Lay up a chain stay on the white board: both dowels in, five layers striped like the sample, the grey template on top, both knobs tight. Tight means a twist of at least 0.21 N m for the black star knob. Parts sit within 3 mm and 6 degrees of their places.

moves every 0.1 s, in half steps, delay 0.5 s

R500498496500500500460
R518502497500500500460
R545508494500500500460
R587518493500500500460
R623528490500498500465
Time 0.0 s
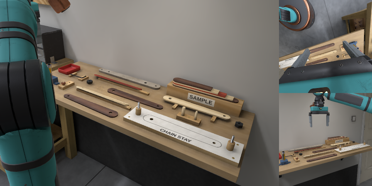C528 R405556451500600500421500562110

R648536491
R660540491
R666542489501496498500
R668542489
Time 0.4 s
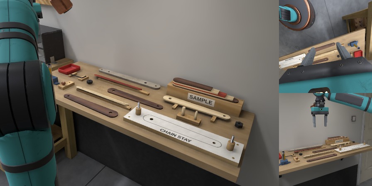C528 R411558451500600500421500562049

R671542488501496498500
R670542490501496498500
R670542490501496498500
R670542490501496498500
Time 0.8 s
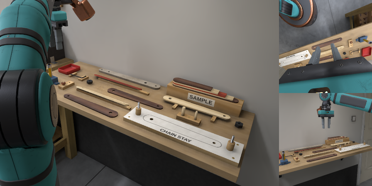C528 R435564450499600499421500561035

R670542490501496498500
R670542490501496498500
R670542490501494498500
R672544491
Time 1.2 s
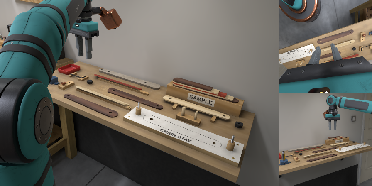C528 R461571448499600500419500559035

R672544491501496498500
R672542491501496498500
R670542490499496497500
R670542490499496497500
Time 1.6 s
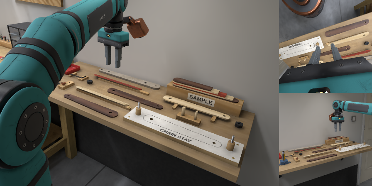C528 R488578447499600500418499557035

R670544490499496497500
R670544490501496498500
R669548491501496498500
R669552491501496498500
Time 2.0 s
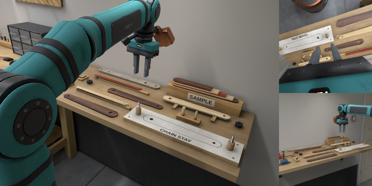C528 R515585446499600500417499555035

R655564492499496497500
R636578493
R598580494
R559570497
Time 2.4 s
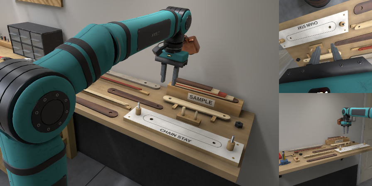C528 R541592444499600500415499553035

R526548499
R508526498
hold
hold
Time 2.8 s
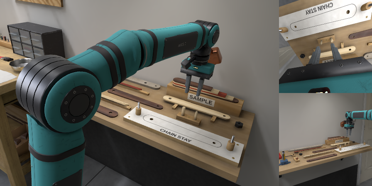C528 R562602443499600500415499552035

hold
hold
hold
hold
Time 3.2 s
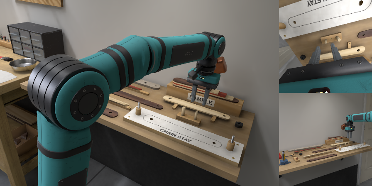C528 R567610443500600500415500552035

R497496498
hold
hold
R498496499
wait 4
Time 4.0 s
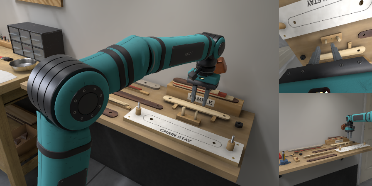C528 R567610443500600500414500552035

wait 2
R500520500
R499544502500498500500
R501566503
R499574502
R500564500
R498550499
R498528499
hold
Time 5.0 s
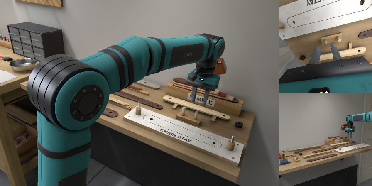C528 R567614443500600500414500552035

hold
R498500499
hold
R498498499
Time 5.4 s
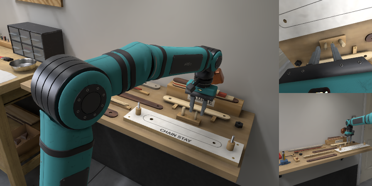C528 R567624443500600500414500551035

R498498499500500500465
hold
hold
hold
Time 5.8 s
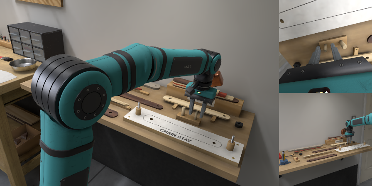C528 R567625443500600500414500551035

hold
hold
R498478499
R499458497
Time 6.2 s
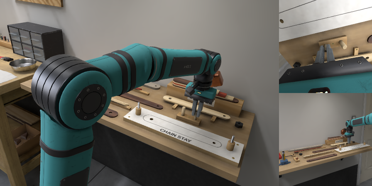C528 R567625443500600500414500551009

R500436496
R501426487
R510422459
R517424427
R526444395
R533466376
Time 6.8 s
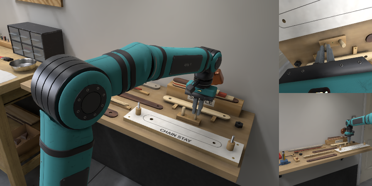C528 R567621443500600500414500551009

R533492367
R535512368
R528540387
R522562411
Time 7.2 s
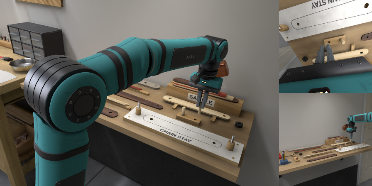C528 R569609434500600500414500551008

R513564445
R505554471
R500532488
hold
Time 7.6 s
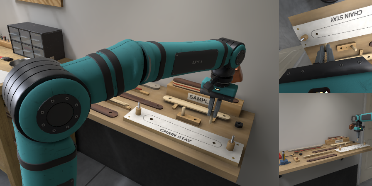C528 R575610414499600500414499551008

hold
hold
hold
hold
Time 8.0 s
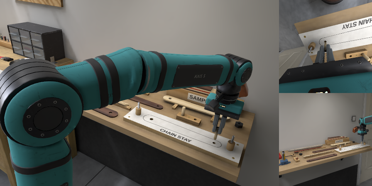C528 R577620407499600500414500551008

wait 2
R497498501
R499502502
R499506502
R500510500
R498512499
R498514499
R498514499
R498514499
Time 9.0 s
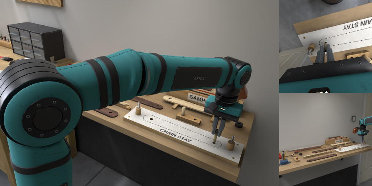C528 R577621407500600500414500551008

R498516499
R498512499
hold
hold
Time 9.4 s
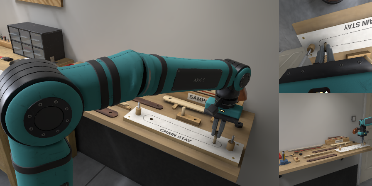C528 R577623407500600500414500551008

hold
R497498501500500500527
hold
hold
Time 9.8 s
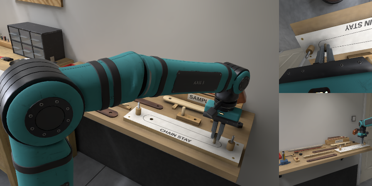C528 R577625407500600500414500551008

R498498499
R498496499
R498476499
R497448501
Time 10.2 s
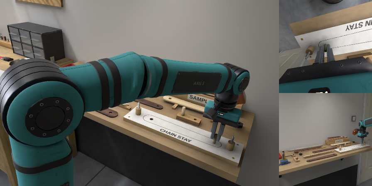C528 R577626407500600500414500551032

R492408509
R485380526
R470376556
R453390589
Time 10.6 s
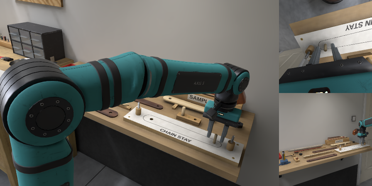C528 R577625407500600500414500551035

R437422616
R429454635
R424488643
R424516643
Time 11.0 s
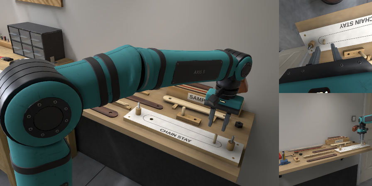C528 R576612410500600500414500551035

R433556628
R444590604
R460610569
R475610539
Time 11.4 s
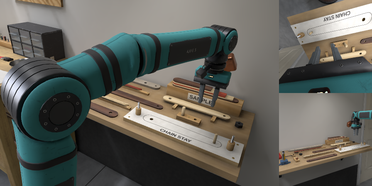C528 R567600428500600499414500551035

R488592516
R495570504
R497546501
hold
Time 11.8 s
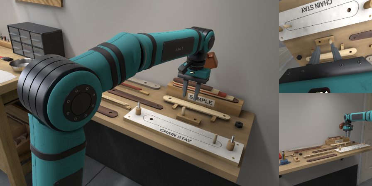C528 R557609447500600499414500551035

hold
hold
hold
R499498497501500498465
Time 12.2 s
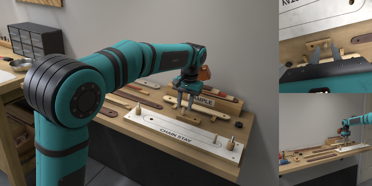C528 R555624451500600500414500551035

hold
hold
hold
hold
hold
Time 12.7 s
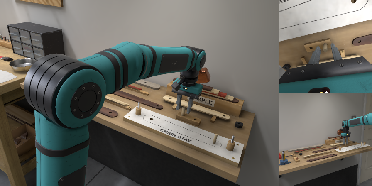C528 R555625451500600500414500551035

R500478500
R498460499
R497440498
R489430496
R461424487
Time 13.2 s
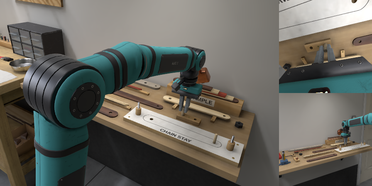C528 R555625451500600500414500551012

R430428478
R401444468
R381468461
R372492461
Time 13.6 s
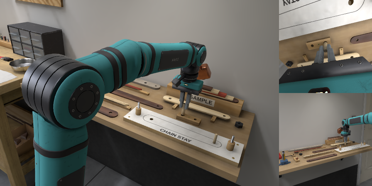C528 R555618451500600500414500551012

R372512461
R393538466
R418558474
R450560483
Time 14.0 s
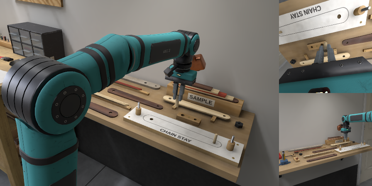C528 R542609447501600500414501551012

R475548490
R489528496
hold
hold
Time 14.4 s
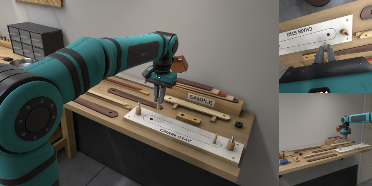C528 R525612442501600500414501551012

hold
hold
hold
hold
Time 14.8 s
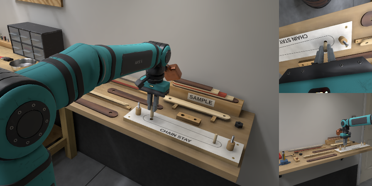C528 R521620441500600500414500551012

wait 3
R501498498
hold
hold
R499500497
R502504497
R502508497
R501510498
R498512499
R498512499
R499514497
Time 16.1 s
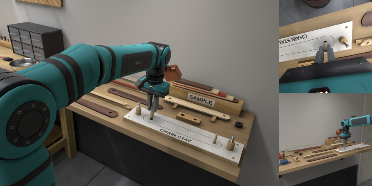C528 R521620441500600500414500551012

R499514497
R501516498
R501512498
hold
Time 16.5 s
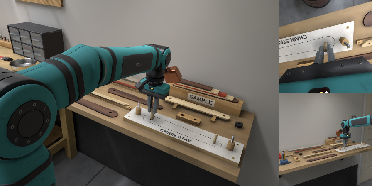C528 R521622441500600500414500551012

hold
R499500497
hold
hold
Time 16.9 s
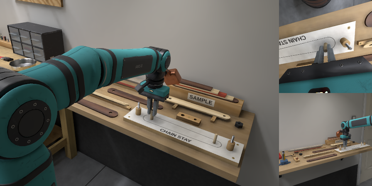C528 R521625441500600500414500551012

R501498498500500500540
R501498498500500500540
R501498498500500500540
R498498499500500500520
R498496499
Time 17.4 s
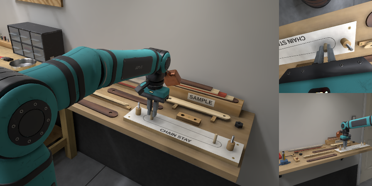C528 R521625441500600500414500551012

R498474499
R498444499500498500500
R496402507500478500500
R492368518500454500500
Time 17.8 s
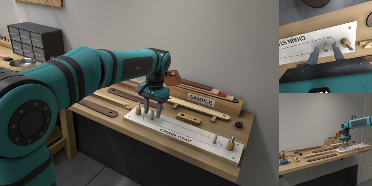C528 R521626441500600500414500551052

R483358546500428500500
R474366573500410500500
R462398605500398500500
R453432630500392500500
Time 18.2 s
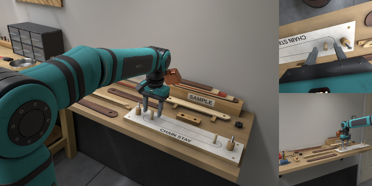C528 R521621441500600500414500550053

R448476646500390500500
R447510652500390500500
R450554638499390502500
R457590618499392502500
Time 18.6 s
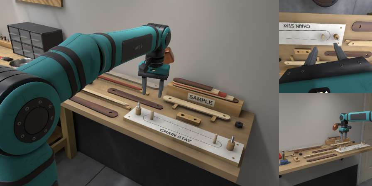C528 R519600448500600500401500515053

R467618585501404503500
R478630554502422501500
R488612528502450501500
R496584511
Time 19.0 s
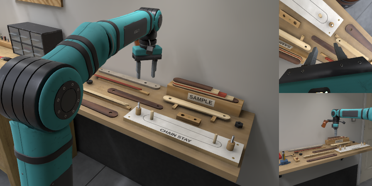C528 R511596471501600500410501456053

R499548502
hold
R499508497
hold
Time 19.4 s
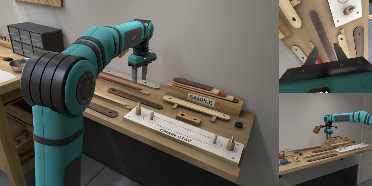C528 R506614485500600500443500418053

hold
hold
R495514504
R491532508
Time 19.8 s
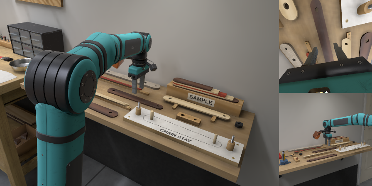C528 R506622486500600500449500414053

R490552510
R493558505500502500500
R496552502
R498540499
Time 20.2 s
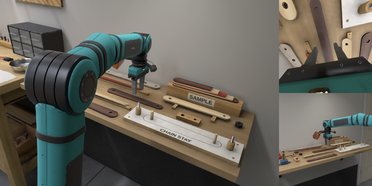C528 R506623486500600500449500414053

R499524497
hold
hold
hold
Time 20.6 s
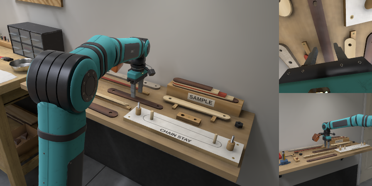C528 R504631488500600500449500414053

R501496498500500500460
R501496498500500500460
R501498498500500500460
R501498498500500500490
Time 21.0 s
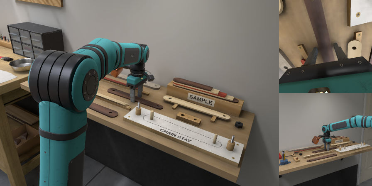C528 R504635488500600500448500414053

R501498498500500500490
R501498498500500500490
hold
hold
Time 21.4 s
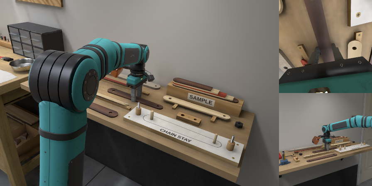C528 R504635488500600500448500414039

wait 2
R499474497
R500448496
R505410491
R511386481
R525374464
R539376444
R555392421
R568412403
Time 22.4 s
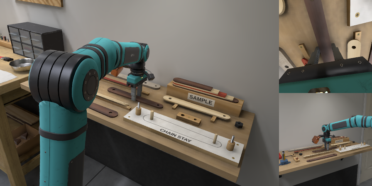C528 R504631488500600500448500414039

R577438390500500500500
R584456382
R587470377
R588476375
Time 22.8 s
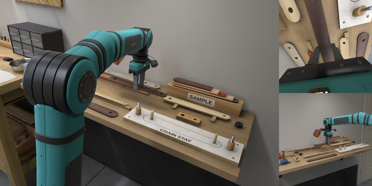C528 R507615484500600500448500414039

R588480375
R589484374
R591490375
R588502375
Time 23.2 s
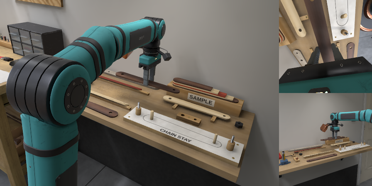C528 R519603468500600500449500414039

R584528382
R575556393
R559582418
R538596446
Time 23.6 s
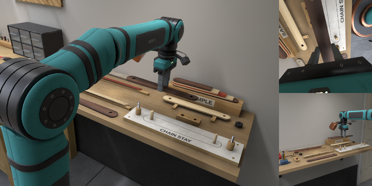C528 R534599446499600501449500414039

R520586470
R508566486
R501536494
R499516497
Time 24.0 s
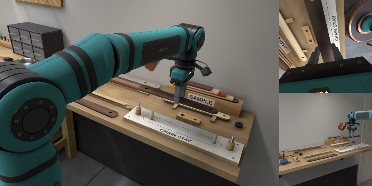C528 R547604428499600501449500414039

hold
hold
hold
R498498499
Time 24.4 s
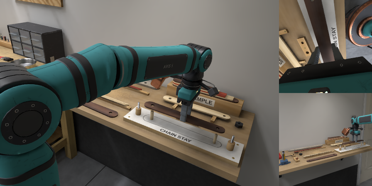C528 R551616423500600500448500414039

R498502499
R497508501
R497512501
R498512499
R498512499
R498512499
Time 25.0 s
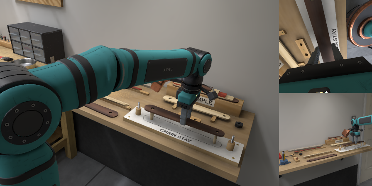C528 R551619423500600500448500414039

R498514499
R498514499
R498514499
R498514499
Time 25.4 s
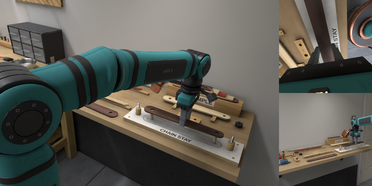C528 R551621423500600500448500414039

R498512499
R498512499
R498512499
R499514497
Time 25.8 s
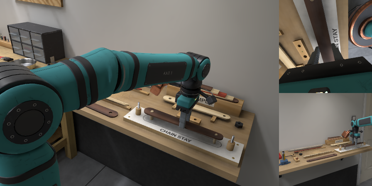C528 R551623423500600500448500414039

R499514497
R499514497
R498514499
R498514499
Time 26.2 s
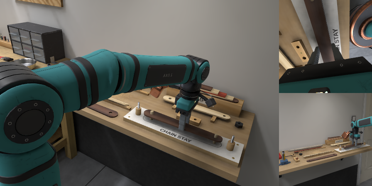C528 R551626423500600500448500414039

R498512499
hold
R498502499
hold
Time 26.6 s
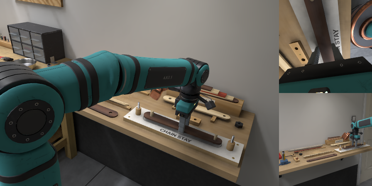C528 R551628423500600500448500414039

hold
R498498499500500500514
hold
hold
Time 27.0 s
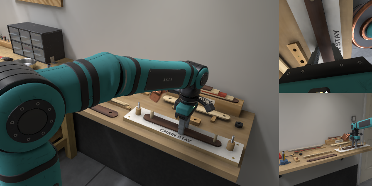C528 R551630423500600500448500414039

hold
R498492499
R500472500
R505448507
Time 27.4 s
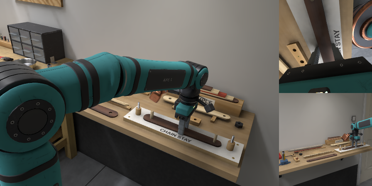C528 R551631423500600500448500414050

R519424534
R537416563
R554424594
R565438611
R572454623
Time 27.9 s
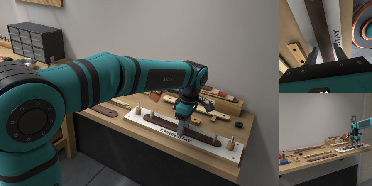C528 R551629423500600500448500414053

R577468627
R577482630
R576496629
R563520610
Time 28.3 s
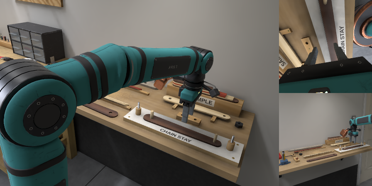C528 R557617433500600500448500414053

R550538585
R529544549
R514538524
hold
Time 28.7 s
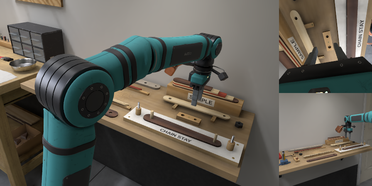C528 R568612450500600499448499414053

hold
R500502500
hold
hold
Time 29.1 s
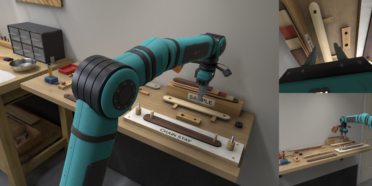C528 R577616466500600499448499414053

hold
R491516504
R486534508
R485552510
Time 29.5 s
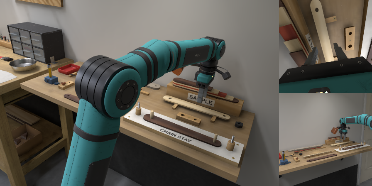C528 R578619467500600500448500414053

R489558507
R494552503
R497540501
R498524499
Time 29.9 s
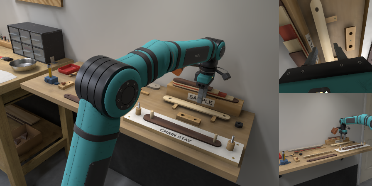C528 R577622467500600500448500414053

hold
hold
hold
hold
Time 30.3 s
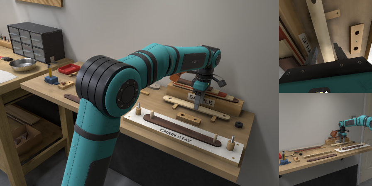C528 R576630469500600500448500414053

R501496498502500501460
R501496498502500501460
R499496497500500500460
R498498499
hold
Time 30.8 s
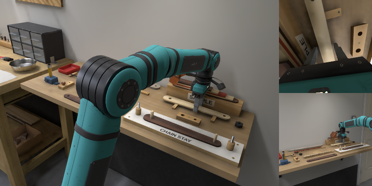C528 R576632469500600500448500414053

hold
hold
R498472499
R497446494
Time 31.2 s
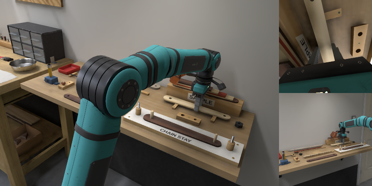C528 R576632468500600500448500414040

R485418473
R471406446
R453412413
R440426389
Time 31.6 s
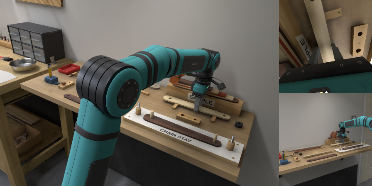C528 R576632469500600500448500414040

R432446373
R429460367
R427474363
R427486366
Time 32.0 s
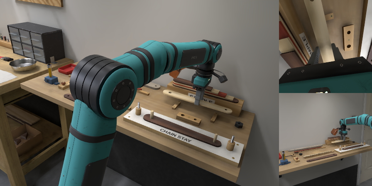C528 R572619462500600500449500414040

R433510376
R443532395
R462544430
R478542462
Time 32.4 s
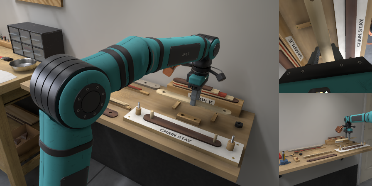C528 R562612442500600500449500414040

R490528485
hold
hold
hold
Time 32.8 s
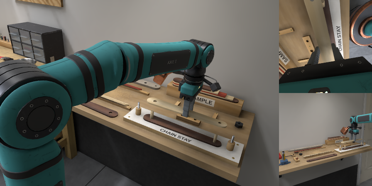C528 R552615425500600500449500414040

hold
R498504499
R498510499
R498516499
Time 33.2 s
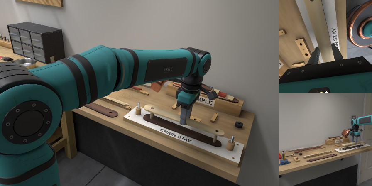C528 R551619423500600500448500414040

R498520499
R499528497
R499536497
R499540497
R498536499
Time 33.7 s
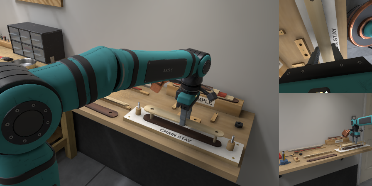C528 R551620423500600500448500414040

R498524499
hold
hold
hold
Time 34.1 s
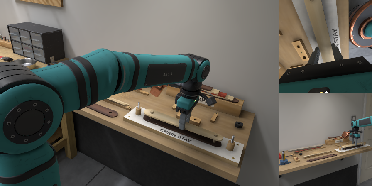C528 R551625423500600500448500414040

hold
hold
hold
R498498499
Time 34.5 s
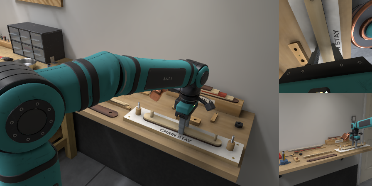C528 R551629423500600500448500414040

hold
R498498499500500500512
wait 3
R497486501
R495462504
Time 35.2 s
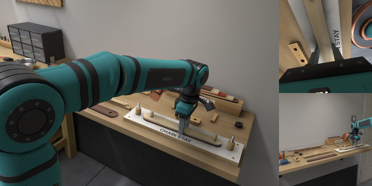C528 R551629423500600500448500414040

R483438522
R460428553499500502500
R437432589496500502500
R421450613493500505500
R413466627491500504500
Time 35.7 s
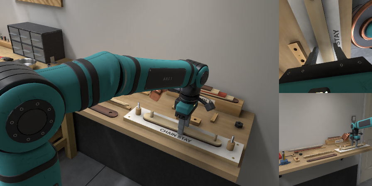C528 R551628423500600500448500414052

R407478633490500506500
R404484634490500506500
R403486636491500508500
R403488636492500507500
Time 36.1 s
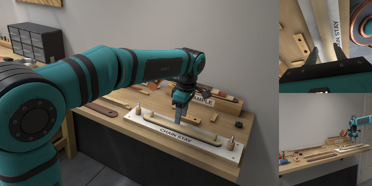C528 R546619430499600499448499414052

R403488636492500507500
R404490634489500507500
R406490635489500507500
R406490635489500507500
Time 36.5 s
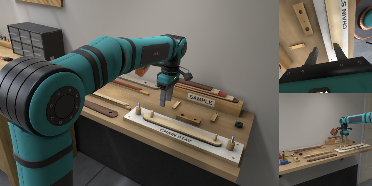C528 R531614453497600493448492415052

R406490635492500507500
R404488634492500507500
R405490632491500508500
R407492633489500507500
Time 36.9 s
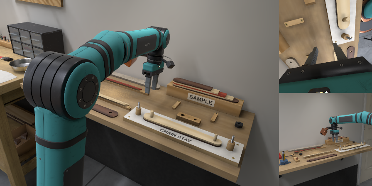C528 R518613472494599488449486415052

R407500633490500506500
R414514626493500505500
R423534610495500504500
R443548583
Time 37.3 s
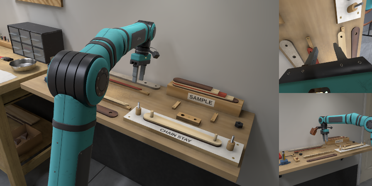C528 R501611497490598481449479416052

R465550549498500503500
R483540522
hold
hold
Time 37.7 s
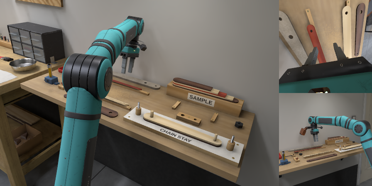C528 R487612518487596476450473418052

hold
hold
hold
hold
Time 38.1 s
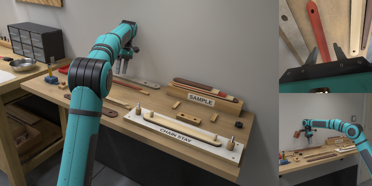C528 R481620527486596475451471418052

hold
R502496497
hold
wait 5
R498520503503500499500
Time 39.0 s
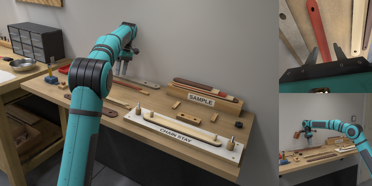C528 R481620527485596475451471418052

R497542510505500499500
R493556508
R493552500
R494544494503502499500
R496534491
R498522492
R499510495
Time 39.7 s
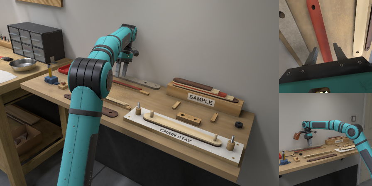C528 R481626528486596476451472418052

hold
R499498497
hold
hold
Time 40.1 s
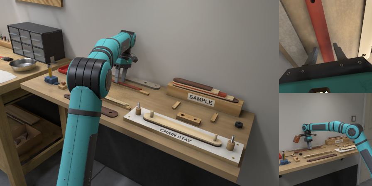C528 R480632527486596477450473418052

hold
R499498497500500500460
R499498497500500500460
R499498497500500500460
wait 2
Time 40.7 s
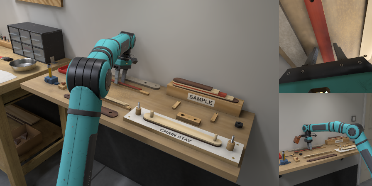C528 R480633527486596477450474418052

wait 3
R499472497
R502444497
R504404493
R508376486503500499500
R519360472505500499500
R532360452507500495500
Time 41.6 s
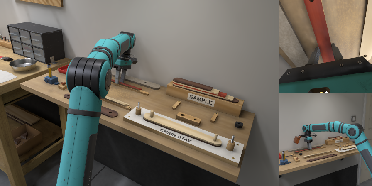C528 R480633527486596477450473418040

R550376425510500494500
R564398405511500493500
R577428387511500493500
R583452377511500493500
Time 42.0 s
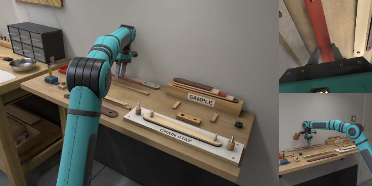C528 R480622527486596478450474418040

R588472371511500493500
R588482368511498493500
R588486368511498493500
R589488366511500493500
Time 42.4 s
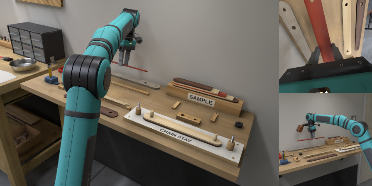C528 R488600515489598483449480416040

R590488367512500491500
R590488367512500491500
R589486369512500491500
R589486369511500493500
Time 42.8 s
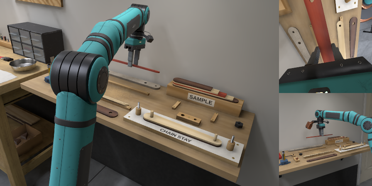C528 R500596498493599488448486415040

R588486368511500493500
R589488366511500493500
R589490366511500493500
R588494368511500493500
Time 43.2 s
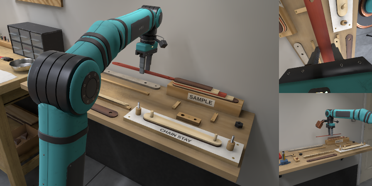C528 R514595477497600495448494415040

R588506371512502491500
R585526376512502491500
R576558389511502493500
R564588405508500493500
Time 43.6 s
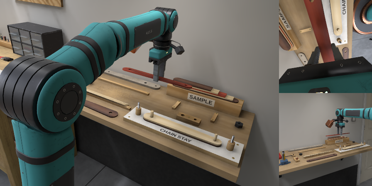C528 R530593454501600502448503414040

R545610434506500494500
R527618458
R513600477
R506572490
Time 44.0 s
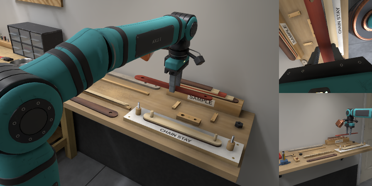C528 R544595434505599509448511415040

R500540496
hold
hold
hold
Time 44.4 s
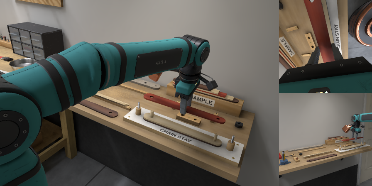C528 R551612423508599513449515415040

hold
hold
hold
hold
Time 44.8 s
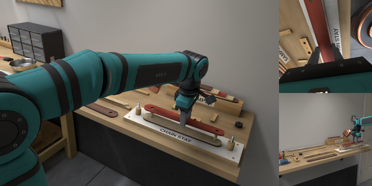C528 R551619423508599513449515416040

R497498501
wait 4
R499502497
R499508497
R498512499
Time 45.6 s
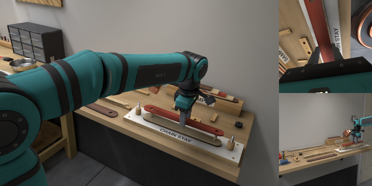C528 R551619423508599513449515416040

R498516499
R498520499
R498526499
R498528499
R498526499
R498518499
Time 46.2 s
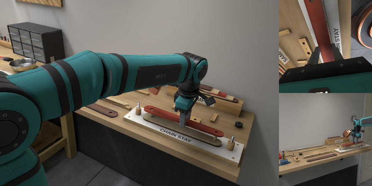C528 R551621423508599513449515416040

hold
hold
hold
hold
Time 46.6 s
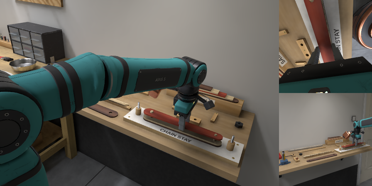C528 R551625423508599513449515416040

R499498497500500500512
hold
R498496499
R497478501
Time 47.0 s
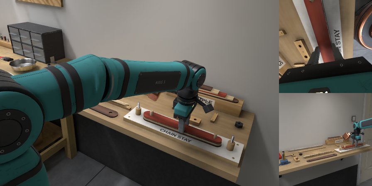C528 R551627423508599513449515416040

R493454505
R468436523496500502500
R435430548493500505500
R403442571485500510500
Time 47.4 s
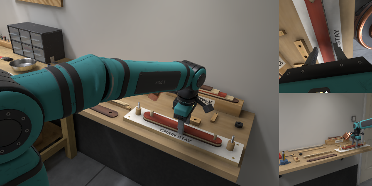C528 R551627423508599513449515416052

R386456585480498511500
R378472591477498512500
R373482593476498514500
R370488593475500516500
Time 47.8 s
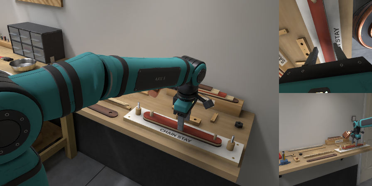C528 R550622424508599512449514415052

R369488595475500516500
R371490596475500516500
R371490596475500516500
R372490594477500517500
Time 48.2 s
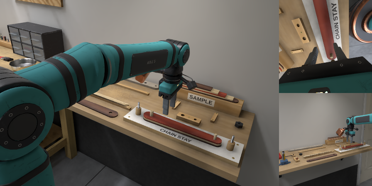C528 R532614438502600501449502414052

R372490594477500517500
R372490594478500515500
R371492596479500513500
R372500597485500510500
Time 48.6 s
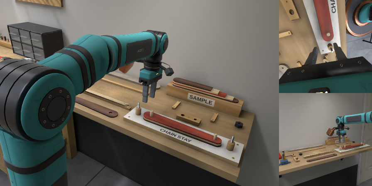C528 R514612451495599489449488415052

R375508596
R391526585495500504500
R410544568
R442552545
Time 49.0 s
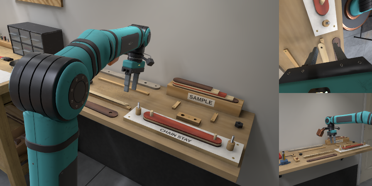C528 R495611467487596476451473417052

R468548523
R488530509
R497514501
hold
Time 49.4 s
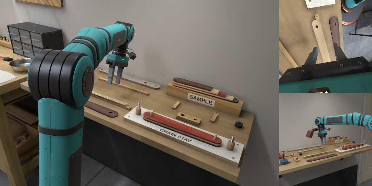C528 R475612482484594470452466419052

hold
hold
hold
hold
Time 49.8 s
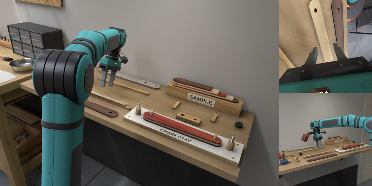C528 R468620488483594469452465420052

hold
R502498497
hold
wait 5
R491518495504500500496
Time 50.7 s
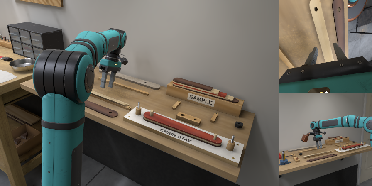C528 R468621489483594469452465420052

R483540493507500500500
R481552489
R485548489
R491540488
R493532489
R496522491
R497510494
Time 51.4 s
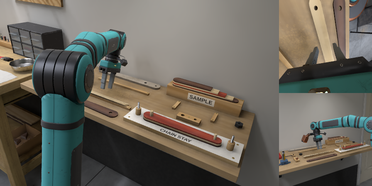C528 R467625488483594471452466419048

hold
hold
hold
R501498498500500500460
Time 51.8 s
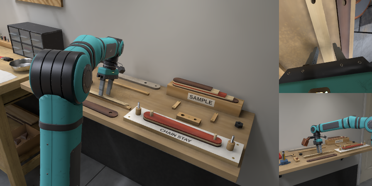C528 R465631487483594472452467419048

R501498498500500500460
R501498498500500500460
R499496497500500500490
R499496497500500500490
R500496496500500500490
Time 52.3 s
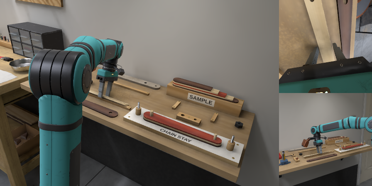C528 R465632486483594472452467419048

hold
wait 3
R501472498
R501442498
R505402496503500499500
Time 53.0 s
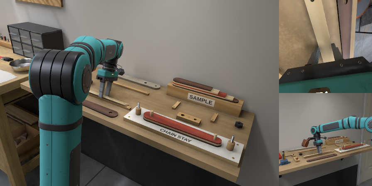C528 R465632486483594472452467419040

R513374489505500499500
R530360476507500495500
R550360462511500493500
R575378442514500492500
R598402427515500490500
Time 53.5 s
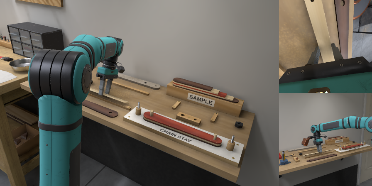C528 R465626486483595472452467419040

R615430414515500490500
R623456407515500490500
R628472403515500490500
R630482402516500488500
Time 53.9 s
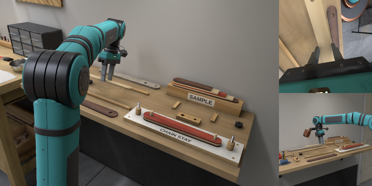C528 R471605482486596477451473417040

R633486401516500488500
R633488401516500488500
R633488401518500489500
R633486401516500488500
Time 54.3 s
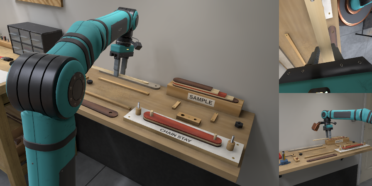C528 R487596470490598484450482415040

R633488401516500488500
R633490401516500488500
R630502402515500490500
R628520403516500488500
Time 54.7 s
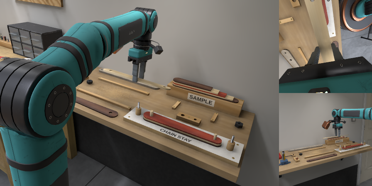C528 R511594453496600494449493414040

R617552413515500490500
R601584425513500489500
R573610445509500492500
R548622465508500493500
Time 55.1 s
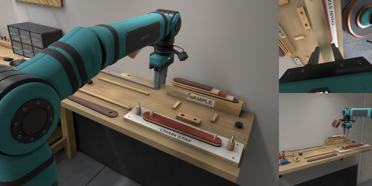C528 R531592437501600503449504414040

R524608482
R510582490
R503546495
hold
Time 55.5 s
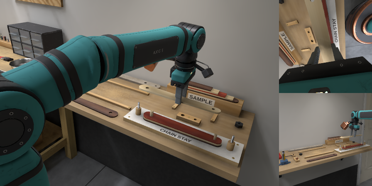C528 R548603425506599511450513415040

hold
hold
hold
hold
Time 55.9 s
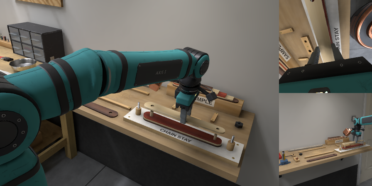C528 R551618423508599513450515415040

hold
R497498501
hold
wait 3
R498504499
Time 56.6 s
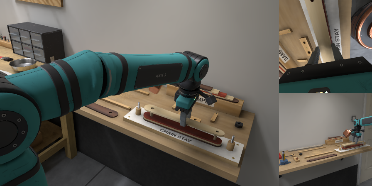C528 R551619423508599513450515415040

R498510499
R498516499
R498520499
R498524499
R498528499
R498522499
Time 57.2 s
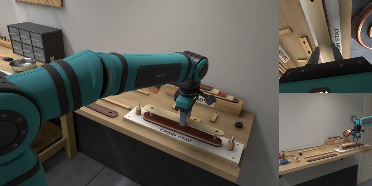C528 R551619423508599513450515415040

hold
hold
hold
hold
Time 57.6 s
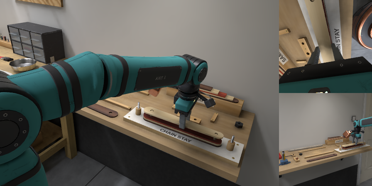C528 R551623423508599513450515415040

R498498499500500500516
hold
hold
hold
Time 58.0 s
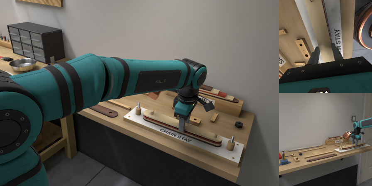C528 R551625423508599513450515415040

R497484498
R493460500
R471440511
R436432527497500501500
R399440543
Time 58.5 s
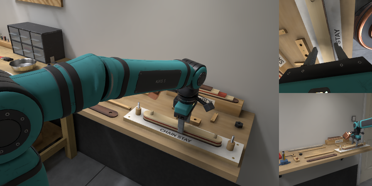C528 R551626423508599513450515415056

R373454556496500502500
R361472561495500504500
R356484562495500504500
R353492563494500503500
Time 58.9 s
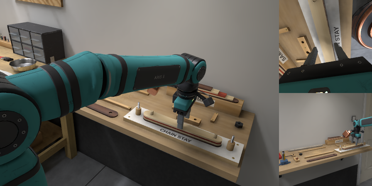C528 R549620424508599513450515415056

R350494564494500506500
R350496564494500506500
R352496565494500506500
R352496565494500506500
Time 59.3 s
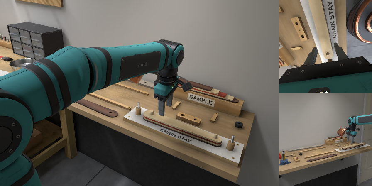C528 R530613433507599511450512415056

R352496565495500504500
R350498564494500506500
R350498564494500506500
R352504565494500506500
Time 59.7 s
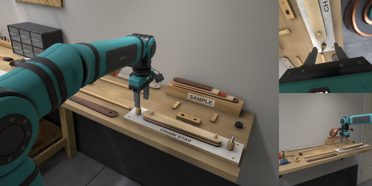C528 R504612444505600506449508414056

R352512565
R365526558495500504500
R387544548
R421554533
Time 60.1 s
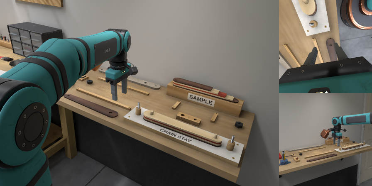C528 R484612454503600504449505414056

R455550518
R480536507
R493520500
R498508499
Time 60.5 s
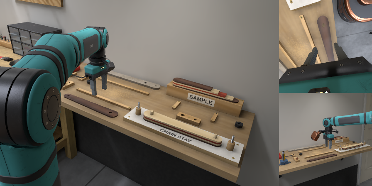C528 R460615465501600500449501414056

hold
hold
hold
hold
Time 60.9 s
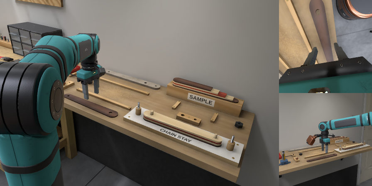C528 R454622467501600500449500414056

hold
hold
R502496497
hold
hold
R500498496
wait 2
R495516501
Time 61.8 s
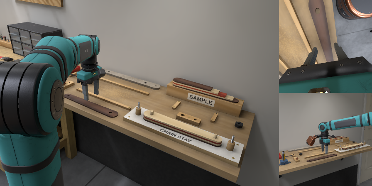C528 R454623468500600500449500414056

R490534506
R488552505
R492558502
R496552500
R498540499
R499524497
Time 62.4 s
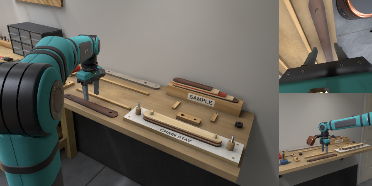C528 R454623467500600500449500414056

hold
hold
hold
R501498498
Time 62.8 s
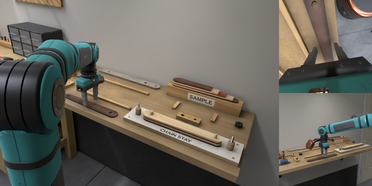C528 R452633468500600500449500414056

hold
R501498498500500500460
R501498498500500500460
R501498498500500500460
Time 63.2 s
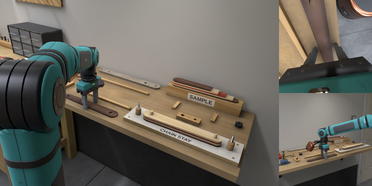C528 R452635468500600500449500414056

R499498497500500500490
R499498497500500500490
R499498497502500501490
hold
hold
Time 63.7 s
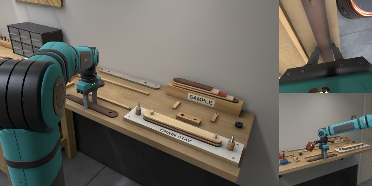C528 R452635469500600500449500414041

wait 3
R501472498
R502442497500504500500
R511402493500518500500
R521378487500534500500
R537374480500556500500
R553386473500574500500
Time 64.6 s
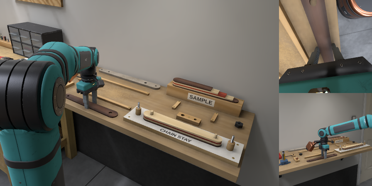C528 R452635469500600500449500414041

R570408467500586500500
R585426461500592500500
R593446455500594500500
R599460453499594497500
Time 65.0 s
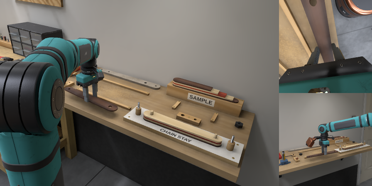C528 R454624468500600500442500418041

R601474452499594497500
R604482452499594497500
R605486450500594500500
R605488450500592500500
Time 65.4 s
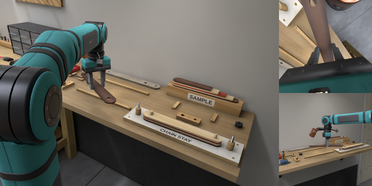C528 R465606463499600500410499456041

R605488450498592499500
R605488450499592497500
R607488451499594497500
R607490451499594497500
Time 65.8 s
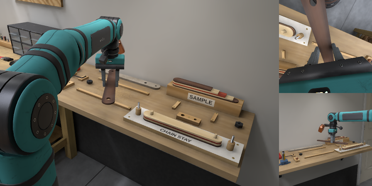C528 R481602456500600500400500507041

R607490451498594499500
R607490451498594499500
R605490450498594499500
R605492450499594497500
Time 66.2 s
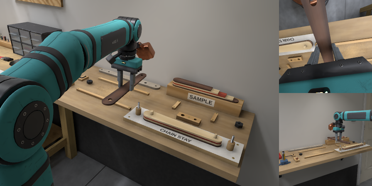C528 R496601449499600500413499550041

R605498450499594497500
R604508452498592499500
R604524452498592499500
R600546454498590499500
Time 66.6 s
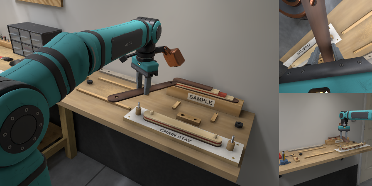C528 R514599440499600500456499590041

R585576461498578499500
R566598469498562499500
R541596482498538499500
R520576489
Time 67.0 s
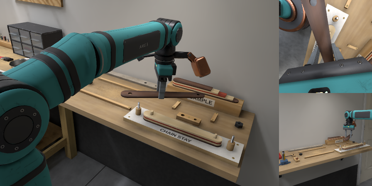C528 R529599434500600501500499600041

R506544494501508498500
hold
R499506497
hold
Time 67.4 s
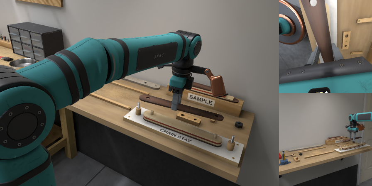C528 R544611427499600500546500589041

hold
R498498499
hold
hold
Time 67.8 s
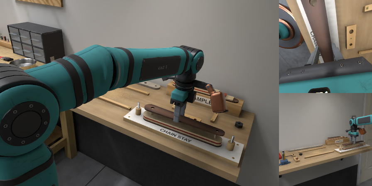C528 R546619426500600500551500586041

R497498501
hold
R497498501
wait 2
R498504499
R498510499
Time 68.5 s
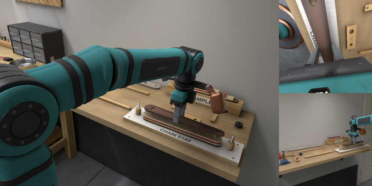C528 R546619426500600500551500586041

R498514499
R498516499
R498520499
R498524499
R498518499
hold
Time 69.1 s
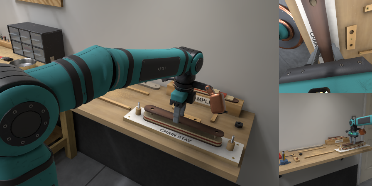C528 R546620426500600500551500586041

hold
hold
hold
R499498497500500500540
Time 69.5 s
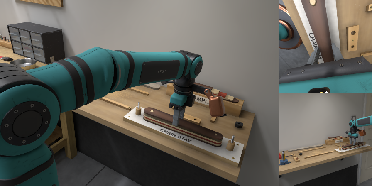C528 R546624426500600500551500586041

R499498497500500500540
R498498499500500500531
R498498499
hold
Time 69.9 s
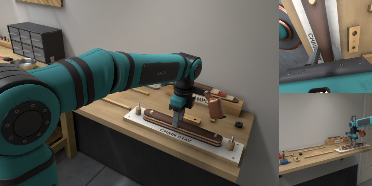C528 R545624426500600500551500586041

hold
R497484501
R494458506
R483436529
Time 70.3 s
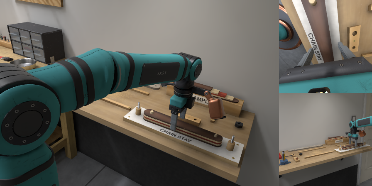C528 R545624426500600500551500586082

R465426568
R445436607
R432454634
R425470646
R423480649
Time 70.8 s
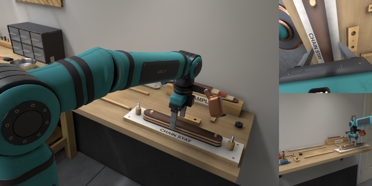C528 R545620428500600500551500586082

R422486651
R422488651
R421488653
R421488653
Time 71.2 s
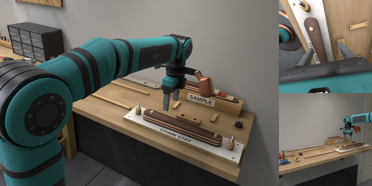C528 R536611446501600500551500586082

R421490653
R422490651
R422490651
R422490651
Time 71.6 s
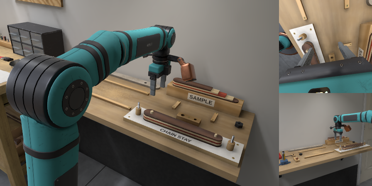C528 R524609470501600500551500586082

R422490651
R424490652
R425492650
R425498650
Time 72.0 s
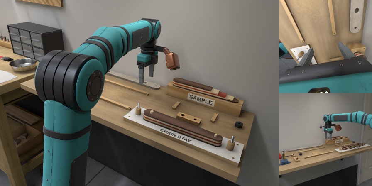C528 R512608495501600500551500586082

R429514639
R436536622
R454550591
R472550553
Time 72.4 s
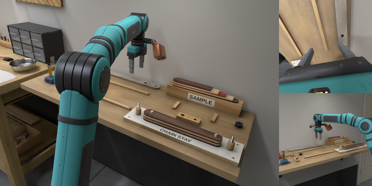C528 R500606519501600500551500586082

R487538523
hold
hold
R501502498
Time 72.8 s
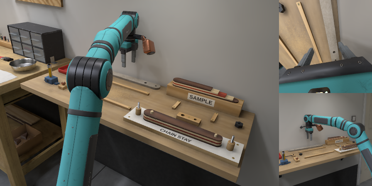C528 R491610539500600500551500586082

hold
hold
hold
hold
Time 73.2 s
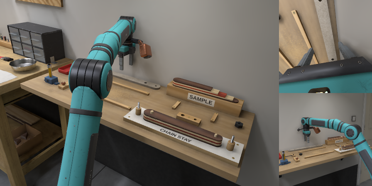C528 R488616543500600500551500586082

hold
R503494495
hold
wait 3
R506520494
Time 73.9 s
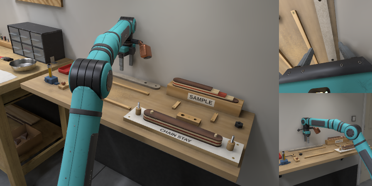C528 R488616544500600500551500586082

R509542492
R512566491
R512574491
R509568492
R506556494
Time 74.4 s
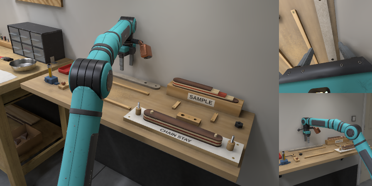C528 R489616543500600500551500586082

R503542495
R500532496
R500520496
hold
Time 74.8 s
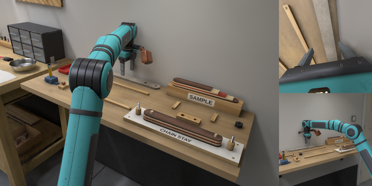C528 R490626542500600500551500586082

hold
hold
hold
R501498498500500500460
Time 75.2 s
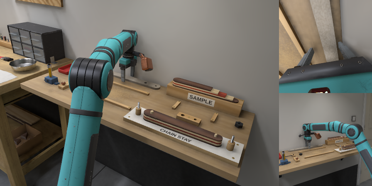C528 R491634542500600500551500586082

R501498498500500500460
R501498498500500500460
R499496497500500500460
R499496497500500500490
R499496497500500500490
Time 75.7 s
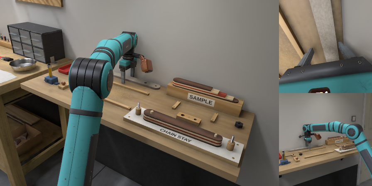C528 R491635542500600500551500586082

R499496497500500500490
hold
hold
hold
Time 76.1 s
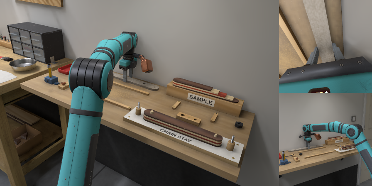C528 R491635542500600500551500586044

hold
R502470497
R500442496
R503402488
R508374474
R516364449
R524370422500494500500
R533394392500478500500
R538416374500458500500
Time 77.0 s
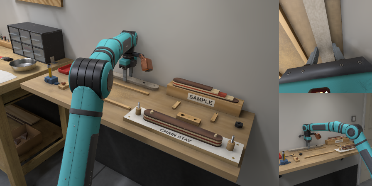C528 R491632542500600500551500586044

R539444368500436500500
R539464372500422500500
R535478379500412500500
R536484382500408500500
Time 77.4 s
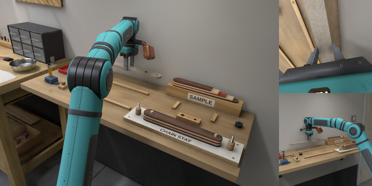C528 R493611534500600500550500587044

R537484385500406500500
R537484385501406498500
R540484387501408498500
R539484389501408498500
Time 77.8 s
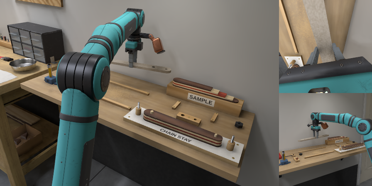C528 R499602516500600500523500597044

R543484389500408500500
R545484390500406500500
R549484392500406500500
R552484394500406500500
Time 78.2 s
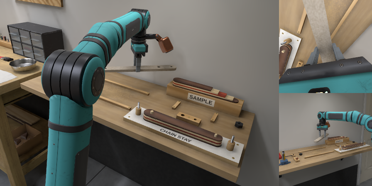C528 R504600498500600500472500596044

R556484396500406500500
R557484397500408500500
R561484399500408500500
R563482400500408500500
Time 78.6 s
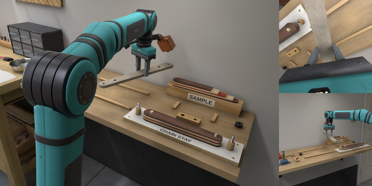C528 R511599481500600500428500570044

R566484402498406499500
R566486402498406499500
R568492403498406499500
R568500403500406500500
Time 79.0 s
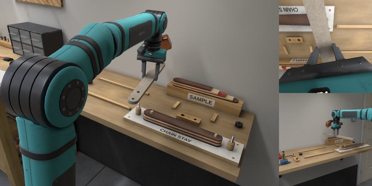C528 R520596463500600500402500518044

R568520403500408500500
R566542406500410500500
R554572423500424500500
R540594442498444499500
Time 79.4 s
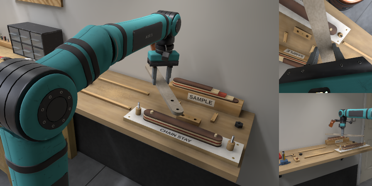C528 R531594447500600500406500467044

R523590465498466499500
R510570483
R502540492
hold
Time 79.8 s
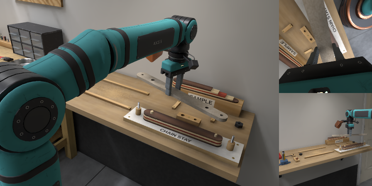C528 R541598432500600501434500425044

hold
hold
hold
hold
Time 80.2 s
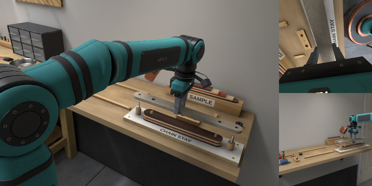C528 R545612427500600500450500413044

hold
R497498501
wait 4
R498500499
R498504499
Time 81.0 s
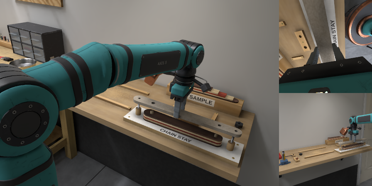C528 R545614427500600500450500413044

R497508498
R498510499
R499512497
R499512497
R499514497
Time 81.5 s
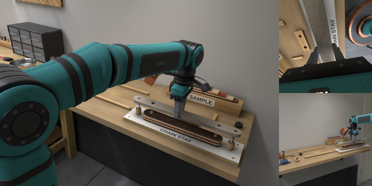C528 R545614427500600500450500413044

R499514497
R499516497
R499516497
R499516497
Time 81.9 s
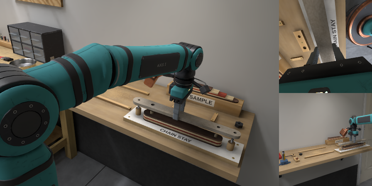C528 R545616427500600500450500413044

R499514497
R499512497
R499512497
R499512497
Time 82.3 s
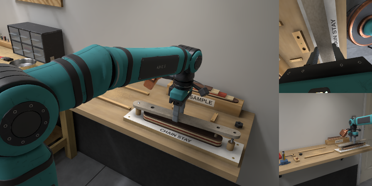C528 R545619427500600500450500414044

hold
hold
R498498499499498497500
hold
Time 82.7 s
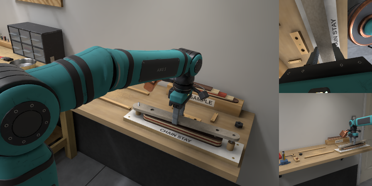C528 R545621427499600500450500414044

hold
R499498497499498497512
hold
hold
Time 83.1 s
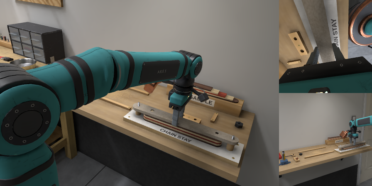C528 R545623427499600500450500414044

R500498500500500500500
R500488500
R497464501
R487434511500496500500
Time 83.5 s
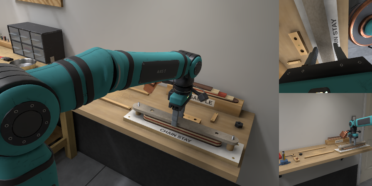C528 R545623427500600500450500413056

R461410531500488500500
R435406557500476500500
R407424580500460500500
R389448595500448500500
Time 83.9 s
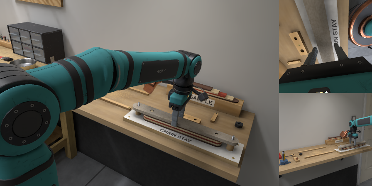C528 R545622427500600500450500413056

R379472606500440500500
R376486611500436500500
R373496612501436503500
R373498612501434503500
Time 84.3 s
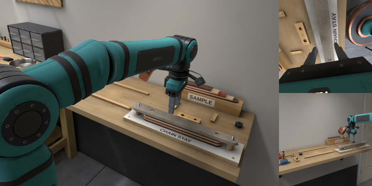C528 R537608434500600500460500408056

R373500612501434503500
R373500612502434501500
R373502612500434500500
R373502612500434500500
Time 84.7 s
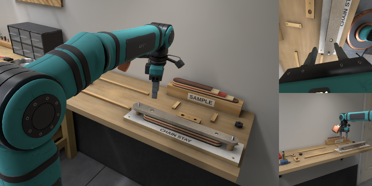C528 R518604451501600500492500400056

R373502612499434502500
R375500613501434503500
R375500613501434503500
R374500610502434501500
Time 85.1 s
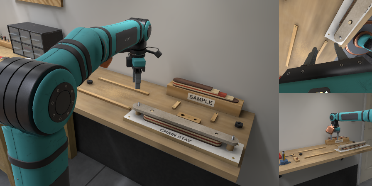C528 R499604469501600500528500404056

R374500610502434501500
R374502610502434501500
R376504611502434501500
R377514609500436500500
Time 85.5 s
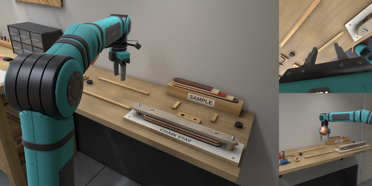C528 R479604488501600500560499420056

R381530607500442500500
R392552595500452500500
R417574572501466503500
R443582546501480503500
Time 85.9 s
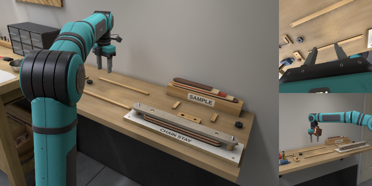C528 R459605506501600500585500447056

R471570522502490501500
R486550508
hold
hold
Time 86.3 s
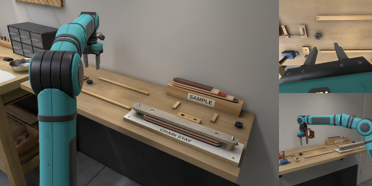C528 R442612522501600500596499473056

hold
hold
R501498498
hold
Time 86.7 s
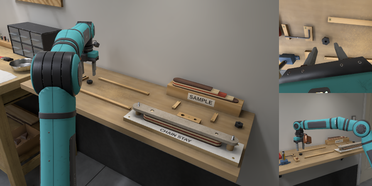C528 R438622525501600500597500477056

hold
R504498498
hold
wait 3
R503514499500500500492
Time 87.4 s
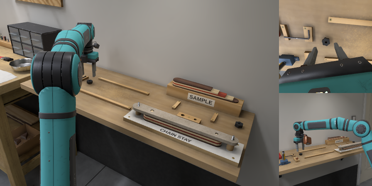C528 R438623525500600500597500477056

R505532503
R507548504
R505554503
R503546499
R501536498
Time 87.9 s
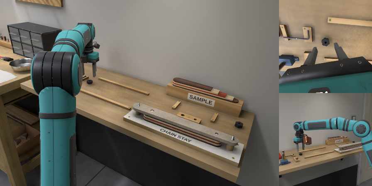C528 R439623525500600500597500477048

R499520497
hold
hold
hold
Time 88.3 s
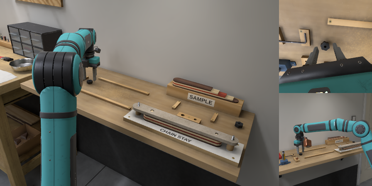C528 R440631526500600500597500477048

hold
hold
hold
R500496496
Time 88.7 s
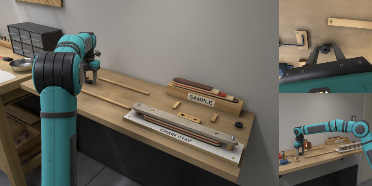C528 R439634526500600500597500477048

hold
hold
R499496497500500500460
R501496498500500500460
R501496498500500500460
R501498498500500500469
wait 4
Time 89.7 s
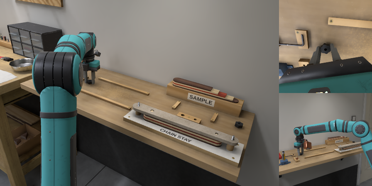C528 R439634526500600500597500477031

R499472497
R504444493
R517412478502504501500
R536396458502508501500
R559402430502514501500
R579416407500518500500
R594438393500522500500
R602456383498522499500
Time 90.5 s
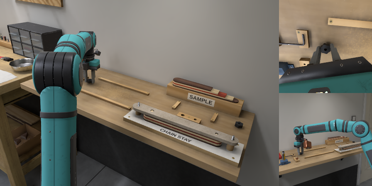C528 R439632526500600500597499477031

R606468381498524499500
R605474378498524499500
R605476378500524500500
R605476378500524500500
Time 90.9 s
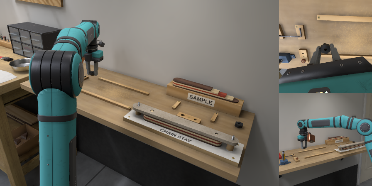C528 R449616515500600501595500470031

R605476378500524500500
R607476379498524499500
R607478379498524499500
R607478379498524499500
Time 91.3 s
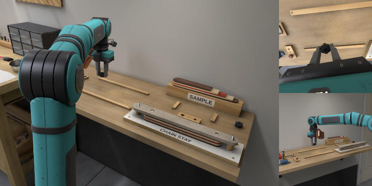C528 R465611497500600500591500458031

R605484378499524497500
R604492380499522497500
R595516391499518497500
R582536406500514500500
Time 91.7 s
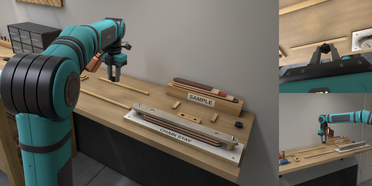C528 R480608480499600501585501448031

R555546437
R529542466
R511528485
hold
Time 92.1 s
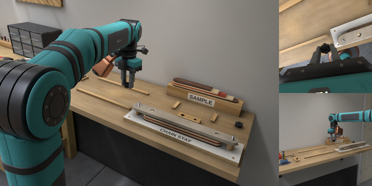C528 R498605459500600500577500436031

hold
hold
R500498500
hold
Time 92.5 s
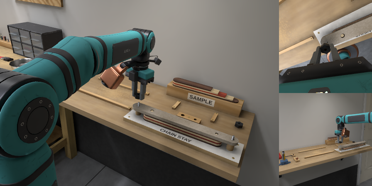C528 R507612449499600500574501433031

hold
hold
hold
R498498499
hold
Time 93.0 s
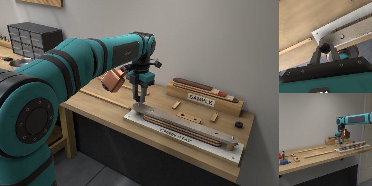C528 R507614449500600500574500433031

hold
R498500499
R498504499
R498508499
R499510497
R499512497
R499512497
R499514497
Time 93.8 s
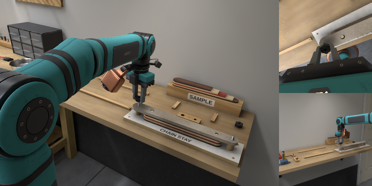C528 R507614449500600500574500433031

R499514497
R499512497
hold
R499498497
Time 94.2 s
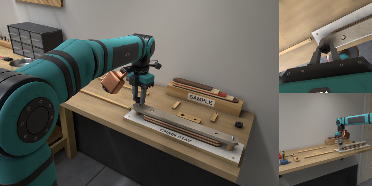C528 R507615449500600500574500433031

hold
hold
hold
hold
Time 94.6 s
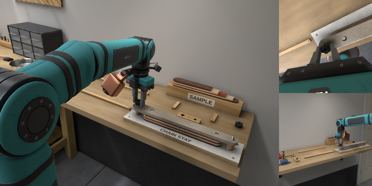C528 R507618449500600500574500433031

hold
R497498498500506500500
R497498498500544500500
R497498498500588500500
R497498498500624500500
R498498499500640500500
R498498499500646500500
R498498499500646500500
R498498499500648500500
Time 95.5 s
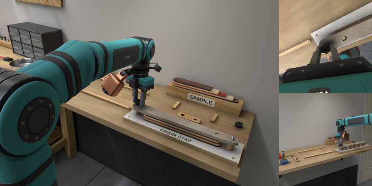C528 R507618449500600500566500425031

R498498499500648500500
R498498499500648500500
R498498499500648500500
R498498499500648500500
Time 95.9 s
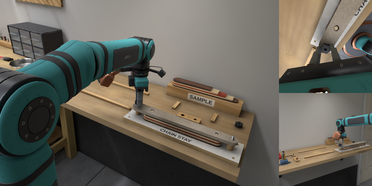C528 R507618449500600500498500400031

R499498497500648500500
R499498497500648500500
R499498497500648500500
R499498497500648500500
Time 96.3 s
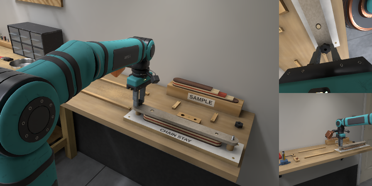C528 R507618449500600500426500433031

R499498497500646500500
R499498497500646500500
R499498497500646500500
R499498497500646500500
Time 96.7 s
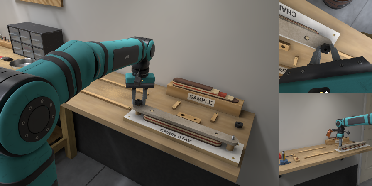C528 R507618449500600500400500507031

R499498497500646500500
R498498496500646500500
R498498496500648500500
R498498496500648500500
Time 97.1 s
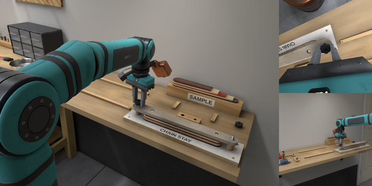C528 R507618449500600500429500571031

R498498496500648500500
R498498496500646500500
R498498496500646500500
R498498496500618500500
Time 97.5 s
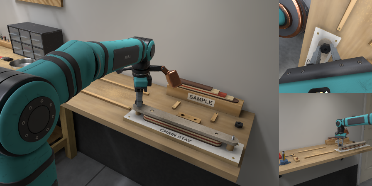C528 R507618449500600500502500600031

R498498496500574500500
hold
R498498496500512500500
hold
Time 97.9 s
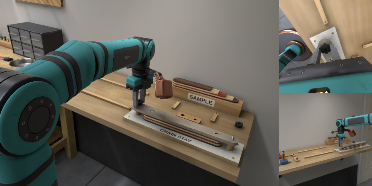C528 R507618449500600500580500560031

hold
R499498497
hold
hold
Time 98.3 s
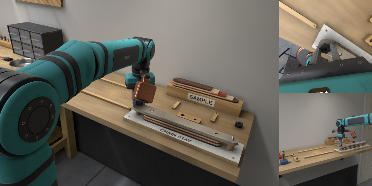C528 R507618449500600500598500522031

hold
hold
R499498497500500500500
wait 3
R499498497500456500510
R499498497500414500500
R499498497500376500500
R498498499500360500500
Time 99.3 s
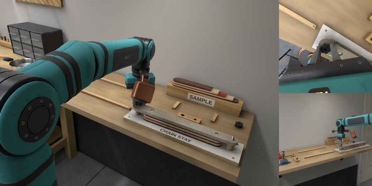C528 R507618449500600500598500520031

R498498499501354498500
R498498499501350498500
R499496497501350498500
R499496497500350500500
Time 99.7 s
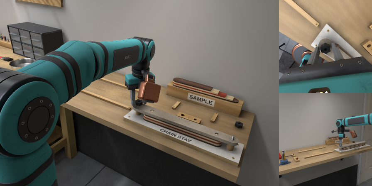C528 R507618449500600500585500552041

R498498499500350500500
R498498499502350501500
R498498499502348501500
R499498497502348501500
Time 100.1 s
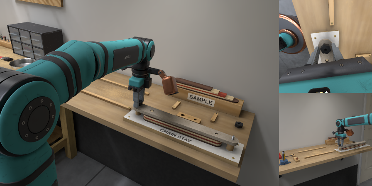C528 R507618449500600500520500598041

R499498497502350501500
R501498498502350501500
R501498498502350501500
R501498498500350500500
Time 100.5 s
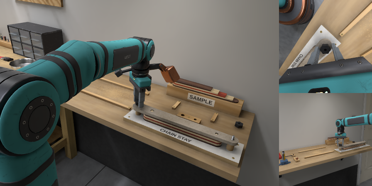C528 R507618449500600500442500581041

R499498497500350500500
R499496497500350500500
R499496497502350501500
R499498497502350501500
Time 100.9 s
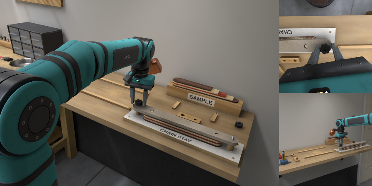C528 R507618449500600500401500511041

R501498498500348500500
R501498498500348500500
R500498500500348500500
R498498499500350500500
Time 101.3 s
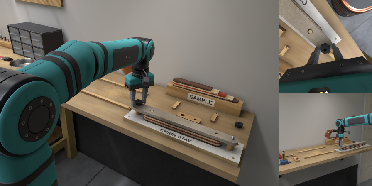C528 R507618449500600500418500443041

R498498499500350500500
R499498497498378499500
R499498497498424499500
hold
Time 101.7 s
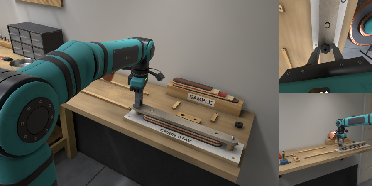C528 R507618449500600501498501400041

hold
hold
hold
R501498498500506500460
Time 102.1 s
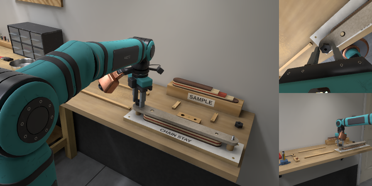C528 R507618449500600500563500422041

R501498498500544500500
R499498497500588500500
R498498499500624500500
R498498499500640500500
R498498499500644500500
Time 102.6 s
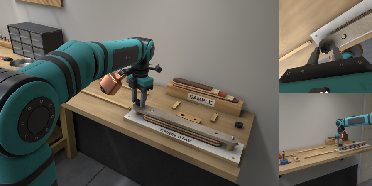C528 R507618449500600500567500425041

R499498497500646500500
R499498497500646500500
R499498497500646500500
R499498497500646500500
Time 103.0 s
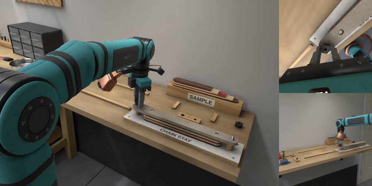C528 R507618449500600500526500404031

R499498497500648500500
R499498497500648500500
R499498497500648500500
R498498496500646500500
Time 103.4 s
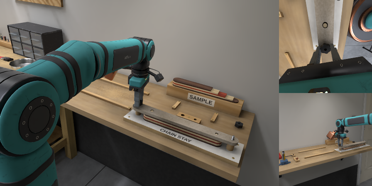C528 R507618449500600500458500409031

R498498496500646500500
R498498496500646500500
R498498496500646500500
R498498496500646500500
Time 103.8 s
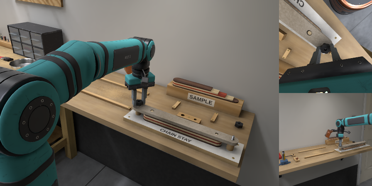C528 R507618449500600500402500478031

R498498496500646500500
R498498496500646500500
R497498498500648500500
R497498498500648500500
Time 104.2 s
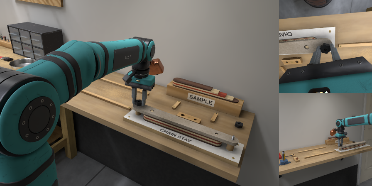C528 R507618449500600500417500555031

R497498498500648500500
R497498498500646500500
R497498498500646500500
R497498498500646500500
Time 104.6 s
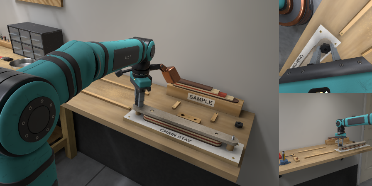C528 R507618449500600500482500598031

R497498498500646500500
R498498499500618500500
R498498499500576500500
hold
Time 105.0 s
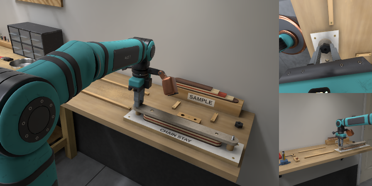C528 R507618449500600500551500586031

hold
hold
hold
R498498499500492500510
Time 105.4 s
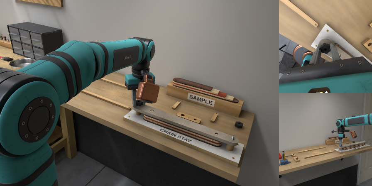C528 R507618449500600500598500520031

R498498499500452500500
R498498499500408500500
R499498497500372500500
R499498497500356500500
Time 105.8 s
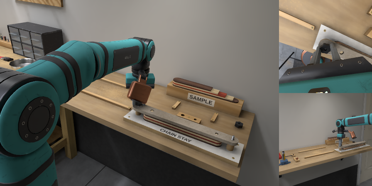C528 R507618449500600500600500510031

R499496497500352500500
R498496499502350501500
R498496499503350499500
R499498497503350499500
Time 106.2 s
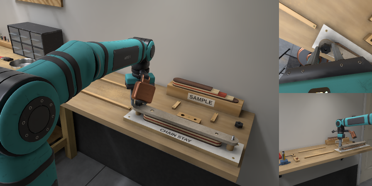C528 R507619449500600500596500529041

R499498497501350498500
R499498497501350498500
R499498497500350500500
R499498497500350500500
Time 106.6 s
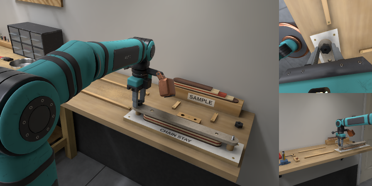C528 R507618449499600500536501593041

R501498498502350501500
R501498498502348501500
R501498498502348501500
R499498497500350500500
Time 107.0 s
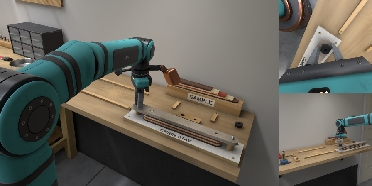C528 R507618449500600500456500590041

R499498497500350500500
R499498497500350500500
R499498497500350500500
R498498499500350500500
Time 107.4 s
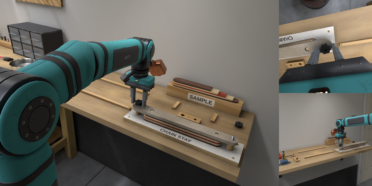C528 R507618449500600500404500528041

R500498500499350502500
R500498500499350502500
R501498498499348502500
R499496497500348500500
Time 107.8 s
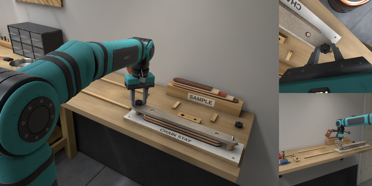C528 R507619449501600500415500448041

R499496497500352500500
R499498497500388500500
R499498497500432500500
hold
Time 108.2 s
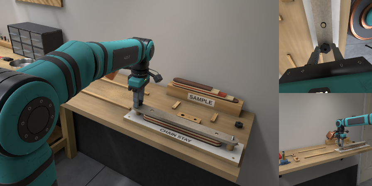C528 R507619449500600500481500402041

hold
hold
hold
R500498500500546500460
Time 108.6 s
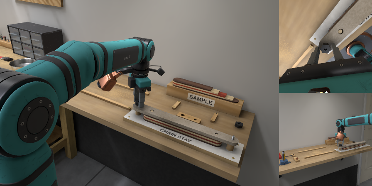C528 R507618449500600500548500412041

R500498500500590500500
R500498500500628500500
R498498499500640500500
R499498497500646500500
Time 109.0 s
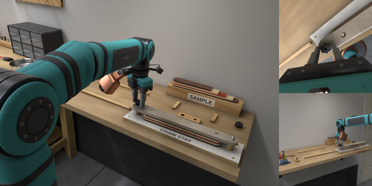C528 R507618449500600500559500419041

R499498497500646500500
R499498497500646500500
R499498497500646500500
R499498497500646500500
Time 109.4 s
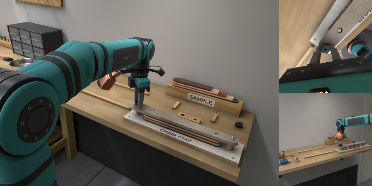C528 R507618449500600500526500403031

R499498497500648500500
R499498497500648500500
R498498496500648500500
R498498496500646500500
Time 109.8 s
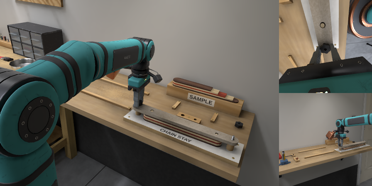C528 R507618449500600500449500414031

R498498496500646500500
R498498496500646500500
R498498496500646500500
R498498496500646500500
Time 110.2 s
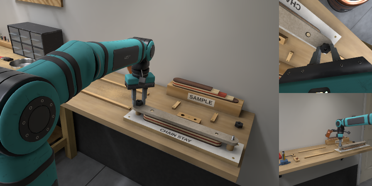C528 R507618449500600500401500488031

R498498496500646500500
R497498498500648500500
R497498498500648500500
R497498498500648500500
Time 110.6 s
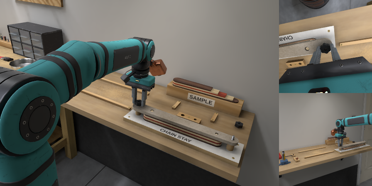C528 R507619449500600500423500564031

R497498498500646500500
R497498498500646500500
R497498498500646500500
R497498498500646500500
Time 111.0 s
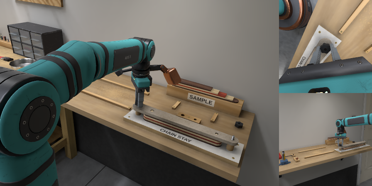C528 R507619449500600500493500600031

R496498500500646500500
R496498500500618500500
R497498501500576500500
hold
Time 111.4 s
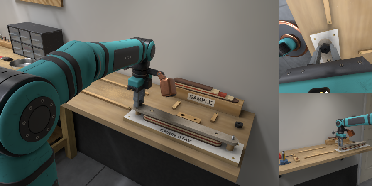C528 R507619449500600500567500574031

hold
hold
hold
R498498499
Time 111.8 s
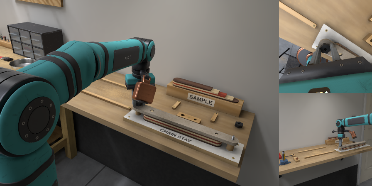C528 R507619449500600500600500509031

hold
hold
hold
hold
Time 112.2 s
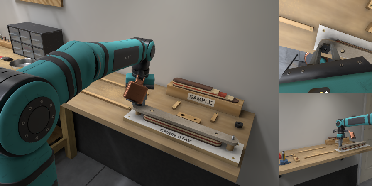C528 R507619449500600500600500499031

R498498499500500500500
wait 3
R498498499500456500510
R498498499500414500500
R498498499500376500500
R498498499501360498500
R498498499501352498500
R498498499501350498500
R499498497500350500500
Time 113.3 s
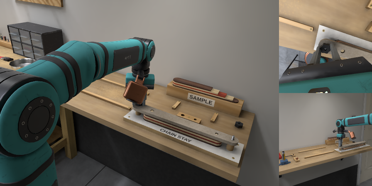C528 R507619449500600500600500502034

R499498497500350500500
R499498497502350501500
R499496497502350501500
R499496497502350501500
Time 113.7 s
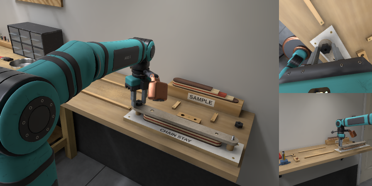C528 R507619449500600500566500575041

R501498498501350498500
R501498498503348499500
R501498498502348501500
R499498497502350501500
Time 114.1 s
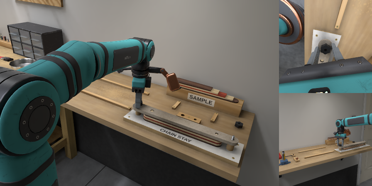C528 R507619449500600499500501600041

R499498497500350500500
R499498497500350500500
R499498497500350500500
R498498499500350500500
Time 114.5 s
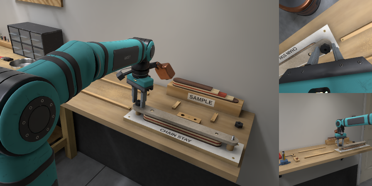C528 R507619449500600500419500559041

R500498500502350501500
R501498498500348500500
R501498498499348502500
R499498497500350500500
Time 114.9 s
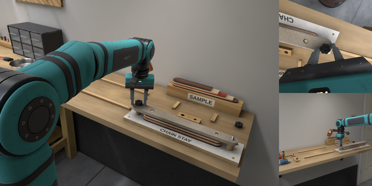C528 R507619449500600500402500481041

R499498497499350502500
R499496497500350500500
R499496497500378500500
R498498499500422500500
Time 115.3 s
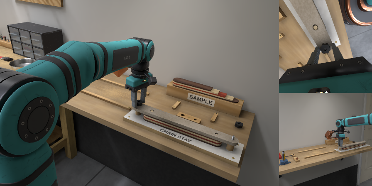C528 R507619449500600500440501420041

hold
hold
hold
hold
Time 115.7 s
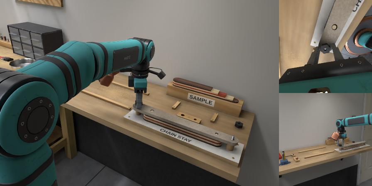C528 R507619449500600500528500404041

R501498498500508500460
R501498498500546500500
R500498500500590500500
R500498500500624500500
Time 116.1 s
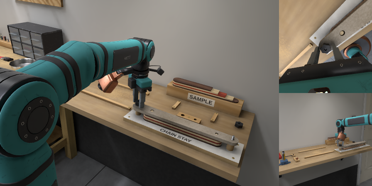C528 R507619449500600500550500413041

R501498498500640500500
R499498497500646500500
R499498497500646500500
R499498497500646500500
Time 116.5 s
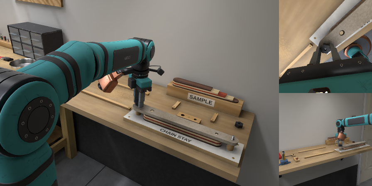C528 R507619449500600500540500408031

R499498497500646500500
R499498497500646500500
R499498497500646500500
R499498497500646500500
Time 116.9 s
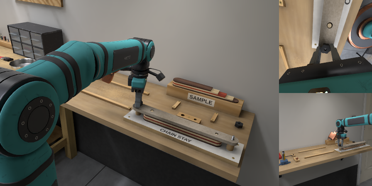C528 R507619449500600500476500403031

R498498496500648500500
R498498496500648500500
R498498496500648500500
R498498496500646500500
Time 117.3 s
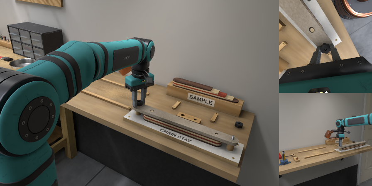C528 R507619449500600500413500450031

R498498496500646500500
R498498496500646500500
R498498496500646500500
R497498498500646500500
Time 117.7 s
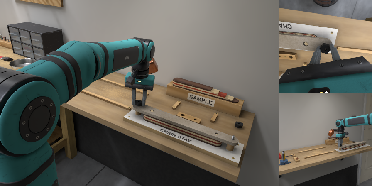C528 R507619449500600500404500529031

R497498498500646500500
R497498498500648500500
R497498498500648500500
R497498498500646500500
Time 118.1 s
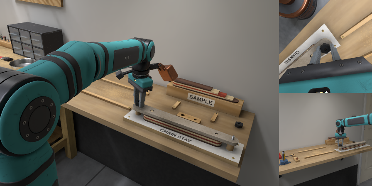C528 R507619449500600500454500589031

R497498498500646500500
R496498500500646500500
R496498500500646500500
R497498501500618500500
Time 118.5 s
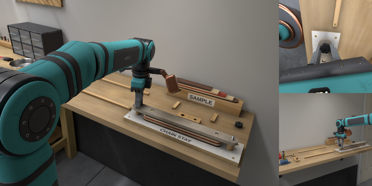C528 R507619449500600500542500591031

R497498501500576500500
hold
hold
hold
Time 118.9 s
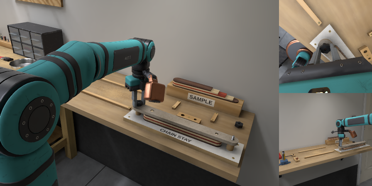C528 R507619449500600500595500532031

hold
R498498499500500500500
hold
hold
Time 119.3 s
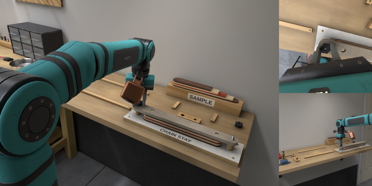C528 R507619449500600500599500490031

hold
hold
R499498497500500500500
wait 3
R498498499500458500510
R498498499501416498500
R497498501500380500500
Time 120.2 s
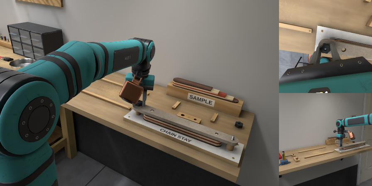C528 R507619449500600500599500488031

R498496499500364500500
R498498499500356500500
R501498498502352501500
R499498497503350499500
R499496497503348499500
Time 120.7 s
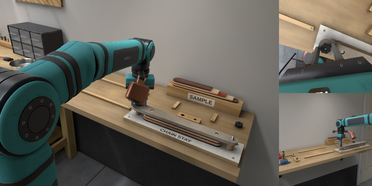C528 R507619449500600500597500522041

R499496497501348498500
R499498497501350498500
R500498500500350500500
R498498499500350500500
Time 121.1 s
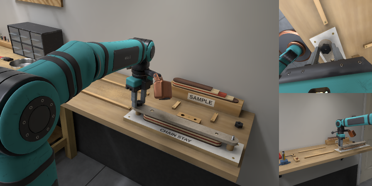C528 R507619449499600500560501580041

R499498497500350500500
R499498497502350501500
R499498497502350501500
R501498498502350501500
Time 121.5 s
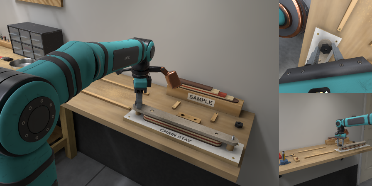C528 R507619449500600500481500598041

R501498498502350501500
R501498498500348500500
R499498497500348500500
R499498497500350500500
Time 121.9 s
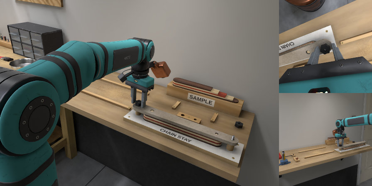C528 R507619449500600500410500544041

R499496497500350500500
R499496497500350500500
R499498497499350502500
R501498498499350502500
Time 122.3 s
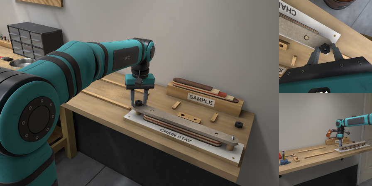C528 R507619449500600500407500463041

R500498500499350502500
R500498500500374500500
R498498499500418500500
hold
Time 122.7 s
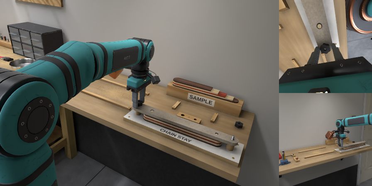C528 R507619449501600500465500406041

hold
hold
hold
R499498497500500500500
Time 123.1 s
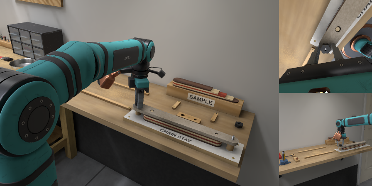C528 R507619449500600500535500406041

hold
R499498497500524500460
R499498497500566500500
R501498498500608500500
R501498498500632500500
R499498497500642500500
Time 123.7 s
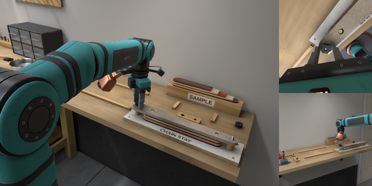C528 R507619449500600500540500409041

R499498497500646500500
R499498497500638500500
R499498497500610500500
R499498497500582500500
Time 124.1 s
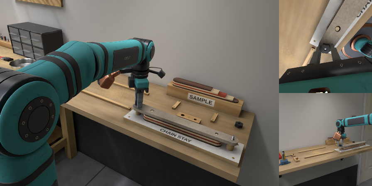C528 R507619449500600500505500400030

R499498497500562500500
R499498497500554500500
R499498497500550500500
R499498497500554500500
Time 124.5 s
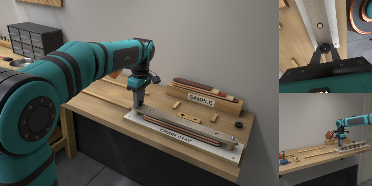C528 R507619449500600500434500425030

R499498497500578500500
R498498496500608500500
R498498496500630500500
R498498496500640500500
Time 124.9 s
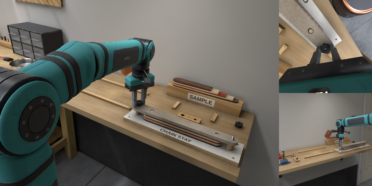C528 R507619449500600500411500454030

R498498496500644500500
R498498496500646500500
R498498496500646500500
R498498496500646500500
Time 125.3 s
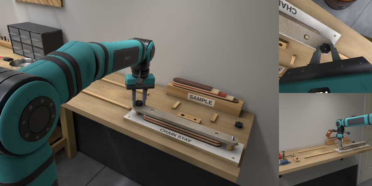C528 R507619449500600500401500489030

R498498496500634500500
R497498498500616500500
R497498498500590500500
R497498498500564500500
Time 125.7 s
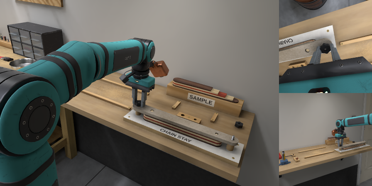C528 R507619449500600500428500570030

R497498498500544500500
R497498498500532500500
R497498498500528500500
R497498498500528500500
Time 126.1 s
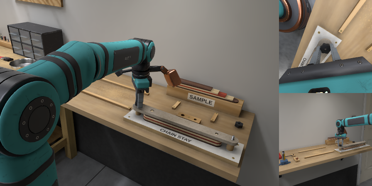C528 R507619449500600500485500599030

R497498498500540500500
R497498498500556500500
R497498498500560500500
R497498498500552500500
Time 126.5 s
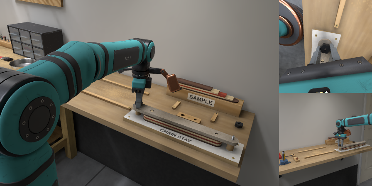C528 R507619449500600500518500598030

R498498499500490500500
hold
hold
hold
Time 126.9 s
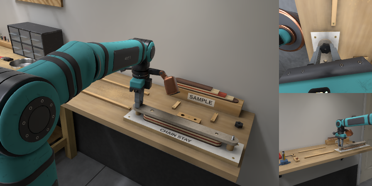C528 R507619449500600500540500591030

hold
R501498498500510500500
R501498498500520500500
R501498498500528500500
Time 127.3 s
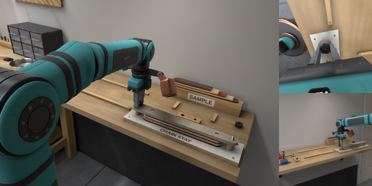C528 R507619449501600500543500590030

R501498498500526500500
R501498498500518500500
hold
hold
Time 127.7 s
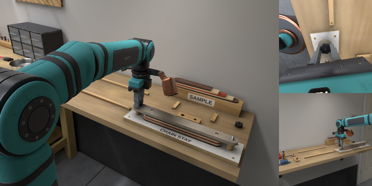C528 R507619449500600500543500590030

R501498498500504500500
hold
hold
R501498498500514500500
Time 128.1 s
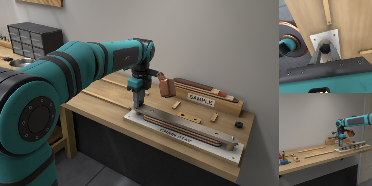C528 R507619449500600500553500585030

R501498498500524500500
R501498498500530500500
R501498498500528500500
hold
hold
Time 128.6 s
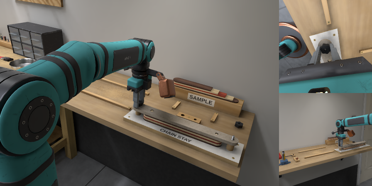C528 R507619449500600500555500584030

hold
hold
hold
R501498498500504500518
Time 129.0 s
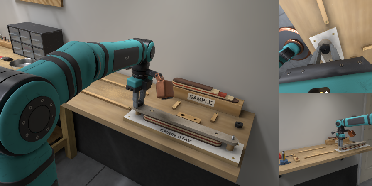C528 R507619449500600500564500577030

hold
hold
hold
R499482497
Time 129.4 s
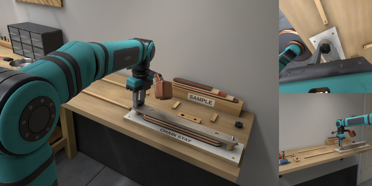C528 R507619449500600500567500574030

R501454498500498500500
R523432497502484501500
R560426493502458501500
R590440492500432500500
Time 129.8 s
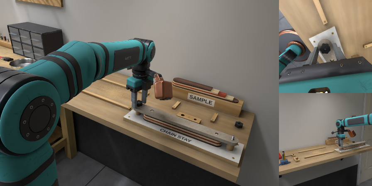C528 R508619449500600499568500573048

R603460490500412500500
R600478491501402498500
R594490490501396498500
R591496490501394498500
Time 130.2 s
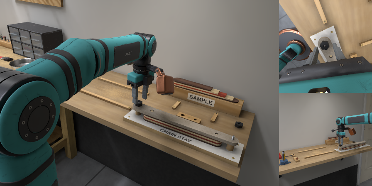C528 R510611449500600500562500578048

R591500490501392498500
R590502492501392498500
R590504492501392498500
R590502492501394498500
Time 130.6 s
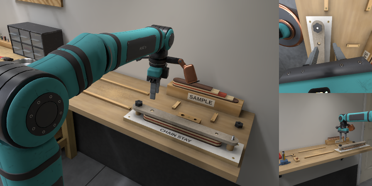C528 R526607448499600500516500599048

R591504490500394500500
R591504490500394500500
R590502492500392500500
R590504492500392500500
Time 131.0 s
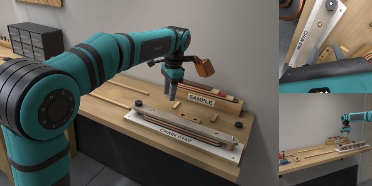C528 R539607447500600500465500594048

R590502492501392498500
R588504491500394500500
R588502491500394500500
R588504491500394500500
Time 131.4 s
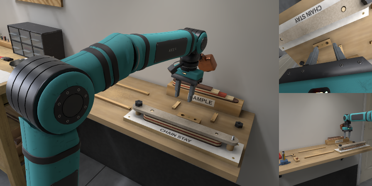C528 R553608445500600500419500559048

R590502492502392501500
R590504492500392500500
R590502492500392500500
R590506492500392500500
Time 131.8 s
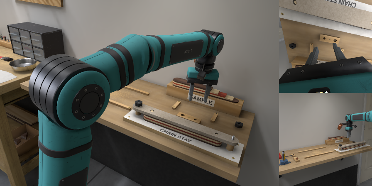C528 R568608444500600500400500503048

R588506491500394500500
R590510492500394500500
R593514491500394500500
R595528492501402498500
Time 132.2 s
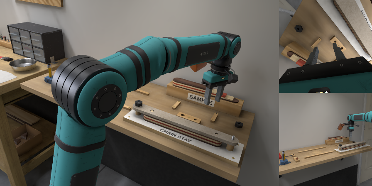C528 R584609443500600500419500441048

R595548492501418498500
R576558493500442500500
R549556496498466499500
R522540499
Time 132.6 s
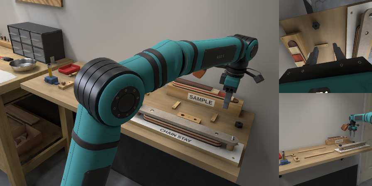C528 R599611442499600500466500406048

hold
hold
hold
hold
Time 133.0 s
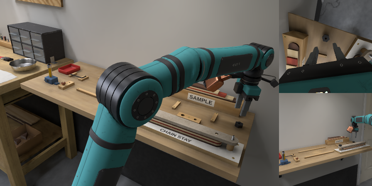C528 R611618441499600500502501400048

hold
hold
hold
R496496500
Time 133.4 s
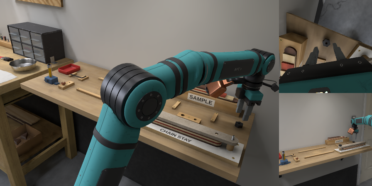C528 R613622441500600500506500400048

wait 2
R495516497500504500500
R494534494501506498500
R495550493
R496554495501504498500
R497548498
R498538499502502501500
R498522499
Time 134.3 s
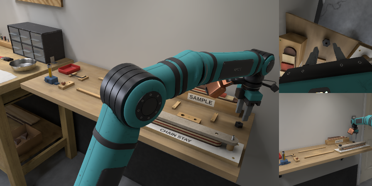C528 R613623441500600500505500400048

R498510499
R497500501500500500500
hold
hold
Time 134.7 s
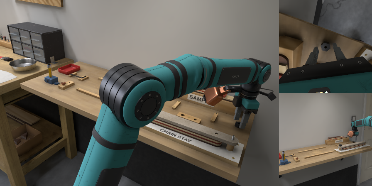C528 R612633440500600500502500400048

R498498499
hold
hold
R498498499
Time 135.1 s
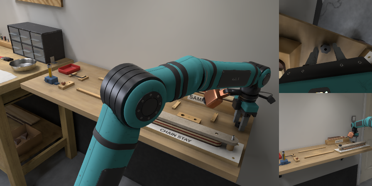C528 R612634440500600501502501400048

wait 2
R498498499500500500460
R498496499500500500460
R498496499500500500460
R498496499500500500490
R497498501500500500490
R497498501500500500490
hold
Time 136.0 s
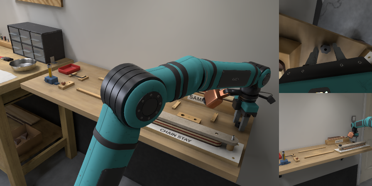C528 R612634440500600501502501400042

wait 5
R496496500
hold
hold
R498472499
R496446495
R488414484
R476396465
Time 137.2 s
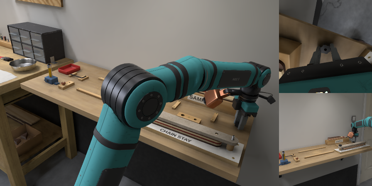C528 R612635440500600500502500400031

R462394439499502497500
R446402413
R435420393498502499500
R426434384500502500500
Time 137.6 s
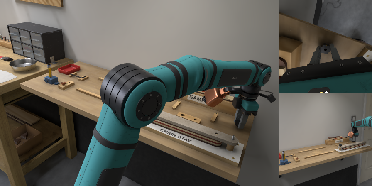C528 R612630440500600501502501400031

R424452375499504502500
R422466374
R428494385
R439520402
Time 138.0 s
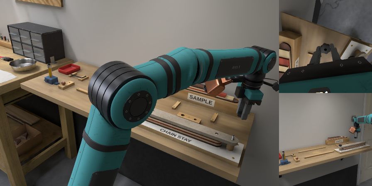C528 R606614430501600501501501400031

R458536437
R476538465
R489526487
R496514495
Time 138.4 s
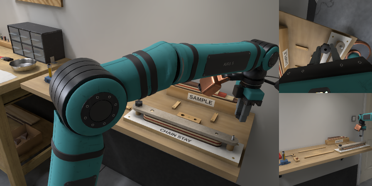C528 R595607411500600501500501400031

hold
hold
hold
R498500499
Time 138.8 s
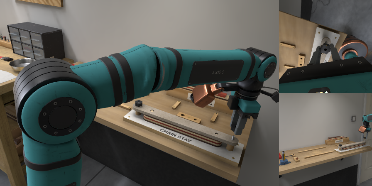C528 R588612401500600500500500400031

R498504499
R498508499
R498510499
R497512501
R497512501
R497512501
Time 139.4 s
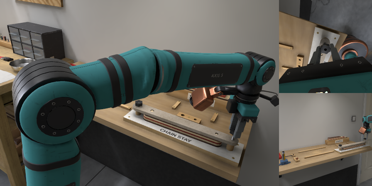C528 R588614400500600500500500400031

R498512499
R498510499
hold
hold
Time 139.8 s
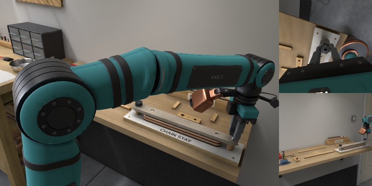C528 R588616400500600500500500400031

hold
R498498499500546500500
R498498499500590500500
R498498499500628500500
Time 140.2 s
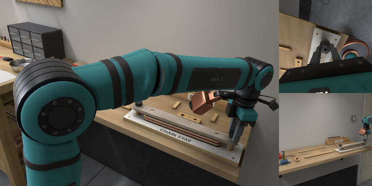C528 R588618400500600500500500400031

R498498499500640500500
R498498499500644500500
R498498499500646500500
R498498499500646500500
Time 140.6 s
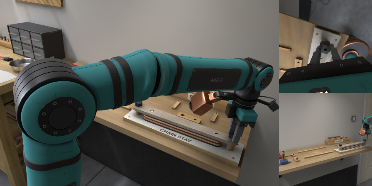C528 R588618400500600500489500401031

R498498499500646500500
R498498499500646500500
R498498499500648500500
R498498499500648500500
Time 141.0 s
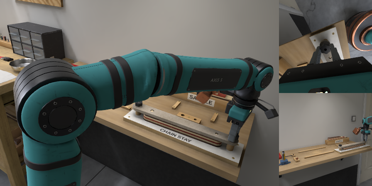C528 R589618401500600500424500435031

R497498498500648500500
R497498498500646500500
R497498498500646500500
R497498498500646500500
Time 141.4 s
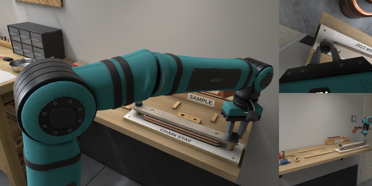C528 R589618401500600500400500500031

R497498498500646500500
R497498498500646500500
R497498498500646500500
R497498498500648500500
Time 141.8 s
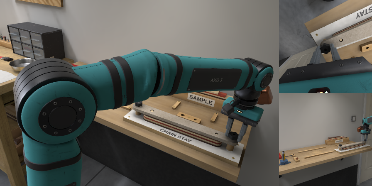C528 R589618401500600500432500573031

R496500500500648500500
R496500500500646500500
R496500500500646500500
R496500500500646500500
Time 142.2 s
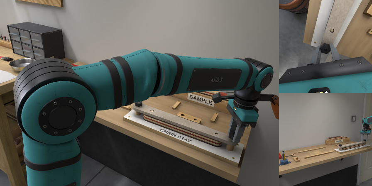C528 R589618400500600500505500600031

R496500500500646500500
R496500500500646500500
R497500501500646500500
R497500501501620498500
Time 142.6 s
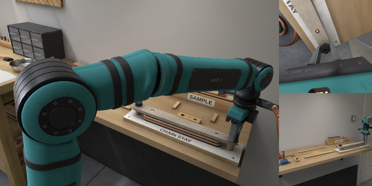C528 R589618400500600500576500565031

R497498501501576498500
hold
hold
hold
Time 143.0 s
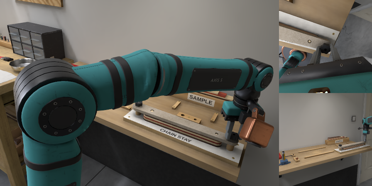C528 R589618400500600500598500480031

hold
R498498499500492500510
R498498499500454500500
R498498499501410498500
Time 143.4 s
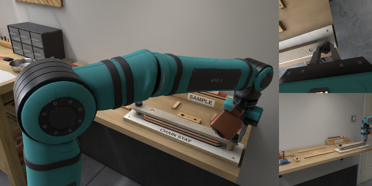C528 R589618400500600500581500442031

R498498499501374498500
R498498499501358498500
R498498499500352500500
R497498501498350499500
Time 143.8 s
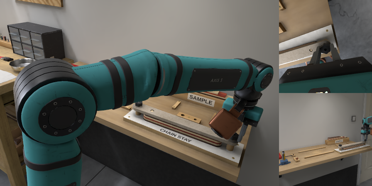C528 R589619400500600500582500443041

R497498501499348497500
R496496500501348498500
R497496498501350498500
R498496499500350500500
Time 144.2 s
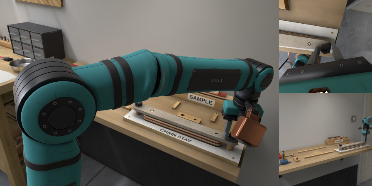C528 R589619400500600500600500494041

R498498499500350500500
R497498501500350500500
R497498501501350498500
R497498498501350498500
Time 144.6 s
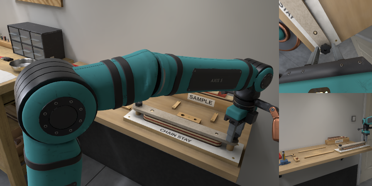C528 R589619400500600500571500570041

R497498498501350498500
R498498499500350500500
R498496499500348500500
R498496499500348500500
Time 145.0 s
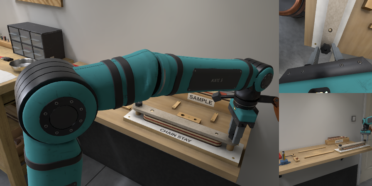C528 R589619400500600500497500600041

R498496499500350500500
R497498501500350500500
R497498501499350502500
R497498501499350502500
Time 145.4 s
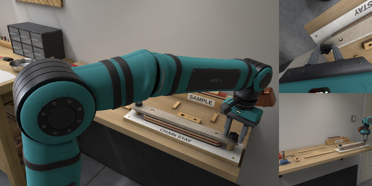C528 R589619400501600500418501557041

R498498499499350502500
R498498499500350500500
R498498499500352500500
R498498499500386500500
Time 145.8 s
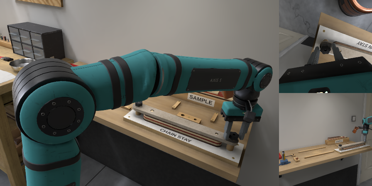C528 R589619400501600500403501477041

R498498499499432502500
hold
hold
R497496501500498500500
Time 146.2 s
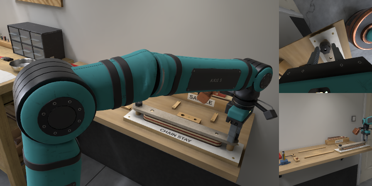C528 R589619400501600500451500413041

hold
hold
R498498499500544500460
R498498499500590500500
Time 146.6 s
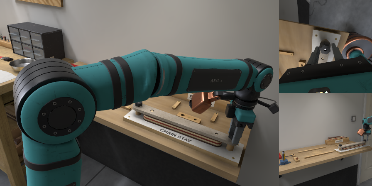C528 R589619400500600500488500401041

R498498499500626500500
R498498499500642500500
R498498499500646500500
R497498498500646500500
R497498498500646500500
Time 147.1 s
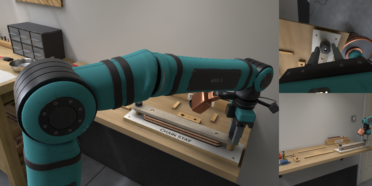C528 R589619400500600500485500401031

R497498498500646500500
R497498498500646500500
R497498498500646500500
R497498498500648500500
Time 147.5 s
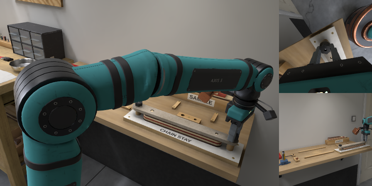C528 R589619400500600500417500444031

R497498498500648500500
R497498498500648500500
R497498498500646500500
R497498498500646500500
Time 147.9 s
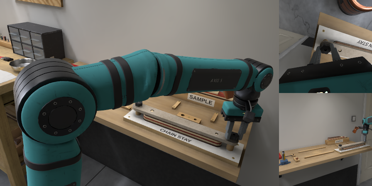C528 R589619400500600500402500521031

R497498498500646500500
R497498498500646500500
R497498498500646500500
R497498498500646500500
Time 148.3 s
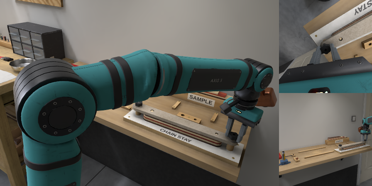C528 R589619400500600500448500586031

R497498498500648500500
R497498498500648500500
R498498499500648500500
R498498499500646500500
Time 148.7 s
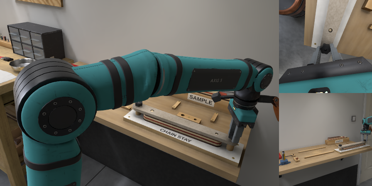C528 R589619400500600500516500599031

R498498499500646500500
R498498499500646500500
R498498499500646500500
R498498499500618500500
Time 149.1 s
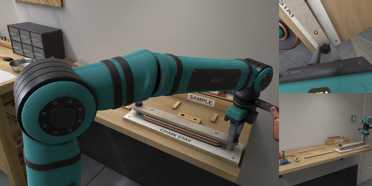C528 R589619400500600500588500548031

R498498499500576500500
hold
hold
hold
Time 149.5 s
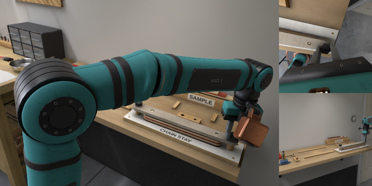C528 R589619400500600500598500479031

hold
R498498499501492498510
R498498499501454498500
R498498499500408500500
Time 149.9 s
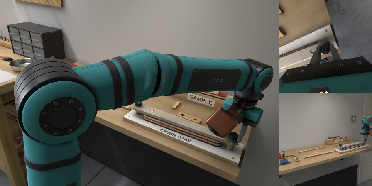C528 R589619400500600500574500433031

R496498500500374500500
R496498500500358500500
R496498500501352498500
R498496499499350497500
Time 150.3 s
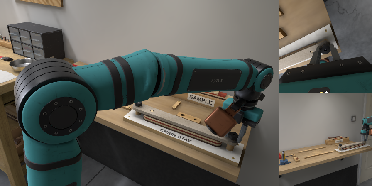C528 R589619400500600500575500434040

R498496499499348497500
R498496499498350499500
R498498499500350500500
R497498501500350500500
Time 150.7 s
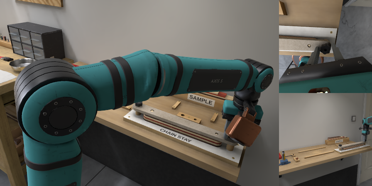C528 R589619400500600500599500484041

R497498501501350498500
R496496500501348498500
R497496498501348498500
R498498499500350500500
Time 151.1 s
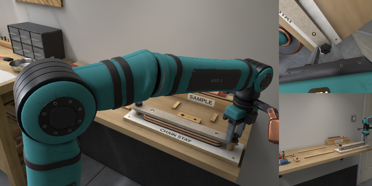C528 R589619400500600500572500570041

R498498499500350500500
R498498499500350500500
R498498499500350500500
R498498499502350501500
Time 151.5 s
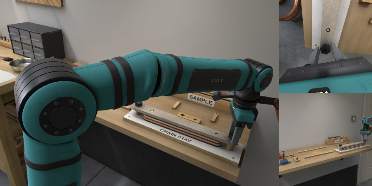C528 R589619400500600500497500600041

R498498499502350501500
R498498499502350501500
R498496499500350500500
R497496501500350500500
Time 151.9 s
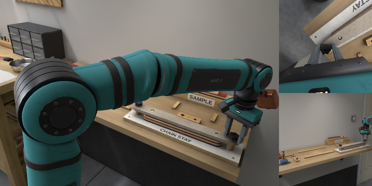C528 R589619400500600499431501573041

R497498501500348500500
R497498501500348500500
R498498499500352500500
R498498499500388500500
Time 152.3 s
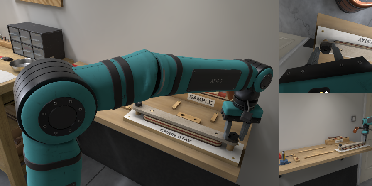C528 R589619400500600500400500498041

R498498499500432500500
hold
hold
hold
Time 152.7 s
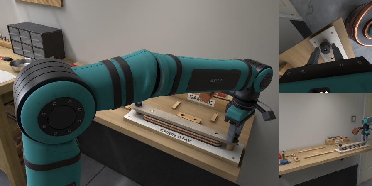C528 R589619400500600500442501418041

hold
R497496498500544500460
R497496498500590500500
R497496498500626500500
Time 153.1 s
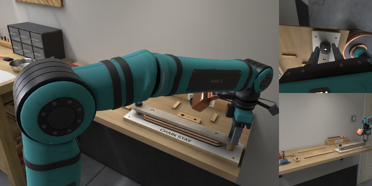C528 R589619400500600501478501402041

R497498498500640500500
R497498498500646500500
R497498498500646500500
R497498498500648500500
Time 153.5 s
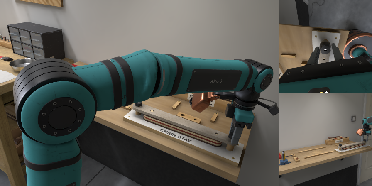C528 R589619400500600500469501405031

R498498499500646500500
R498498499500646500500
R498498499500646500500
R498498499500646500500
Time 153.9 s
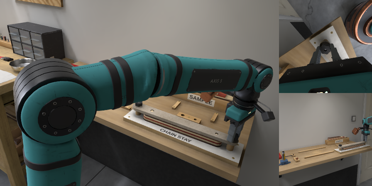C528 R589619400500600500418500443031

R497498498500646500500
R497498498500646500500
R497498498500646500500
R497498498500646500500
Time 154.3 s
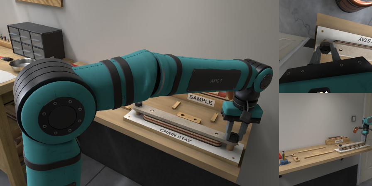C528 R589619400500600500405500530031

R498498499500646500500
R498498499500646500500
R498498499500646500500
R498498499501646498500
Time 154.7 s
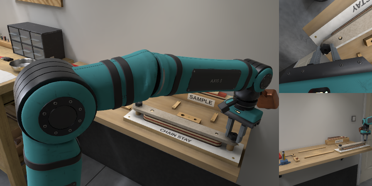C528 R589619400500600500447500585031

R498498499501646498500
R498498499501646498500
R498498499501646498500
R498498499501646498500
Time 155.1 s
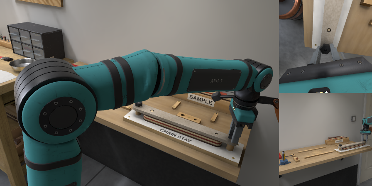C528 R589619400500600500534500594031

R498498499501644498500
R497498498501644498500
R497498498501644498500
R497498498500618500500
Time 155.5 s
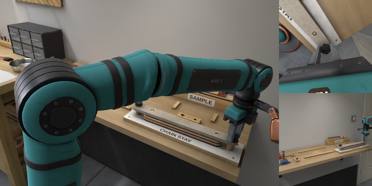C528 R589619400500600500591500541031

R497498498500576500500
hold
hold
hold
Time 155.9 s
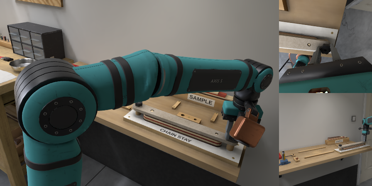C528 R589619400500600500593500463031

hold
R498498499500500500500
hold
hold
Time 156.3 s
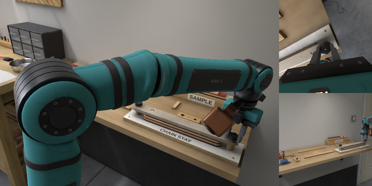C528 R589619400500600500569500428031

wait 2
R498498499500456500510
R497498498500414500500
R497498498500378500500
R496496500500362500500
R497496501501354498500
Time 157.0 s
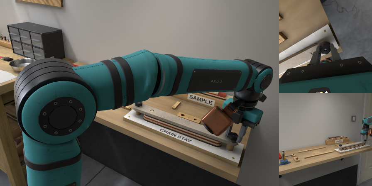C528 R589619400500600500569500427031

R497496501501350498500
R498498499499348497500
R498498499499350497500
R498498499499350497500
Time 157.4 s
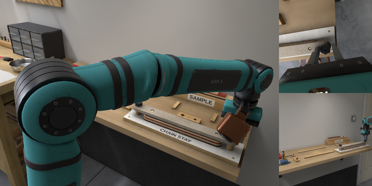C528 R589619400500600500596501473041

R498498499500350500500
R498496499500350500500
R497496501500350500500
R496496500501350498500
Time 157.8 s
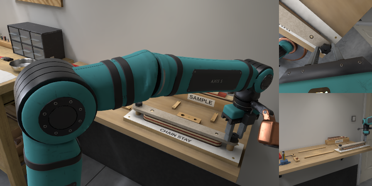C528 R589619400500600500585500553041

R496498500501348498500
R497498498501348498500
R498498499500350500500
R498498499500350500500
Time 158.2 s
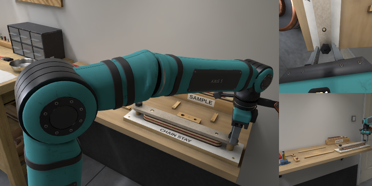C528 R589619400500600500529500596041

R498498499500350500500
R498498499500350500500
R498496499500350500500
R498496499500350500500
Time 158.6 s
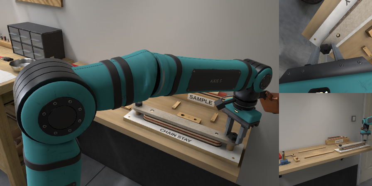C528 R589619400500600500448500585041

R498498499500348500500
R497498501499348502500
R497498501499350502500
R497498501499350502500
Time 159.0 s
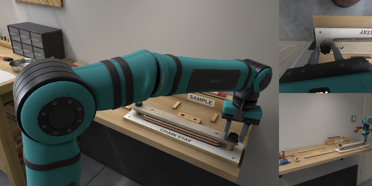C528 R589619400501600500400501509041

R498498499500378500500
R498498499500422500500
hold
hold
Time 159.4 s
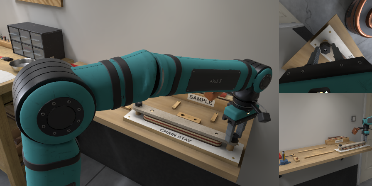C528 R589619400501600500426500432041

hold
hold
R497496498500508500460
R497496498500546500500
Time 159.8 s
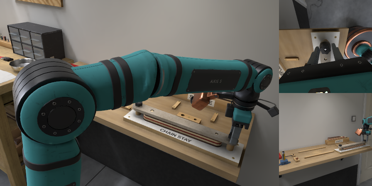C528 R589619400501600500471500404041

R498496499500592500500
R498496499500628500500
R497496498500644500500
R497496498500648500500
R497496498500650500500
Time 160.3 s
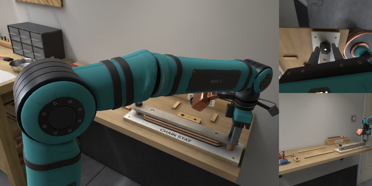C528 R589619400500600500470500405031

R497498498500650500500
R497498498500652500500
R497498498500650500500
R497498498500650500500
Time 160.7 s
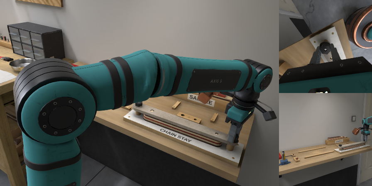C528 R589619400500600500418500443030

R497498498500650500500
R497498498500652500500
R497498498500652500500
R497498498500650500500
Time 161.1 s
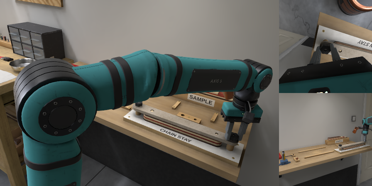C528 R589619400500600500403500522030

R497498498500650500500
R497498498500650500500
R497498498501652498500
R497498498501652498500
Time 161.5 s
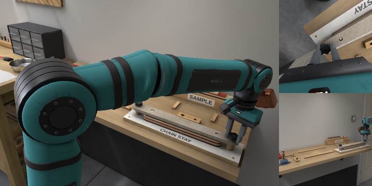C528 R589619400500600500451500587030

R497498498500650500500
R497498498500650500500
R497498498500650500500
R497498498500650500500
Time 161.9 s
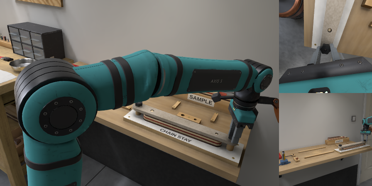C528 R589619400500600500531500595030

R497498498500650500500
R497498498500650500500
R498498499500648500500
R498498499501614498500
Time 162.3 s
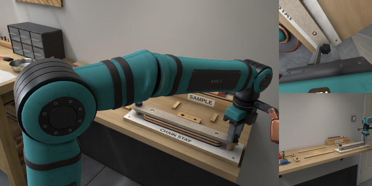C528 R589620400500600500591500541030

R498498499501570498500
hold
hold
hold
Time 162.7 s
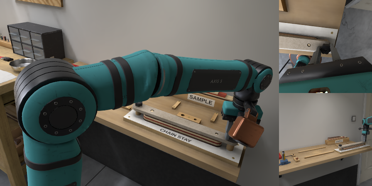C528 R589620400500600500592500461030

R497496498500500500500
hold
hold
R497496498500454500510
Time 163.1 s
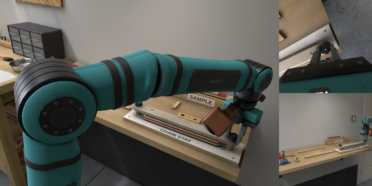C528 R589620400500600500569500428030

R498496499500408500500
R498498499500370500500
R497498501500354500500
R497498501500350500500
R497498501501350498500
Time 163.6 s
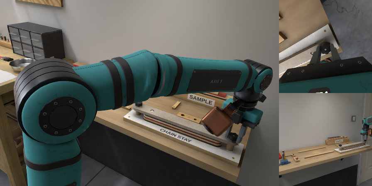C528 R589620400500600500569500428030

R498498499501350498500
R498498499501350498500
R497496498499350497500
R497496498499350497500
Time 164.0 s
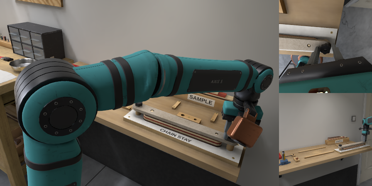C528 R589620400499600500600501498040

R496496500501348498500
R497498501500348500500
R497498501500348500500
R498498499500350500500
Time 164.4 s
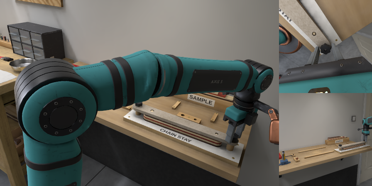C528 R589620400500600500569500572040

R498498499501350498500
R498498499501350498500
R498498499500350500500
R498496499500350500500
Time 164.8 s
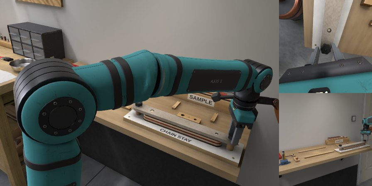C528 R589620400500600500493500600040

R498496499500350500500
R498496499502350501500
R497498498500350500500
R498498499500350500500
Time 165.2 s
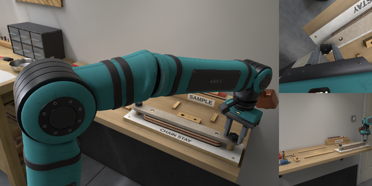C528 R589620400501600500422501562040

R497498501500350500500
R497498501499350502500
R497498501499352502500
R498498499499386502500
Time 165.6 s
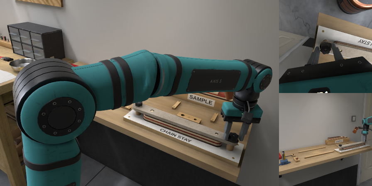C528 R589619400501600500400501495040

R498498499500432500500
R498498499500470500500
hold
hold
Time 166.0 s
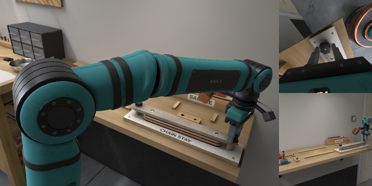C528 R589619400500600500436501423040

hold
R498496499500546500460
R498496499500590500500
R498498499500626500500
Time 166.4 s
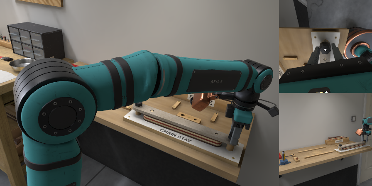C528 R589620400500600500472500404040

R497498498500638500500
R497498498500624500500
R497496498500598500500
R497496498500572500500
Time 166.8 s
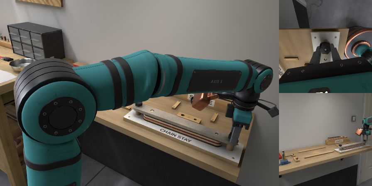C528 R589620400500600500455500411030

R497496498500558500500
R497496498500552500500
R497496498500550500500
R497496498500556500500
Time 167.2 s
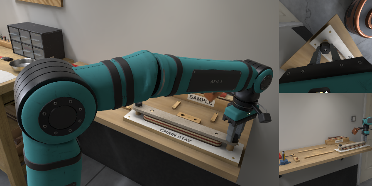C528 R589620400500600500409500459030

R497496498500580500500
R497498498500608500500
R497498498500630500500
R497498498500640500500
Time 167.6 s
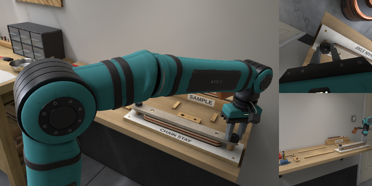C528 R589620400500600500401500490030

R497498498500644500500
R497498498500644500500
R497498498500630500500
R497498498500602500500
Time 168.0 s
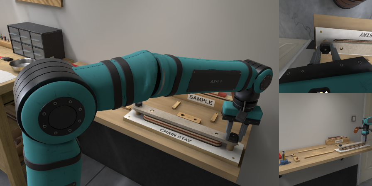C528 R589620400500600500409500540030

R497498498500574500500
R497498498500558500500
R497498498500552500500
R497498498500550500500
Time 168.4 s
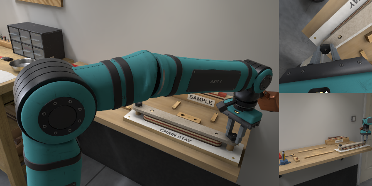C528 R589620400500600500463500593030

R497498498500554500500
R497498498500578500500
R497498498500604500500
R497498498502598501500
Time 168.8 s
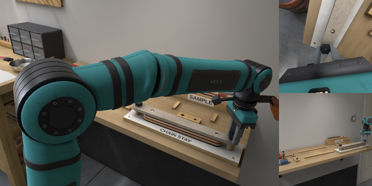C528 R589620400500600500497500600030

R497498498502574501500
R497496498500548500500
R497496498500534500500
R497496498502528501500
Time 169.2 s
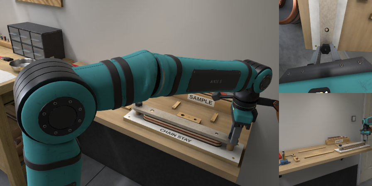C528 R589620400500600500540500592030

R497496498502526501500
R497496498500538500500
R497496498500552500500
R497496498500566500500
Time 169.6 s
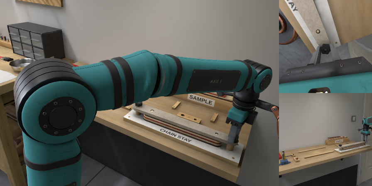C528 R589620400500600500567500574030

R497496498500574500500
R497496498500576500500
R497496498501576498500
R497496498501564498500
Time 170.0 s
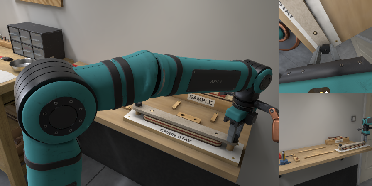C528 R589620400500600500582500557030

R498498499500490500500
hold
hold
hold
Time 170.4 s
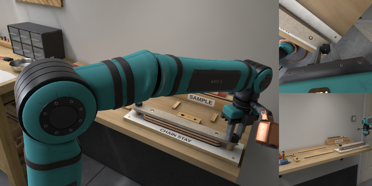C528 R589620400500600500597500525030

hold
R498498499500508500500
R498498499500520500500
R498498499500528500500
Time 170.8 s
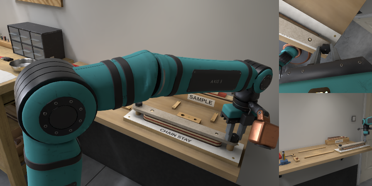C528 R589620400500600500598500522030

R498498499500528500500
hold
hold
hold
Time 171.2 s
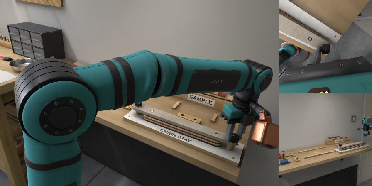C528 R589620400500600500598500520030

hold
hold
R498498499500514500500
R498498499500524500500
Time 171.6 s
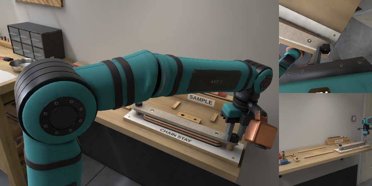C528 R589620400500600500600500509030

R498498499500530500500
R498498499500528500500
R498498499500520500500
hold
hold
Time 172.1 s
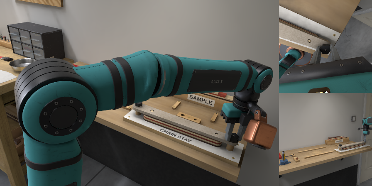C528 R589620400500600500600500506030

hold
hold
R497498501501504498530
hold
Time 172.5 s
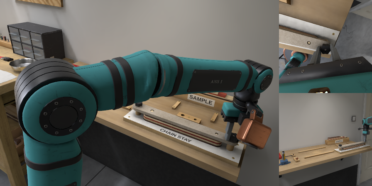C528 R589620400500600500600500495030

hold
hold
R498496499500502500500
hold
R498486499
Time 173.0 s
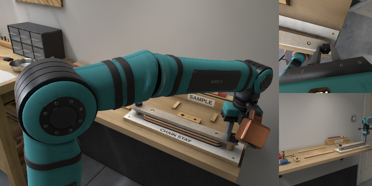C528 R589620400500600500600500493030

R497468498
R497440498
R497412501
R497392501
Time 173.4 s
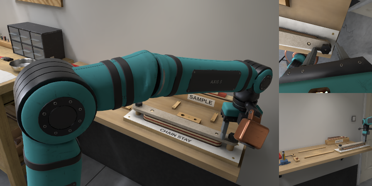C528 R589620400500600500600500491060

R497382501
R498386499
R497400498
R498426499
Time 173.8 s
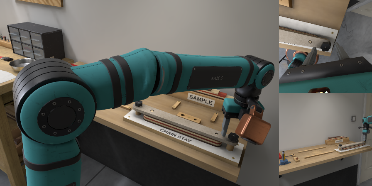C528 R589613400500600500600500491060

R497456501
hold
R496492500
hold
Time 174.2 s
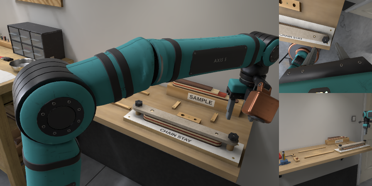C528 R589595400500600500600500491060

hold
hold
hold
hold
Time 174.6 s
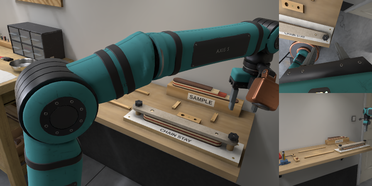C528 R589590401500600500600500491060

hold
hold
hold
hold
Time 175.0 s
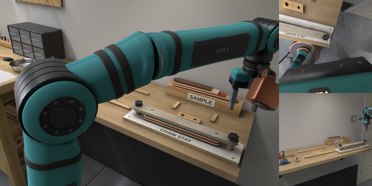C528 R589590400500600500600500491060

hold
hold
hold
hold
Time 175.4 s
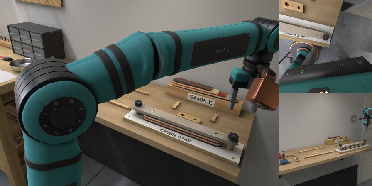C528 R589590400500600500600500491060

done
